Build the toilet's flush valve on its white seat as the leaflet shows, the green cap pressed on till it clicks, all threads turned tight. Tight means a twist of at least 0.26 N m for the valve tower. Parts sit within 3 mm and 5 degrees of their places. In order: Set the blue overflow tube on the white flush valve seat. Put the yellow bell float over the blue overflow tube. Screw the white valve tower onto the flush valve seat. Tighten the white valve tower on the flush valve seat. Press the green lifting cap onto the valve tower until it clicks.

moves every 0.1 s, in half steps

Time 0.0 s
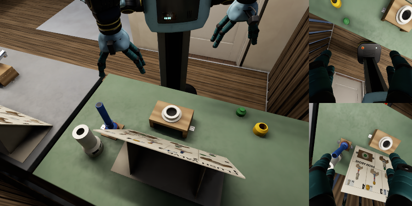C553 R469595359500600500600500502112t519434631i519566631m481566631r481434631e432555425 L565598389500600500400500498112t519566631i519434631m481434631r481566631e624557436

R500498503 L500500503
B504501500
B515502500
B527503500
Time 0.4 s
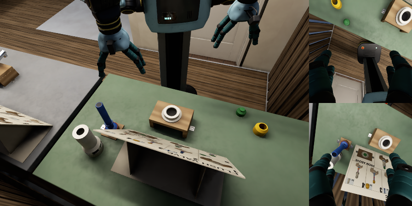C553 R469595357500600499600500502112t519434631i519566631m481566631r481434631e432555422 L565597387500600500400500498112t519566631i519434631m481434631r481566631e624557433

B536504500
B537505501
B531504501
B518502500
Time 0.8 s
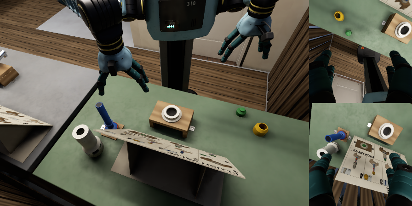C553 R472596339500600501600500502112t519434631i519566631m481566631r481434631e435555408 L568599369500600501400500498112t519566631i519434631m481434631r481566631e626557419

hold
L496492517
hold
hold
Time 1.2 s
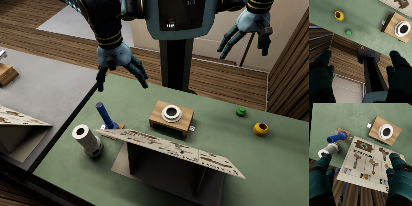C553 R471595342500600499600500502112t519434631i519566631m481566631r481434631e434554407 L567597372500600500400500498112t519566631i519434631m481434631r481566631e626556418

hold
R501504496
hold
hold
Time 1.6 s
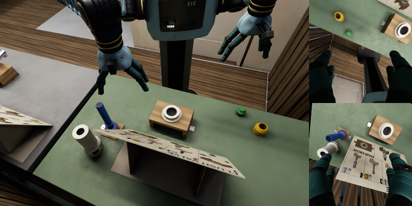C553 R471595341500600500600500502112t519434631i519566631m481566631r481434631e434555407 L567598371500600500400500498112t519566631i519434631m481434631r481566631e626557418

hold
hold
hold
hold
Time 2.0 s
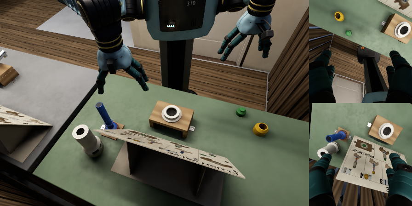C553 R471596341500600500600500502112t519434631i519566631m481566631r481434631e434555407 L567598371500600500400500498112t519566631i519434631m481434631r481566631e626557418

R478520508500478500500t500506500i500494500m500494500r500506500 L514522493490496500500t500494500i500506500m500506500r500494500
R455540515500454500500t500512500i500488500m500488500r500512500 L528550482480492499500t500488500i500512500m500512500r500488500
R427568520500428500500t500512500 L544580469468488497500t500488500i500512500m500512500r500488500
R410582522500412500500t500511500i500489500m500489500r500511500 L554598459461486497500t500489500i500511500m500511500r500489500
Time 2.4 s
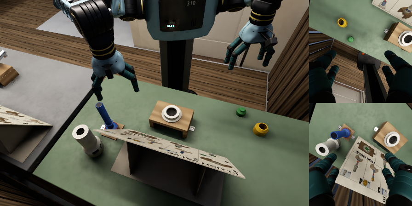C553 R463603343500600500596500529093t519446631i519555632m481555632r481445632e428558409 L572607367501599488400500493093t519554631i519445631m481445631r481555631e630560420

R400590524500402500500t500511500i500489500m500489500r500511500 L559608456455486495500t500489500i500511500m500511500r500489500
R402590526500402500500t500511500i500489500m500489500r500511500 L562612453453484495500t500489500i500511500m500511500r500489500e547552531
R417578523500414500500t500511500i500489500m500489500r500511500 L561614454454484493500t500497500i500505500m500505500r500495500
R435562519500432500500t500511500i500490500m500490500r500510500 L561614454454484493500t500488499i500520499m500520499r500480499
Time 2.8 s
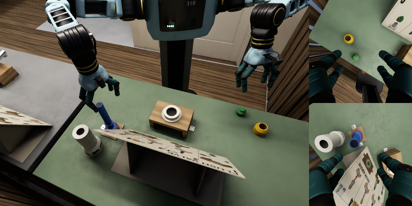C553 R447618346501600500566500575069t519459631i519543632m481543632r481457632e415568415 L583626357506593464401500483074t519545631i519455631m481455631r481546631e639569424

R461536512500458500500t500511500i500489500m500489500r500511500 L561616454455486492500t500498500i500503500m500503500r500497500
R482516506t500504500i500489500m500489500r500511500 L562616453454486490500t500486499i500519498m500519498r500481498e523568506
Rt500505500i500496500m500496500r500504500 L562614453455484489500t500503500i500495500m500495500r500505500e518568500
Ri500495499m500495499r500505499 L562612455455484489500e511576493
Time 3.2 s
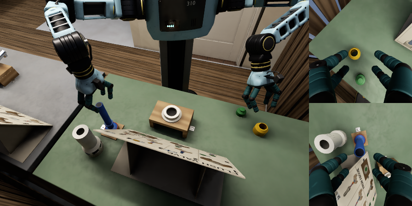C553 R444621347501600500556500583051t519467632i519534632m481534632r481466632e412571417 L593645348516580442403500474056t519537631i519465631m481465631r481535631e643579426

Rt500506499i500494499m500494499r500506499 L552596462460486488500i500491500m500491500r500509500e504564488
Rt500501499i500499499m500499499r500501499 L540576473468490492500e499548489
Ri500499500m500499500r500501500e504494498 L523546485e498528490
Rt500499500 L511522493490498497500
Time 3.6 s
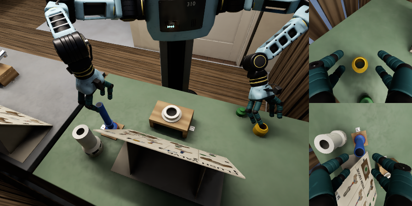C553 R444621347500600500556500583046t519469631i519531631m481531631r481469631e412571417 L599657343522569431405500469067t519542631i519458631m481458631r481542631e643588424

R500498503
hold
L502498501
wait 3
R499498504 L502498504
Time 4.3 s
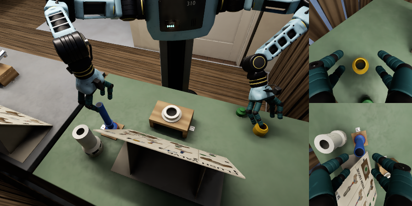C553 R444621347500600500556500583046t519469631i519531631m481531631r481469631e412570417 L600657343523568431405500469068t519542631i519458631m481458631r481542631e643589424

hold
hold
L500498503
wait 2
R502520501
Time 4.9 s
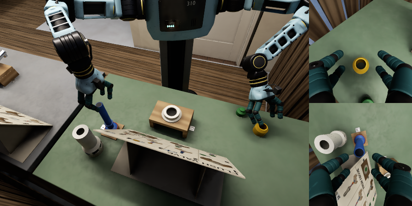C553 R444621348500600500556500583046t519469631i519531631m481531631r481469631e412570418 L600657343523568431405500469068t519542631i519458631m481458631r481542631e643589424

R503540503
R502558501
R502562501
R500554503
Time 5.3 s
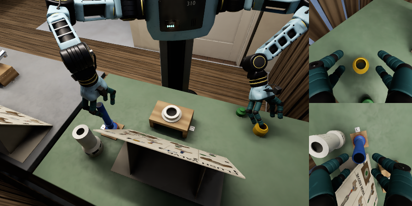C553 R444631347500600500556500583046t519469631i519531631m481531631r481469631e412573417 L600657343523568431405500469068t519542631i519458631m481458631r481542631e643589424

R500540503
R500522503
hold
R500502503
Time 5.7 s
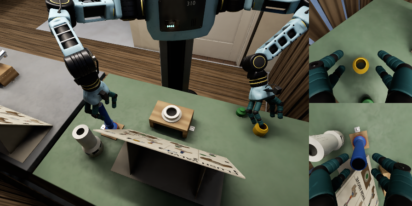C553 R444635347500600500556500583046t519469631i519531631m481531631r481469631e411575417 L600657343523568431405500469068t519542631i519458631m481458631r481542631e643589424

hold
hold
Rt500511500i500488500m500488500r500512500
Rt500512500
Rt500512500i500488500m500488500r500512500
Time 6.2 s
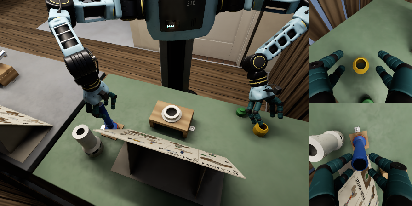C553 R444635347500600500556500583027t519479631i519522631m481522631r481478631e411575417 L600657343523568431405500469068t519542631i519458631m481458631r481542631e643589424

Rt500503500i500495499m500495499r500505499
Rt500511496i500482493m500483493r500517493
Rt500520490i500468483m500470484r500530484
Rt500526486i500461476m500465478r500535478
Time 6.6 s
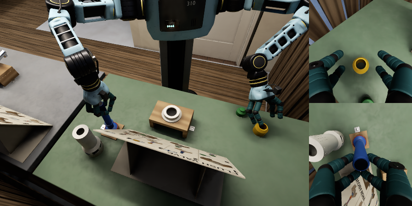C553 R444635347500600500556500583021t519482630i519519630m481505625r481495625e411575417 L600657343523568431405500469068t519542631i519458631m481458631r481542631e643589424

Rt500525488i500462478m500476485r500524485
R500490503t500525488i500461477
R500474503
R503456503i500462478
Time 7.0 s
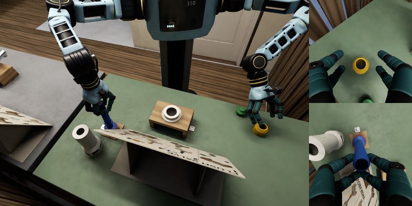C553 R444633347501600500556500583021t519482630i519519630m481505625r481495625e411574417 L600657343523568431405500469068t519542631i519458631m481458631r481542631e643589424

R509442502
R527430504t500524489m500479487r500521487
R556424507e528460484
R585424510i500463479
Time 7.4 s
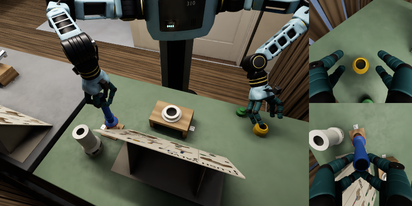C553 R450621348500600500556500583021t519482630i519519630m481505626r481495626e413571416 L600657343523568431405500469068t519542631i519458631m481458631r481542631e643589424

R605434514
R618446517t500523490i500463480m500480488r500520488
R624456516502500501500i500464480
R628466517
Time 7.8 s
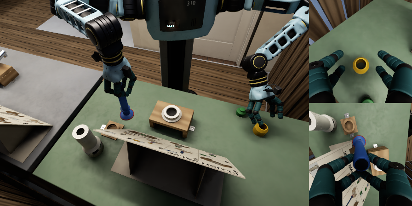C553 R470612350499600500556500583021t519482630i519519630m481505626r481495626e421563411 L600657343523568431405500469068t519542631i519458631m481458631r481542631e643589424

R629474515500502500500m500481488r500519488
R631482517t500522490i500465481e577470462
R631488517
R631494517t500521491i500466482m500482489r500518489
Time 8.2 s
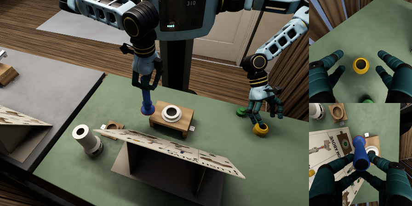C553 R492609352499600500557501582021t519482630i519519630m481505626r481495626e434558405 L600657343523568431405500469068t519542631i519458631m481458631r481542631e643589424

R629502515
R612512514
R585522510
R552524509
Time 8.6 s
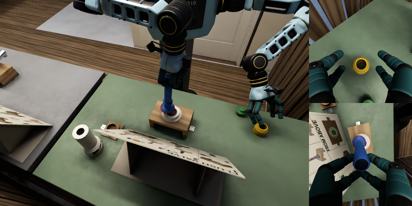C553 R510611354499600500557501582021t519482630i519519630m481505626r481495626e448557399 L600657343523568431405500469068t519542631i519458631m481458631r481542631e643589424

R525516505
hold
hold
hold
hold
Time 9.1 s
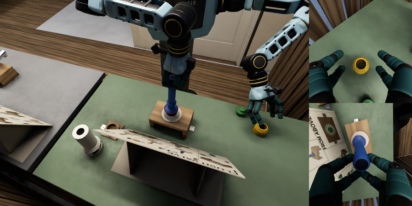C553 R512613354500600500557500582021t519482630i519519630m481505626r481495626e450557398 L600657343523568431405500469068t519542631i519458631m481458631r481542631e643589424

hold
hold
R496500502
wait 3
R496498502
R494500501504500495500
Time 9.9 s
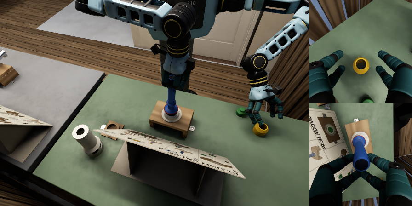C553 R512613354500600500557500582021t519482630i519519630m481505626r481495626e449557398 L600657343523568431405500469068t519542631i519458631m481458631r481542631e643589424

R490504500506500492500
R490508500506500492500
R493510499
R496510502
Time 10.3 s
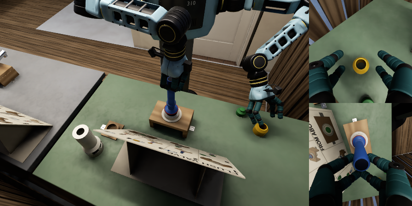C553 R511614354503600503557495582021t519482630i519519630m481505626r481495626e448559398 L600657343523568431405500469068t519542631i519458631m481458631r481542631e643589424

R499510502
R499510504
R497512503
R497512503
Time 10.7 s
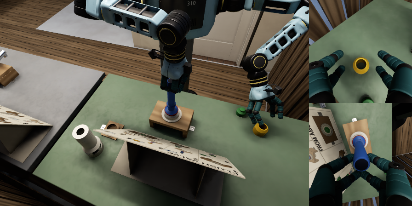C553 R511617354503600503557495582021t519482630i519519630m481505626r481495626e447560397 L600657343523568431405500469068t519542631i519458631m481458631r481542631e643589424

R499512502
R499510502
R499512502
R497512503
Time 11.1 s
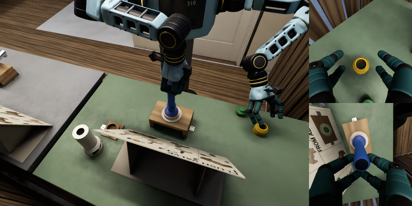C553 R511619354503600503557495582021t519482630i519519630m481505626r481495626e447561397 L600657343523568431405500469068t519542631i519458631m481458631r481542631e643589424

R497512503
hold
R497498503
hold
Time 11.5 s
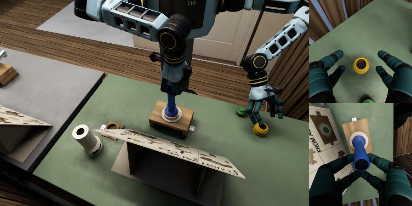C553 R511619354503600503557496582021t519482630i519519630m481505626r481495626e447561397 L600657343523568430405500469068t519542631i519458631m481458631r481542631e643589424

hold
hold
hold
hold
Rt500515495i500474489m500487493r500513493 L501518496
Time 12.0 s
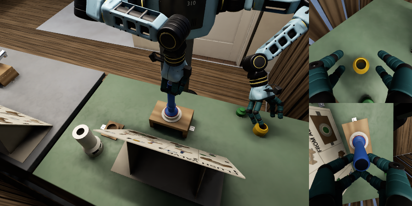C553 R511619354503600503557496582021t519482630i519519630m481505626r481495626e447561397 L600657343523568430405500469068t519542631i519458631m481458631r481542631e643589424

R497500500t500504499i500492498m500496498r500504498 L502538488
Rt500499500i500501500m500501500r500499500 L504554483
Rt500497500i500503500m500503500r500497500 L502556481
Rt500495500i500505500m500507501r500493501 L501546486
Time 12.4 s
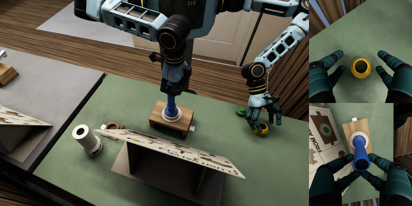C553 R511619354503600503557496582027t519480630i519522631m481508627r481492627e447561397 L601666340523568431405500469068t519542631i519458631m481458631r481542631e641591421

Rt500480500i500519499m500524503r500476503 L500534490
Rt500478501i500522500m500529504r500471504 L498520496
Rt500484501i500516500m500526503r500474503
Rt500494500i500507500m500517501r500483501 L499502502
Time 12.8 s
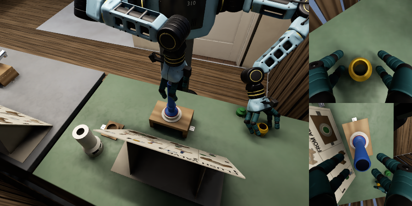C553 R511619354503600503557496582066t519459631i519541631m481534631r481466631e447561397 L601670339523568431405500469068t519542631i519458631m481458631r481542631e640593419

Ri500501500
hold
hold
R497472503 Lt500488500i500512500m500512500r500488500
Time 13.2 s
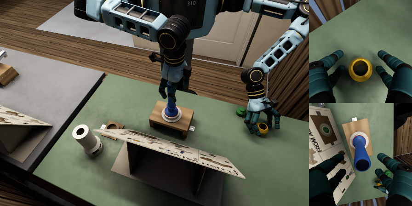C553 R511619354503600503557495582066t519459631i519541631m481540631r481460631e447561397 L601670339523568431405500469067t519542631i519458631m481458631r481542631e640593419

R497446503
R496426502500494500500 Lt500488500i500512500m500512500r500488500
R487424500500484500500 Lt500497499i500505499m500505499r500495499
R458442491500462500500 Lt500488498i500519496m500519496r500481496
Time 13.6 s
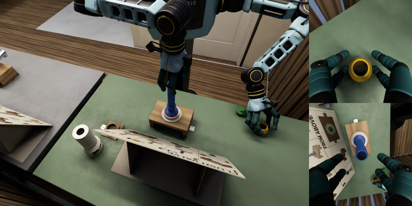C553 R510608353503600503552495585066t519459631i519541631m481540631r481460631e448558398 L601670339523568431405500469043t519530631i519470631m481469631r481531631e640593419

R424462482500438500500 Lt500480494i500530489m500532489r500468489
R392482471499414502500 Lt500479493i500532488m500535487r500465487
R373494466499400502500 L496494502t500506502i500491503m500503500r500497500
R364504464497392500500 L492476504m500503500
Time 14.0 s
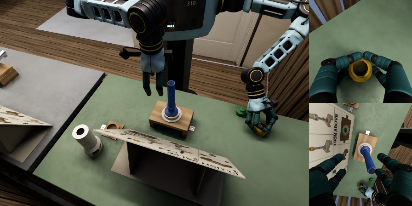C553 R492604348501600504506496600066t519459631i519541631m481540631r481460631e440560400 L601670339523568431405500469010t519517628i519491626m481470631r481530631e640593419

R361512464497390500500 L483454505m500504500r500497500
R363516465497390500500e444528518 L460428508m500506500r500495500e494470492
R363520465496390502500 L434412511r500494500e484462479
R363524465496390502500 L415404516m500507500r500493500e473460467
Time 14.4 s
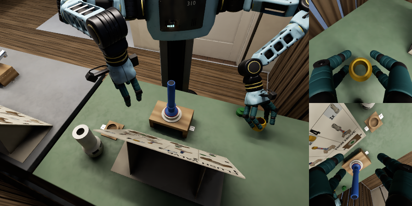C553 R470607342500600503444498583066t519459631i519541631m481540631r481460631e429566403 L594658340523568430405500469037t519527631i519474631m481469632r481531632e639589418

R364530464497390500500 L406404517m500508499r500492499e462460458
R364534464497390500500 L401404517r500492499e456458453
R367538464497390500500 L400406519m500509498r500491498e450458451
R369546465497390500500 L398408520m500510498e442454450
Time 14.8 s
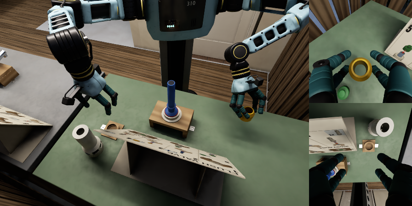C553 R447612336500600501405499532066t519459631i519541631m481540631r481460631e423571406 L577642343523568430405500469037t519527631i519474631m481470632r481530632e633582411

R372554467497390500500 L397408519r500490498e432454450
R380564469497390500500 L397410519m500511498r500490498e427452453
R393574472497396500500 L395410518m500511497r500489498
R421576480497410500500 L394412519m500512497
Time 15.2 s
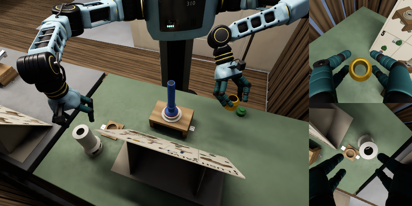C553 R427623330500600501404500471066t519459631i519541631m481540631r481460631e420577406 L560626346523568430405500469037t519527631i519473631m481470632r481530632e621574404

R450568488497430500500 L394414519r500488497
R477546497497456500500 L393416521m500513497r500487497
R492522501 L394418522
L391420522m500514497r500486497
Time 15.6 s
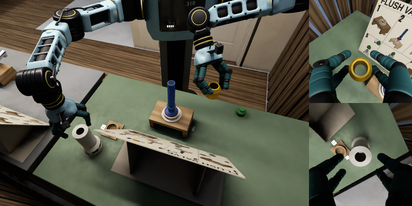C553 R422631329500600500415500447066t519459631i519541631m481540631r481460631e419581406 L541612349523568431405501469037t519527631i519474631m481470632r481530632e606567398

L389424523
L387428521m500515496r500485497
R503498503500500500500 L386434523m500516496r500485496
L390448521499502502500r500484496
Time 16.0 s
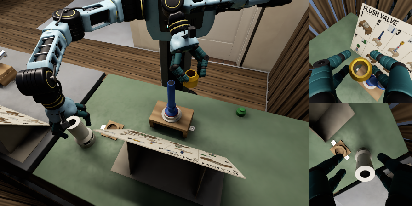C553 R422631329500600500415500447066t519459631i519541631m481540631r481460631e419581406 L521600352523568431405501469037t519527631i519473631m481470631r481530631e587561397

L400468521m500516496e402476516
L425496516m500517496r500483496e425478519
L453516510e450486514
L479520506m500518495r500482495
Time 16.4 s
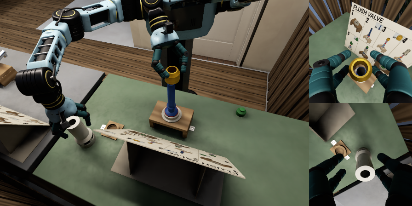C553 R422631329500600500415500447066t519459631i519541631m481540631r481460631e419581406 L509600355523568431405501469037t519527631i519473631m481470631r481530631e573558399

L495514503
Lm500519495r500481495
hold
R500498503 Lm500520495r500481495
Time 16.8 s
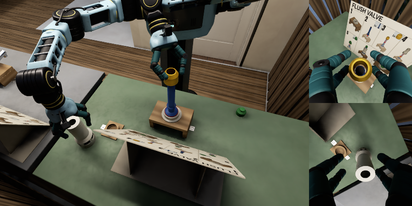C553 R422631329500600500415500447066t519459631i519541631m481540631r481460631e419581406 L508601355523568430405500469037t519527631i519473631m481470631r481530631e572558399

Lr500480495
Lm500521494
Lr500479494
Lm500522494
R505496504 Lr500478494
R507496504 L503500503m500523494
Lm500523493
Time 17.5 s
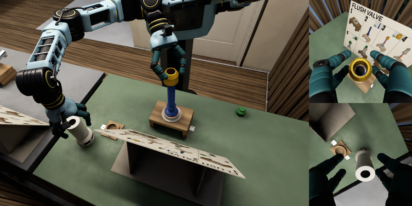C553 R422631329500600500415500447066t519459631i519541631m481540631r481460631e419581406 L508601355522568430405500469037t519527631i519473631m481470631r481530631e572558399

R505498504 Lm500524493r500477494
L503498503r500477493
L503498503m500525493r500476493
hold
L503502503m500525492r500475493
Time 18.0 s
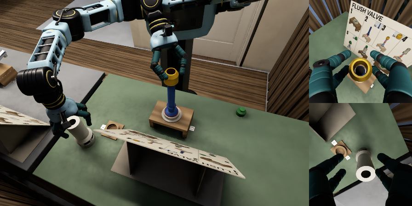C553 R423631329500600500415500447066t519459631i519541631m481540631r481460631e419581406 L508601355522568430405500469037t519527631i519474631m481471631r481530631e572558399

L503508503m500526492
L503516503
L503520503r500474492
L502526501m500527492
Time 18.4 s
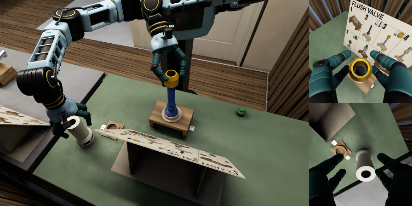C553 R423631329500600500415500447066t519459631i519541631m481540631r481460631e419581406 L508604355522568430405500469037t519527631i519473631m481471631r481529631e572559399

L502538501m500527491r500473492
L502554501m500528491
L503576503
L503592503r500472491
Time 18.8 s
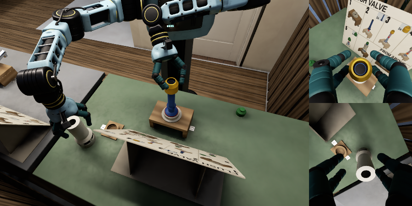C553 R423631329500600500415500447066t519459631i519541631m481540631r481460631e419581406 L509614354523568430405500469037t519527631i519473631m481471631r481529631e572562397

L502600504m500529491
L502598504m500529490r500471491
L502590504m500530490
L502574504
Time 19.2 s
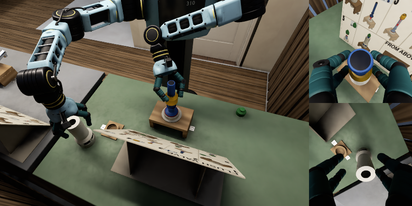C553 R423631329500600500415500447066t519459631i519541631m481540631r481460631e419581406 L509630354523568430405500469037t519527631i519473631m481471631r481529631e569569395

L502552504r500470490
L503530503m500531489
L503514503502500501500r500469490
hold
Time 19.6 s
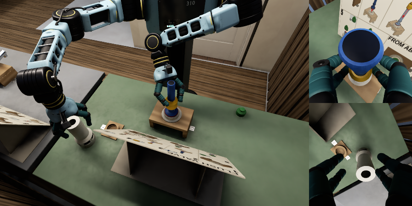C553 R423631329500600500415500447066t519459631i519541631m481540631r481460631e419581406 L508636355522568431405500469037t519527631i519473631m481471631r481529631e568572394

Lm500532489r500469489
Lr500468489
Lm500532488
Lt500504500i500496500m500529490r500471490
R489498514 Lt500513500i500486500m500520494r500480494
R473498530 Li500487500m500518494r500482495
R455500546 Lm500516495r500484495
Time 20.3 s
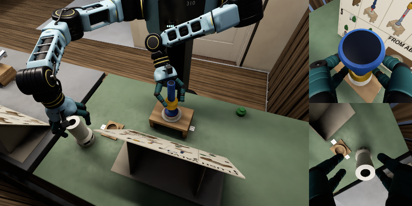C553 R421631331500600500415500447066t519459631i519541631m481540631r481460631e417581408 L509636354522569431405500469056t519536631i519465631m481470631r481529631e569572394

R449504554 Lm500515495r500486496
R456518547 Lm500513496r500488496
R471534533 Lt500501500m500511497r500490497
R486550517 Lm500509498r500492498
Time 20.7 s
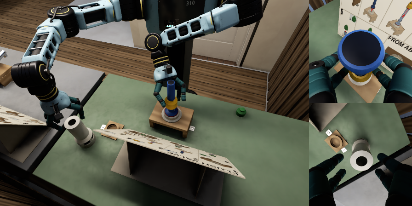C553 R413634338500600499415500447066t519459631i519541631m481540631r481460631e410583415 L508636355522569431405500469063t519540631i519461631m481470630r481530631e569572394

R496560507 Lm500507498r500493498
R500554503 Lm500505499r500495499
R502544504 Lm500504499r500497499
R502524504 Lm500502500r500498500
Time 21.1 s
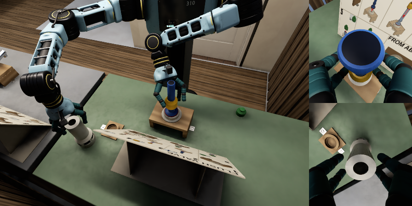C553 R412643339500600500415500447066t519459631i519541631m481540631r481460631e410586416 L508636355522569431405500469063t519540631i519460631m481470630r481531630e569572394

Lm500501500r500500499
Lm500498500r500501500
Lm500497500r500503500
Lm500495501r500504501
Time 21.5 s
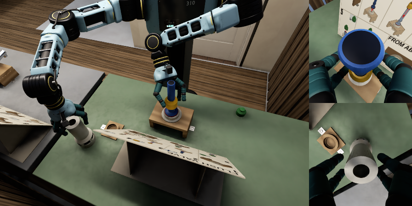C553 R412645339500600500415500447066t519459631i519541631m481540631r481460631e409586416 L509636355522569431405500469063t519540631i519460631m481468630r481532630e569572394

R502498501 Lm500494501r500506501
Rt500510500i500490500m500490500r500510500 L500496510m500494501r500506501
Rt500513500i500488500m500487500r500513500 L493488531m500495500
R503498503t500512500i500488500 L485476553r500503500
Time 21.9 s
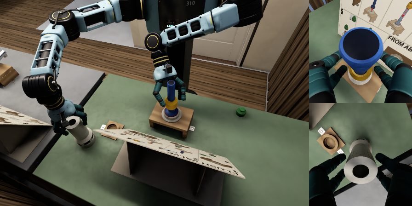C553 R412645339500600500415500447053t519466631i519535631m481534631r481466631e409586416 L508635356522569431405500469063t519540631i519460631m481462631r481538631e568572394

Rt500507500i500492500m500493500r500507500 L480462572503500500500
Rt500505499i500490498m500490498r500509498 L482448579509498502500
Rt500516495i500474492m500474492r500526492 L494432580515498504500
Rt500526491i500460483m500460483r500540483 L513426575521496506500e524464509
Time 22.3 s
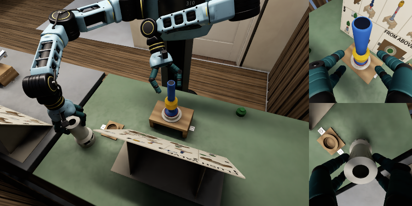C553 R412645339500600500415500447043t519471631i519530631m481530631r481470630e409586416 L505628368522571433405500469064t519540631i519460631m481460631r481540631e567568396

Rt500527490i500459481m500459481r500541481 L539438566521496506500e545452511
R506490502500498500500m500459481 L565460553522496508500e569460507
R512470504500492500500 L595488536525496507500
R525448507500480500500 L614512521526494509500
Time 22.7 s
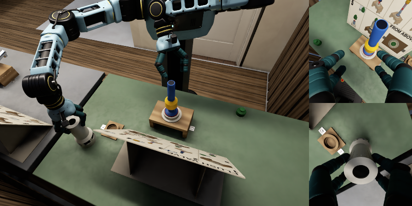C553 R413644339500600500416500446041t519473630i519529631m481529630r481472630e410586416 L514620378519580443405500468064t519540631i519460631m481460631r481540631e578562397

R552424512499462502500e502470504 L629534507529494508500
R575410515500448500500 L632548497529494508500
R593402519500440500500 L631556488529494508500
R600402523502436501500 L629562484528494510500
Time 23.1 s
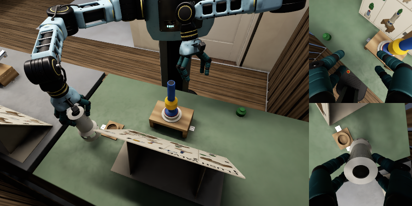C553 R423630341500600499432500426041t520473630i519529631m481529630r481472630e410581416 L535627378516589457406500465064t519540631i519460631m481460631r481540631e602567397

R605404524502434501500 L625566480528494510500
R606406525502434501500 L621570478528494510500
R609406525501434498500 L618570475528494510500
R609408525501434498500 L620572474528494510500
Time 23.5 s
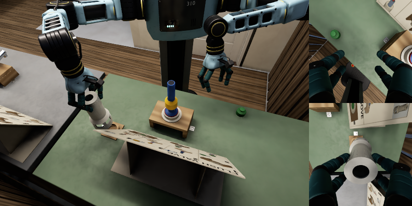C553 R441614344499600499465499406041t520473630i519529631m481529630r481472630e413576414 L555639374511596473407500462064t519540631i519460631m481460631r481540631e624578404

R610408523501434498500 L618572472527494512500
R610410523501434498500 L618574470527494512500
R612410524500436500500e556454466 L613576469525494510500
R612412524500436500500e562450468 L605572470522496511500
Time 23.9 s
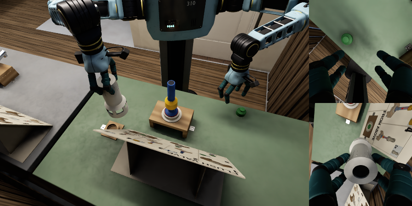C553 R459599347500600499503499400041t520473630i519529631m481529630r481472630e420569409 L575652369505599490409500459064t519540631i519460631m481460631r481540631e637586415

R611412526500434500500 L588560474519496508500
R609414525501434498500 L566544482515498507500
R609414525501434498500e583450475 L536524491507498504500
R600420523501440498500e585446484 L515508497
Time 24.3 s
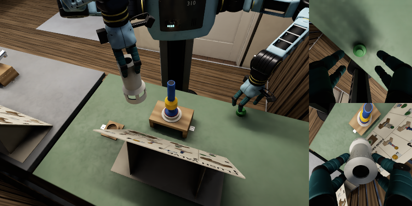C553 R478584351500600500540500409041t520473630i519529631m481529630r481472630e432561404 L588661365500600500409500458064t519540631i519460631m481460631r481540631e640590419

R586432521500450500500e577452491
R561450517500464500500e559468494
R535472511500478500500
hold
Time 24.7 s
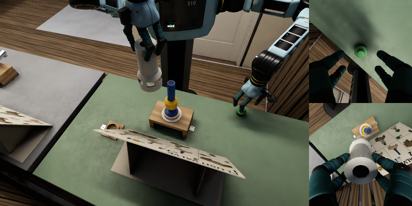C553 R491575354499600500562501421041t520473630i519529631m481529630r481472630e443554403 L588661365500600500409500458064t519540631i519460631m481460631r481540631e640590419

hold
R497498503498500499500
R497498503
hold
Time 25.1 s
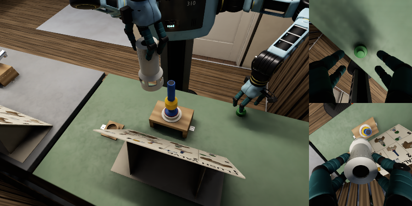C553 R491575354500600500563500422041t520473630i519529631m481529630r481472630e443554403 L588661365500600500409500458064t519540631i519460631m481460631r481540631e640590419

hold
R496500502 L496500502
R494500501 L494498501
hold
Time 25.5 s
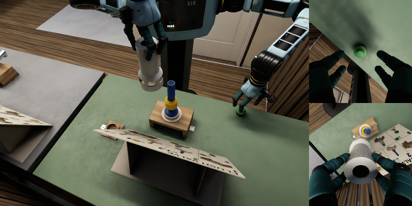C553 R491575353500600500563500422041t520473630i519529631m481529630r481472630e443554403 L588661365500600500409500458064t519540631i519460631m481460631r481540631e640590419

Ri501460481m501459480r501539481 L496498502
Ri501460481m501459480r501539481
Ri501460481m501459480r501539481
Ri501460482m501459481r501539481
Ri501460481m501459480r501539481
R516500508i501460481m501459480r501539481
R541500513i501460481m501459480r501539481
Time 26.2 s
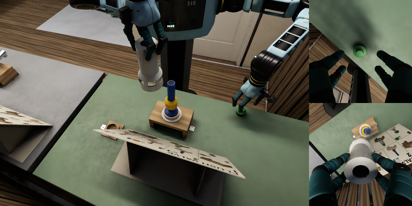C553 R491575353500600500563500422041t520473630i519529631m481529630r481472630e443554403 L587661365500600500409500458064t519540631i519460631m481460631r481540631e640590419

R569502517499500502500i501460481m501459480r501539481
R587504520i502460481m502459480r502539481
R579518518i502460481m502459480r502539481
R555536514497500500500i502460481m502459480r502539481
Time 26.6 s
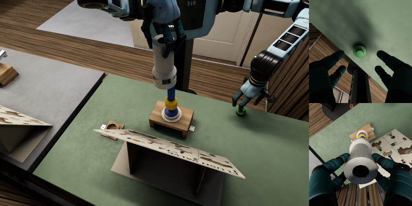C553 R504576356499600499563500422041t520473630i519529631m481529630r481472630e451553401 L587661365500600500409500458064t519540631i519460631m481460631r481540631e640590419

R528568510i502460481m502459480r502539481
R508596506i502460481m502459480r502539481e472530487
R499620504i502460481m502459480r502539481e463540485
R497630503i502460481m502459480r502539481e464546484
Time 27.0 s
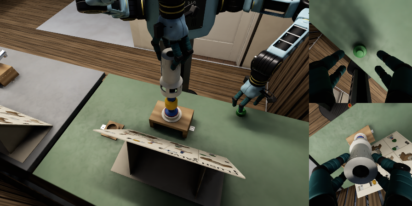C553 R508590357498600498562499422041t520473630i519529631m481529630r481472630e448557399 L587661365500600500409500458064t519540631i519460631m481460631r481540631e640590419

R497626503i502460482m502459480r502539481e470548483
R497612503i502460482m502459480r502539481e477544484
R497590503i502460481m502459480r502539481e485534487
R499568504i502460481m502459480r502539481
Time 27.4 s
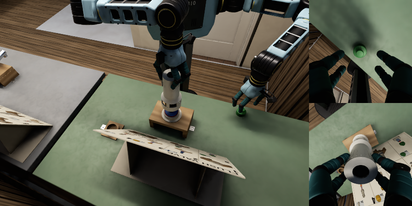C553 R508610357499600498563500422041t520473630i519529631m481529630r481472630e443565396 L587661365500600500409500458064t519540631i519460631m481460631r481540631e640590419

R497540503500500500500i502460482m502459480r502539481
R497520503i502460482m502459480r502539481
Ri502460482m502459480r502539481
Ri502460482m502459480r502539481
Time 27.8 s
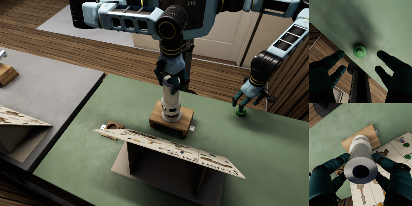C553 R508616357498600498563500422041t520473630i519529631m481529630r481472630e442567396 L587661365500600500409500458064t519540631i519460631m481460631r481540631e640590419

Rt498525491i502460482m502459480r502539481
Ri502460482m502459480r502539481
Ri502460482m502459480r502539481
R500504500t499525491i502460481m502459480r502539481
R502508501i502460482m502459480r502539481
R502512501i502460482m502459480r502539481
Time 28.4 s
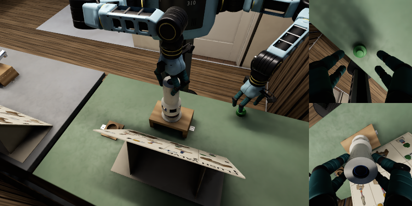C553 R508617357498600498563500422041t519472630i519529631m481529630r481472630e442567396 L587661365500600500409500458064t519540631i519460631m481460631r481540631e640590419

R500512503i502460482m502459480r502539481
R499512502i502460482m502459480r502539481
R497512503i502460482m502459480r502539481
R497512503i502460482m502459480r502539481
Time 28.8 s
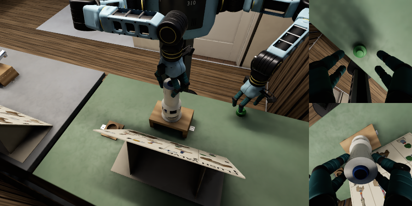C553 R508619357498600498563500422041t519472630i519529631m481529630r481472630e442568395 L587661365500600500409500458064t519540631i519460631m481460631r481540631e640590419

R497512503i502460482m502459480r502539481
R499512502i502460482m502459480r502539481
R499512502i502460482m502459480r502539481
R499512502i502460482m502459480r502539481
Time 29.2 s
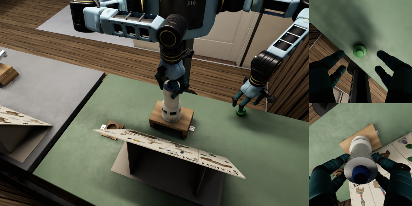C553 R508622357498600498563500422041t519472630i519529631m481529630r481472630e442569395 L587661365500600500409500458064t519540631i519460631m481460631r481540631e640590419

R499514502i502460482m502459480r502539481
R497514503i502460482m502459480r502539481
R497514503i502460482m502459480r502539481
R497512503i502460482m502459480r502539481
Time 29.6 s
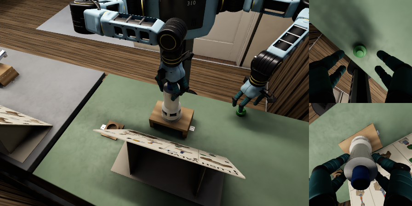C553 R508624357499600498563500422041t519472630i519529631m481529630r481472630e441570395 L587661365500600500409500458064t519540631i519460631m481460631r481540631e640590419

R499510502i502460482m502459480r502539481
R499506502i502460482m502459480r502539481
R497498503i502460482m502459480r502539481
Ri502460482m502459480r502539481
Ri502460482m502459480r502539481
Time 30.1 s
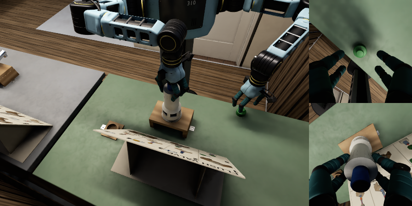C553 R508625357499600499563500422041t519472630i519529631m481529630r481472630e441570395 L587661365500600500409500458064t519540631i519460631m481460631r481540631e640590419

Ri502460482m502459480r502539481
Ri502460482m502459480r502539481
Ri502460482m502459480r502539481
Ri502460482m502459480r502539481
R499500502500510500500i502460482m502459480r502539481
R499500502500526500500t499525492i502460482m502459480r502539481
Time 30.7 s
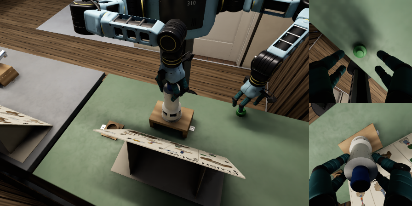C553 R508625357499600499560500420041t519472630i519529631m481529630r481472630e441570395 L587661365500600500409500458064t519540631i519460631m481460631r481540631e640590419

R499500502500556500500i502460482m502459480r502539481
R499500502500590500500i502460482m502459480r502539481
R499500502500616500500i502460482m502459480r502539481
R499500502500630500500i502460482m502459480r502539481e507482504
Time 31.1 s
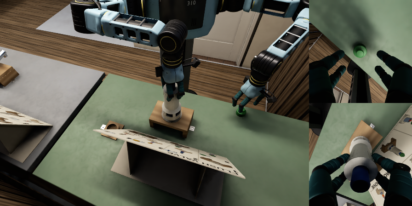C553 R508625357498600500513500401041t519472630i519529631m481529630r481472630e442570395 L587661365500600500409500458064t519540631i519460631m481460631r481540631e640590419

R499500502499634502500i502460482m502459480r502539481
R499500502499634502500i502460482m502459480r502539481
R497500503499634502500i502460482m502459480r502539481
R497500503500634500500i502460482m502459480r502539481e506484505
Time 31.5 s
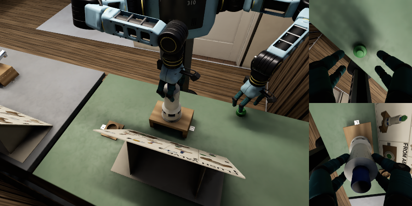C553 R508625357498600501438499421041t519472630i519529631m481529630r481472630e443567395 L587661365500600500409500458064t519540631i519460631m481460631r481540631e640590419

R497500503500634500500i502460482m502459480r502539481
R497500503499634502500i502460482m502459480r502539481
R497500503499634502500i502460482m502459480r502539481e509480508
R497500503500634500500i502460482m502459480r502539481
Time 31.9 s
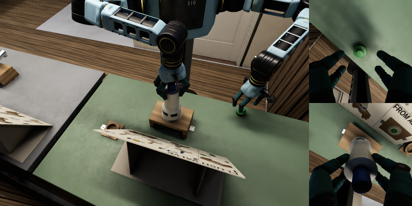C553 R508625356499600501401499488041t519472630i519529631m481529630r481472630e444563397 L587661365500600500409500458064t519540631i519460631m481460631r481540631e640590419

R497500503500634500500i502460482m502459480r502539481
R497500503502634501500i502460482m502459480r502539481e509478508
R497502503502634501500i502460482m502459480r502539481
R497500503502634501500i502460482m502459480r502539481
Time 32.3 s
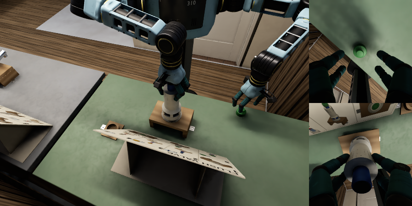C553 R508625356501600502422500562041t519472630i519529631m481529630r481472630e445559398 L587661365500600500409500458064t519540631i519460631m481460631r481540631e640590419

R497502503500634500500i502460482m502459480r502539481
R497502503502634501500i502460482m502459480r502539481e513474513
R497502503500634500500i502460482m502459480r502539481
R497502503502634501500i502460482m502459480r502540481
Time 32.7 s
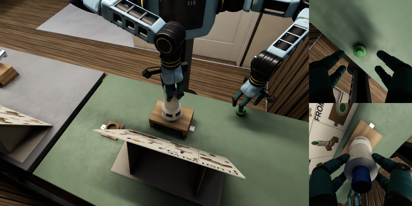C553 R508625356502600500489500599041t519472630i519529631m481529630r481472630e446555401 L587661365500600500409500458064t519540631i519460631m481460631r481540631e640590419

R499502504500634500500i502460482m502459480r502539481
R499502504500634500500i502460482m502459480r502539481
R499502504501636498500i502460482m502459480r502539481
R499502504501636498500i502460482m502459480r502540481e512488507
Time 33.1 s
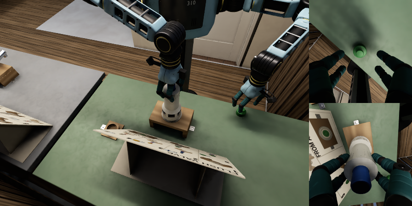C553 R508625356502600499564500577041t519472630i519529631m481529630r481472630e449550403 L587661365500600500409500458064t519540631i519460631m481460631r481540631e640590419

R499502504501634498500i502460482m502459480r502540481e504498501
R499502504500634500500i502460482m502459480r502540481
R499502504500634500500i502460482m502459480r502539481
R499502504500634500500i502460482m502459480r502539481
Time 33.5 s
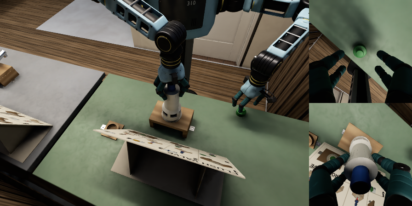C553 R508626356500600498600500509041t519472630i519529631m481529630r481472630e451548405 L587661365500600500409500458064t519540631i519460631m481460631r481540631e640590419

R499502504500634500500i502460482m502459480r502539481
R501504506501632498500i502460482m502459480r502540481e560460528
R499502504500606500500i502460482m502459480r502540481e575452538
R499502502500564500500i502460482m502459480r502539481
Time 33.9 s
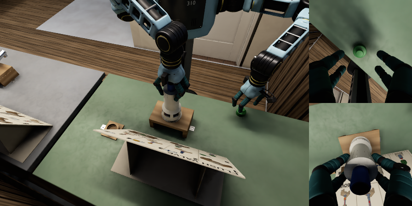C553 R508626357499600499581500442041t519472630i519529631m481529630r481472630e459542409 L587661365500600500409500458064t519540631i519460631m481460631r481540631e640590419

Ri502460482m502459480r502539481
R499502502498508499500i502460482m502459480r502539481
Ri502460482m502459480r502540481
Ri502460482m502459480r502539481
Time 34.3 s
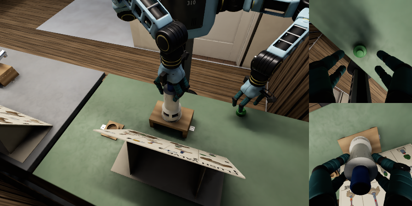C553 R508626356499600498577499436041t519472630i519529631m481529630r481472630e463539411 L587661365500600500409500458064t519540631i519460631m481460631r481540631e640590419

Ri502460482m502459480r502539481
R499498502500500500500i502460482m502459480r502539481
Ri502460482m502459480r502539481
Ri502460482m502459480r502539481
Ri502460482m502459480r502539481
R499500502t499520494i502467487m502466485r502533486
Rt500508499i501487497m501486497r501513497
Rt500499500i500501500m500501500r500499500
Rt500497500i500503500m500503500r500497500
Rt500496500i500504500m500505500r500496500
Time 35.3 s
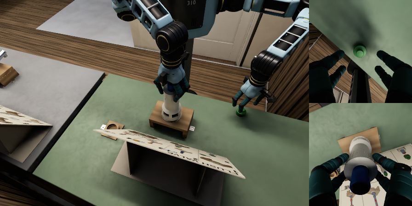C553 R508626356499600498577500436046t519469630i519532631m481531631r481469630e463539411 L587661365500600500409500458064t519540631i519460631m481460631r481540631e640590419

Rt500493500i500507500m500507500r500493500
Rt500493500i500507500r500493500
Ri500504500m500503500
R497498503500494500500t500499500i500501500r500498500
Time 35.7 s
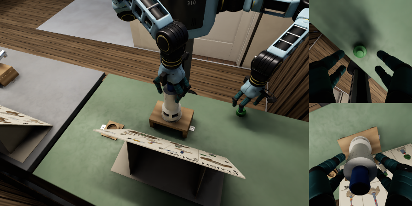C553 R508626356499600498577499436059t519462630i519538631m481537631r481463630e463539411 L587661365500600500409500458064t519540631i519460631m481460631r481540631e640590419

R497500503500458500500t500500501
R497500503500416500500
R497502503500382500500e453532472
R497502503498368499500e435552460
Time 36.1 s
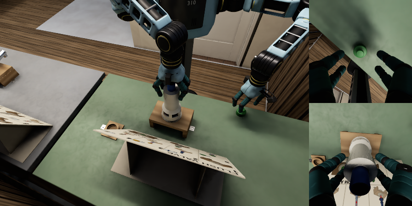C553 R508626357500600498598500479059t519463631i519537631m481537631r481462630e459542409 L587661365500600500409500458064t519540631i519460631m481460631r481540631e640590419

R497500503498364499500
R497498500498364499500
R497498500500364500500
R499500502500364500500
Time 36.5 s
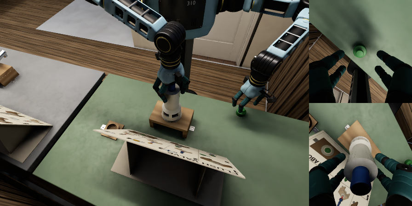C553 R508626356501600499583499556059t519463631i519537631m481537631r481462630e450550404 L587661365500600500409500458064t519540631i519460631m481460631r481540631e640590419

R499500502500364500500
R499500502500364500500
R499498502500366500500
R499500502501366498500
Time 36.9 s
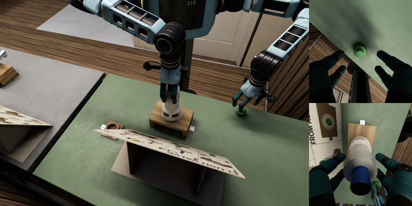C553 R508626356501600500517499599059t519463631i519537631m481537631r481462630e446556400 L587661365500600500409500458064t519540631i519460631m481460631r481540631e640590419

R499500502501364498500
R497500503500364500500
R497500503498364499500e495522488
R497500503498364499500
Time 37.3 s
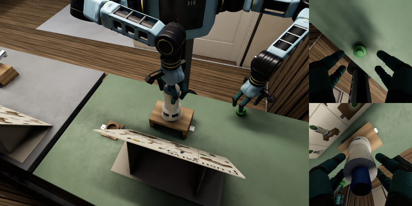C553 R508626356501600502441499581059t519463631i519537631m481537631r481462630e444561398 L587661365500600500409500458064t519540631i519460631m481460631r481540631e640590419

R499500502498364499500
R500500503500364500500
R499498502500364500500
R499498502500364500500e501518493
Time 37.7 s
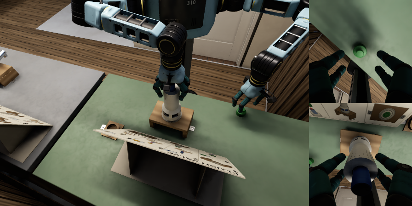C553 R508626356499600502401499514059t519463631i519537631m481537631r481462630e443565396 L587661365500600500409500458064t519540631i519460631m481460631r481540631e640590419

R497500503501364498500
R499500504501364498500
R497500503500364500500
R499498502498364499500
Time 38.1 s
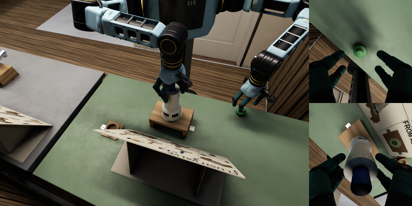C553 R508626357498600501421499438059t519463631i519537631m481537631r481462630e443568395 L587661365500600500409500458064t519540631i519460631m481460631r481540631e640590419

R499498502498364499500e497516495
R499500502500364500500
R497500503500364500500
R497500503500364500500e495516496
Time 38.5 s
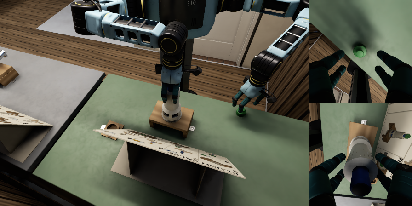C553 R508626357498600499490499401059t519463631i519537631m481537631r481462630e442571394 L587661365500600500409500458064t519540631i519460631m481460631r481540631e640590419

R499498502501364498500
R499500502500364500500
R499500502500364500500e497512497
R497500503500370500500
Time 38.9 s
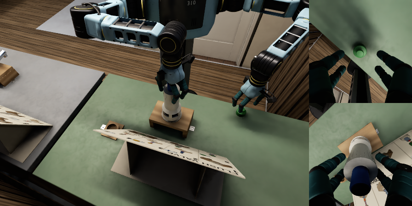C553 R508626356499600498564499423059t519463631i519537631m481537631r481462630e441573394 L587661365500600500409500458064t519540631i519460631m481460631r481540631e640590419

R497498503500404500500
hold
R499500502500482500500
R500500503
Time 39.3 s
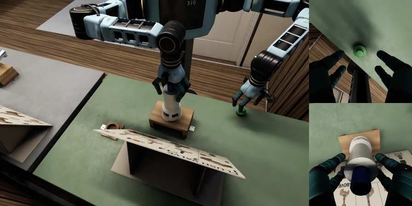C553 R508626356500600498585499448059t519463631i519537631m481537631r481462630e440574394 L587661365500600500409500458064t519540631i519460631m481460631r481540631e640590419

hold
hold
hold
Rt500505500i500495501m500495501r500505501
Rt500512500i500488501m500488501r500512501
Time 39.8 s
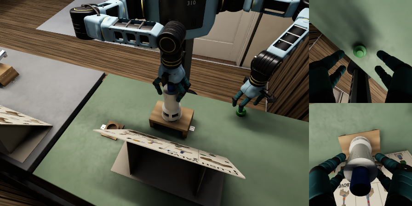C553 R508626357500600498585499448055t519465631i519536631m481535631r481464631e441574394 L587661365500600500409500458064t519540631i519460631m481460631r481540631e640590419

Ri500488500m500488500r500512500
Rt500503499i500495499m500495499r500505499
Rt500510497i500482495m500481495r500518495
Rt500521492i500467487m500465486r500533487
R499498502500504500500t500527489i500459481m500458480r500541481
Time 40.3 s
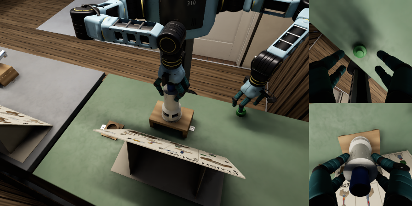C553 R508626356500600498585499448040t519472630i519528631m481529631r481471631e441574394 L587661365500600500409500458064t519540631i519460631m481460631r481540631e640590419

R497498503500540500500t499526490
R497498503500582500500
R499498502500616500500
R499498502500630500500e509484502
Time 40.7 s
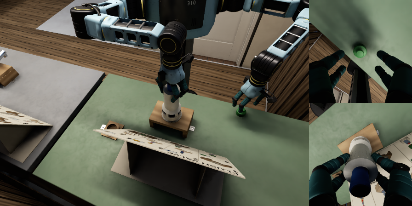C553 R508626356499600498553499415039t519473630i519528631m481529631r481472630e441574394 L587661365500600500409500458064t519540631i519460631m481460631r481540631e640590419

R499498502500634500500
R497498503500636500500
R497498503500636500500
R497498503500636500500e507482504
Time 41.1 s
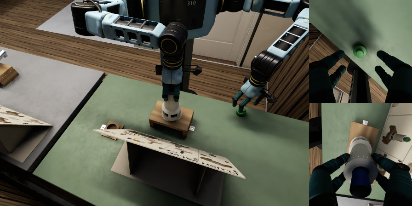C553 R508626356498600500476499403039t519473630i519528631m481529631r481472630e442571394 L587661365500600500409500458064t519540631i519460631m481460631r481540631e640590419

R497498503500636500500
R497498503500636500500
R497498503500636500500
R497498503500636500500
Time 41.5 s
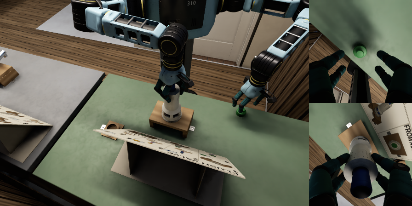C553 R508627356498600501414499450039t519473630i519528631m481529631r481472630e443568395 L587661365500600500409500458064t519540631i519460631m481460631r481540631e640590419

R497498503500634500500e502482507
R497498503500634500500
R497498503500634500500
R497498503500636500500
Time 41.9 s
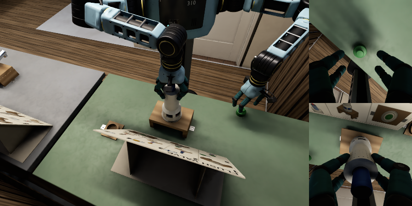C553 R508627356500600502403499526039t519473630i519528631m481529631r481472630e443565396 L587661365500600500409500458064t519540631i519460631m481460631r481540631e640590419

R497498503500636500500e505478509
R499498504500636500500
R499498504500636500500
R499498504500634500500
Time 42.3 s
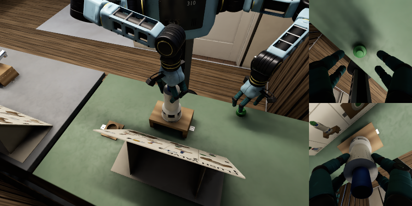C553 R508627356502600502452499588039t519473630i519528631m481529631r481472630e444561398 L587661365500600500409500458064t519540631i519460631m481460631r481540631e640590419

R499498504500634500500
R499498504502634501500e514472511
R499498504502636501500
R499498504500636500500
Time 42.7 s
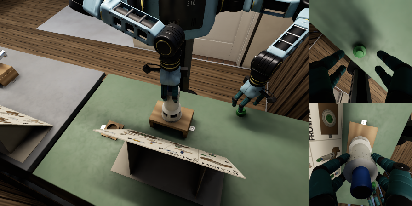C553 R508627356502600500529499596039t519473630i519528631m481529631r481472630e445557400 L587661365500600500409500458064t519540631i519460631m481460631r481540631e640590419

R499498504499636502500
R499498504500636500500
R500498503502636501500
R500500503502634501500e530468514
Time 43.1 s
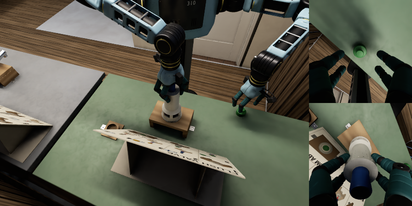C553 R508627356502600499589499546039t519473630i519528631m481529631r481472630e448552402 L587661365500600500409500458064t519540631i519460631m481460631r481540631e640590419

R500498503500634500500
R500498503500632500500t499524491
R499498502500616500500
R499498502500596500500
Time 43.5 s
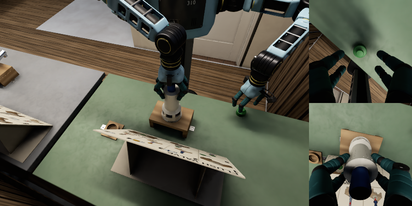C553 R508627356500600498597499475039t519473630i519528631m481529631r481472630e453547405 L587661365500600500409500458064t519540631i519460631m481460631r481540631e640590419

R499500502500580500500e533480514
R499500504500570500500e557464528
R499498502500550500500e557466528
R499498502500528500500
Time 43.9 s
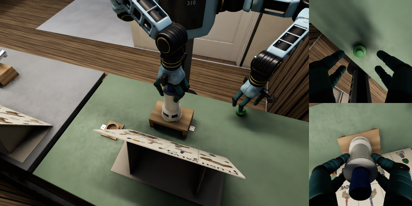C553 R508627357500600498581499441039t519473630i519528631m481529631r481472630e460541409 L587661365500600500409500458064t519540631i519460631m481460631r481540631e640590419

hold
hold
hold
Rt500520494i500468487m500466486r500533487 L499520502t500495500i500505500m500505500r500495500
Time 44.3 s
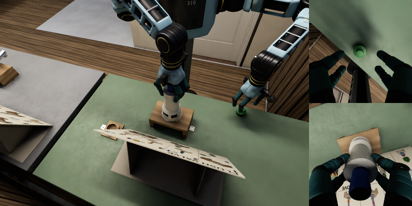C553 R508627356500600498580499440039t519472630i519528631m481529631r481472630e462540410 L587661365500600500409500458064t519540631i519460631m481460631r481540631e640590419

Rt500508499i500487497m500486497r500513497 L500542500t500490500
Rt500499500i500501500m500501500r500499500 L500560500t500495500m500505500r500495500
Rt500497500i500503500m500503500r500497500 L503562500t500495500i500505500m500505500r500495500
Rt500496500i500505500m500505500r500496500 L502554501t500497500i500505500m500505500r500495500
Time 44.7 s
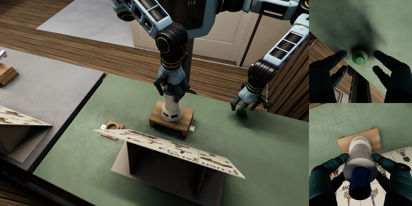C553 R508627356500600498580499440045t519469630i519531631m481531631r481469631e462540410 L588671364500600500409500458051t519533631i519466631m481466631r481534631e639593417

Rt499493500i500508500m500507500r500493500 L502542501i500505500m500505500r500495500
Rt499492500i500508500r500493500 L499524502t500494499i500508499m500508499r500492499
Rt499495500i500505500m500504500r500495500 Lt500499500i500501500m500501500r500499500
Ri500501500m500501500r500498500 Li500501500m500501500r500499500
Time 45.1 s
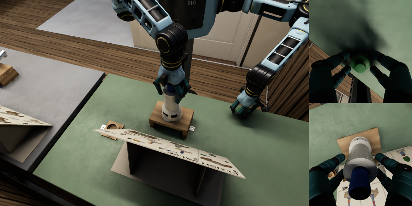C553 R508627356500600498579499439059t518462630i519538631m481537631r481463631e462540410 L588675364500600500409500458042t519529631i519471631m481471631r481529631e638595416

Rt500501501 Li500498500m500499500r500501500
Li500499500m500499500
hold
R497486503 Lt500488500i500512500m500512500r500488500
R497462503 Lm500512500
R497430503 Lt500488500i500512500m500512500r500488500
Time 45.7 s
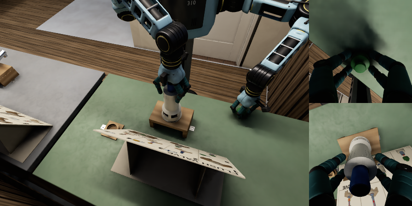C553 R508625356500600498579499439058t518463631i519537631m481537631r481463631e462540411 L588675364500600500409500458028t519521631i519477631m481477631r481523631e638595417

R497402503 Lt500489500i500512500m500512500r500488500
R489394501 Lt500499500i500502500m500499500r500501500
R473406501 Lt500490496i500515494m500516494r500485494
R445428501502500501500e458494517 Lt500481489i500530483m500531483r500470483
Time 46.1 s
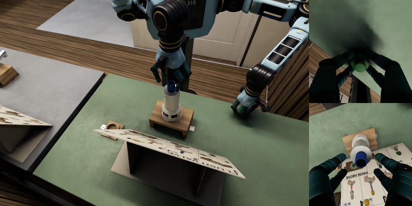C553 R507609357500600498579499439058t518463631i519537631m481537631r481463631e459536416 L588675364500600500409500458018t519517632i519482632m481480632r481519632e638595417

R409448501e421508511 Lt500477488i500534480m500536480r500465480
R379464499e390526505 L493486502m500535480r500466480
R362476498e374542503 L486464501i500532481m500534480r500466480
R356484499e374556506 L470438499i500532480m500534479r500465479
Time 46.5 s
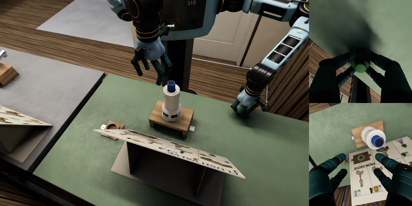C553 R490601356500600498579499439058t518463631i519537631m481537631r481463631e443539418 L587673364500600500409500457012t520513629i519485630m481484630r481517630e638594417

R356490499e381568506 L448414497i500533480
R356494499e396568513 L429400496t498479489i500535477m500537476r500462476
R356496499e410566519 L415394493r500462475
R369498499e430556520 L408394492
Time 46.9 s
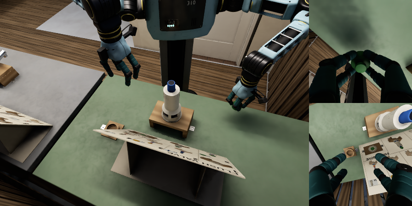C553 R466600356501600498579498439058t518463631i519537631m481537631r481463631e423550421 L577657363500600499409500458011t520513629i519485630m481484630r481516630e635589412

R391500501e449544518 L405394492
R425500500 L405396492
R459500503 L405398492
L404400491e426454455
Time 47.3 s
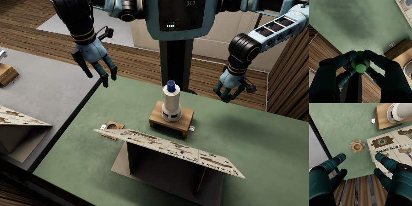C553 R450600356500600498579499439058t518463631i519537631m481537631r481463631e416556424 L561640362500600499409500458011t520513629i519485630m481484630r481516630e625582404

L403402493e418450459
L400404493
L397406493500498500500
L395406492
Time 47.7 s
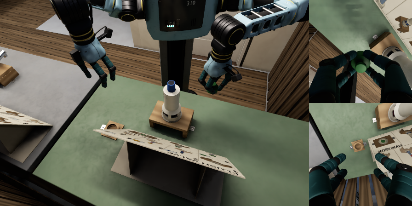C553 R450600356499600499579500439058t518463631i519537631m481537631r481463631e416556424 L544623360501600500410500457011t520513629i519485630m481484630r481516630e610574397

L395408492
L393412492
L390416493
L393430492
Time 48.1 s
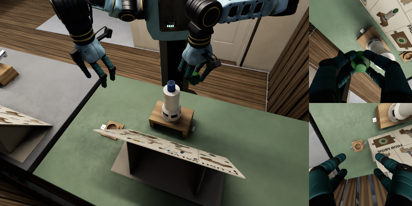C553 R450600356499600499579500439058t518463631i519537631m481537631r481463631e416556424 L525608358501600501410501457011t520513629i519485630m481484630r481516630e591567394

L397446493
L414474494i501535477m501536476r501462475
L441504496i501535477m501536476r501462475
L468522497t497479489i501535477m501536476r501462475
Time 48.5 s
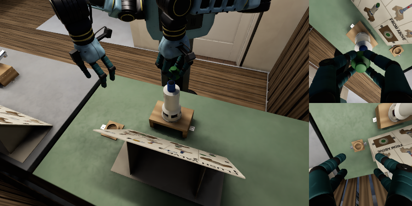C553 R450600356500600499579500439058t518463631i519537631m481537631r481463631e416556424 L509602357501600501410501457011t520513629i519485630m481484630r481516630e573565396

Li501535477m501536476r501462474
Li502535477m502536476r501462475
Li502535477m502536476r502463475
Li502535477m502536476r502463475
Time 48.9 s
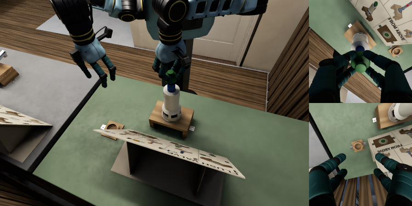C553 R450600356499600499579500439058t518463631i519537631m481537631r481463631e416556424 L508604357500600500410500457011t520513629i519485630m481484630r481516630e571566396

Li502535477m502536476r502463475
Li502535477m502536476r502463475
Li502535477m502536476r502463475
R506498502 Li502535477m502536476r502463475
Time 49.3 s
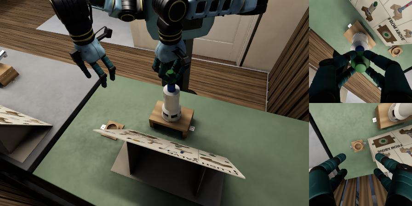C553 R450600356500600499579500439058t518463631i519537631m481537631r481463631e416556424 L507604357500600500410500457011t520513629i519485630m481484630r481516630e572566395

R506498502 L506500502t498479490i502535477m502536476r502463476
R506498502 Li502535477m502536476r502463476
Li502535477m502536476r502463476
Li502535477m502536476r502463475
Li502535477m502536476r502463475
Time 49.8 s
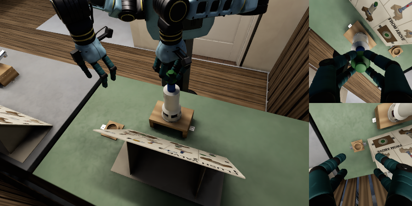C553 R450600356500600499579500439058t518463631i519537631m481537631r481463631e416556424 L508604356500600500410500457011t520513629i519486630m481484630r481516630e572566395

Li502535477m502536476r502463475
Li502535477m502536476r502463475
L502502504i502535477m502536476r502463475
L502508504i502535477m502536476r502463475
L502512504i502535477m502536476r502463475
L503512503i502535478m502536476r502463476
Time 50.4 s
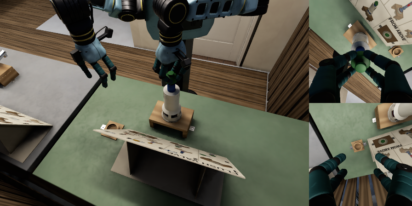C553 R450600356500600499579499439058t518463631i519537631m481537631r481463631e416556424 L508606357500600500410500457011t520513629i519486630m481484630r481516630e572566395

L503512503i502535478m502536476r502463476
L502512504i502535478m502536476r502463476
L502514504i503535477m502536475r502463475
L502514504i503535477m503536475r502463475
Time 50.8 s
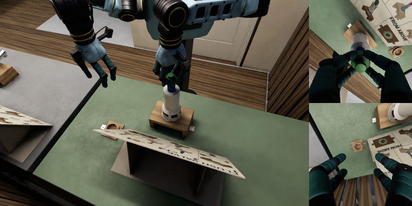C553 R450600356500600499579499439058t518463631i519537631m481537631r481463631e416556424 L508608357500600500410500457011t520513629i519486630m481484630r481516630e573567395

L503512503i503535477m503536475r503463475
L503512503t497479489i503535477m503536476r503463475
L503512503i503534477m503536476r503463475
L502512504i503534477m503536476r503463475
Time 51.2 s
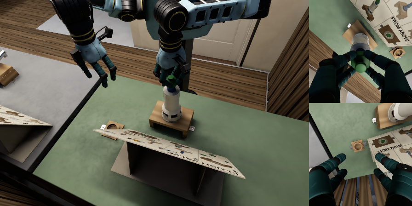C553 R450600356500600499579500439058t518463631i519537631m481537631r481463631e416556424 L508611357500600500410500457011t520513629i519486630m481484630r481516630e574568394

L502512504i503534478m503536476r503463475
L502514504i503534478m503536476r503463475
L502514504i503534478m503536476r503463475
L502514504i503534478m503536476r503463475
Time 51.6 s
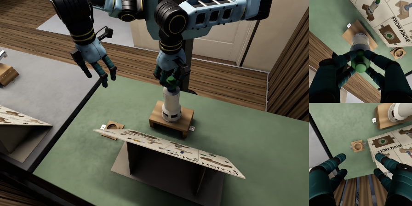C553 R450600356500600499579500439058t518463631i519537631m481537631r481463631e416556424 L508612357500600500410500457011t520513629i519486630m481484630r481516630e574569394

L502518504i503534478m503536476r503463475
L500520503i503534478m503536476r503463475
L502498501t499477487i500535477m500536477r500463477
L502498501
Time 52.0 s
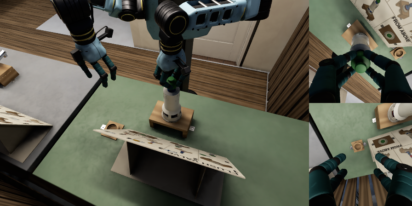C553 R450600356500600499579499439058t518463631i519537631m481537631r481463631e416556424 L508612357500600500410500457011t520513629i519486630m481484630r481516630e574569394

hold
hold
L502500504
hold
Lt499488495i500521490m500522490r500478490
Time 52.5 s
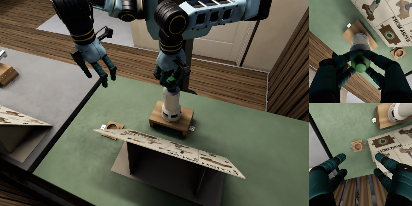C553 R450600356500600499579500439058t518463631i519537631m481537631r481463631e416556424 L508612357500600500410500457011t521512629i519486630m481484630r481516630e574569394

Lt500499499i500502499m500502499r500498499
Lt500502500i500498500m500498500r500502500
Lt500504500i500497500m500496500r500503500
Lt499510501i500491500m500491500r500509500
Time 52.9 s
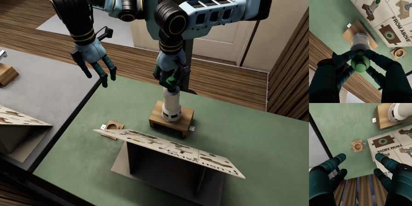C553 R450600356500600499579500439058t518463631i519537631m481537631r481463631e416556424 L508612357500600500410500457018t521516629i519482630m481481630r481519630e574569394

Lt499517501i500485500m500486500r500515500
Lt498517501i500484500m500485500r500515500
Lt498509501i500491501m500493501r500507501
Lt499502501i500497501r500501501
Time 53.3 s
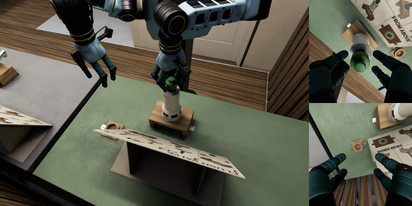C553 R450600356500600499579499439058t518463631i519537631m481537631r481463631e416556424 L508612357500600500410500457048t519532631i519467631m481468631r481533631e574569394

Li500501501m500501501
L503488503
L503464503i500501500m500501500
L505436504
L513414506
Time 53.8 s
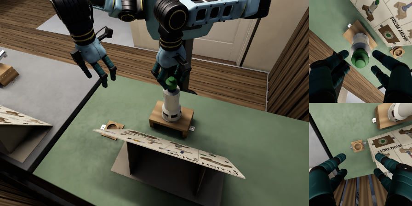C553 R450600356500600499579500439058t518463631i519537631m481537631r481463631e416556424 L508608357500600500410500457046t519531631i519469631m481469631r481531631e573567395

L532412511
L563428515
L593450519e585472507
L620470523e614472513
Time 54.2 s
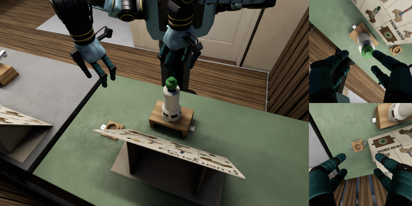C553 R450600356500600499579499439058t518463631i519537631m481537631r481463631e416556424 L516595358500600499410500457046t519531631i519469631m481469631r481531631e580562396

L623482526e617480518
L609490525e600490520
L577494519
L544498513
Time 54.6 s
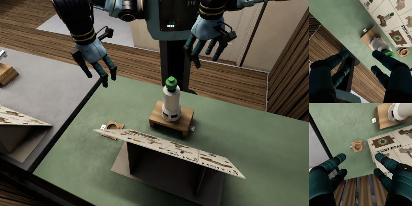C553 R451600356500600499579500439058t518463631i519537631m481537631r481463631e416556424 L534592362500600499410499457046t519531631i519469631m481469631r481531631e598559400

hold
hold
hold
hold
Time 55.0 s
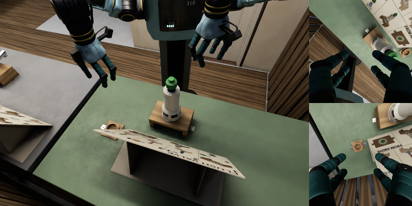C553 R450600356500600499579499439058t518463631i519537631m481537631r481463631e416556424 L536592362500600500410500457046t519531631i519469631m481469631r481531631e600559400

hold
hold
hold
hold
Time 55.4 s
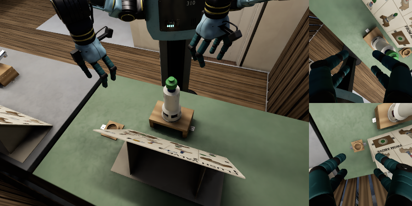C553 R450600356500600499579500439058t518463631i519537631m481537631r481463631e416556424 L536592362500600500410500457046t519531631i519469631m481469631r481531631e600559400

hold
hold
hold
hold
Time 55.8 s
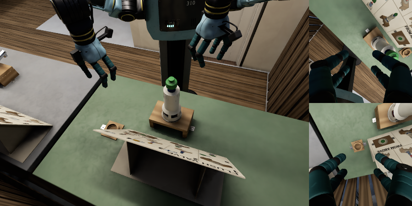C553 R450600356500600499579500439058t518463631i519537631m481537631r481463631e416556424 L536592362500600500410500457046t519531631i519469631m481469631r481531631e600559400

done
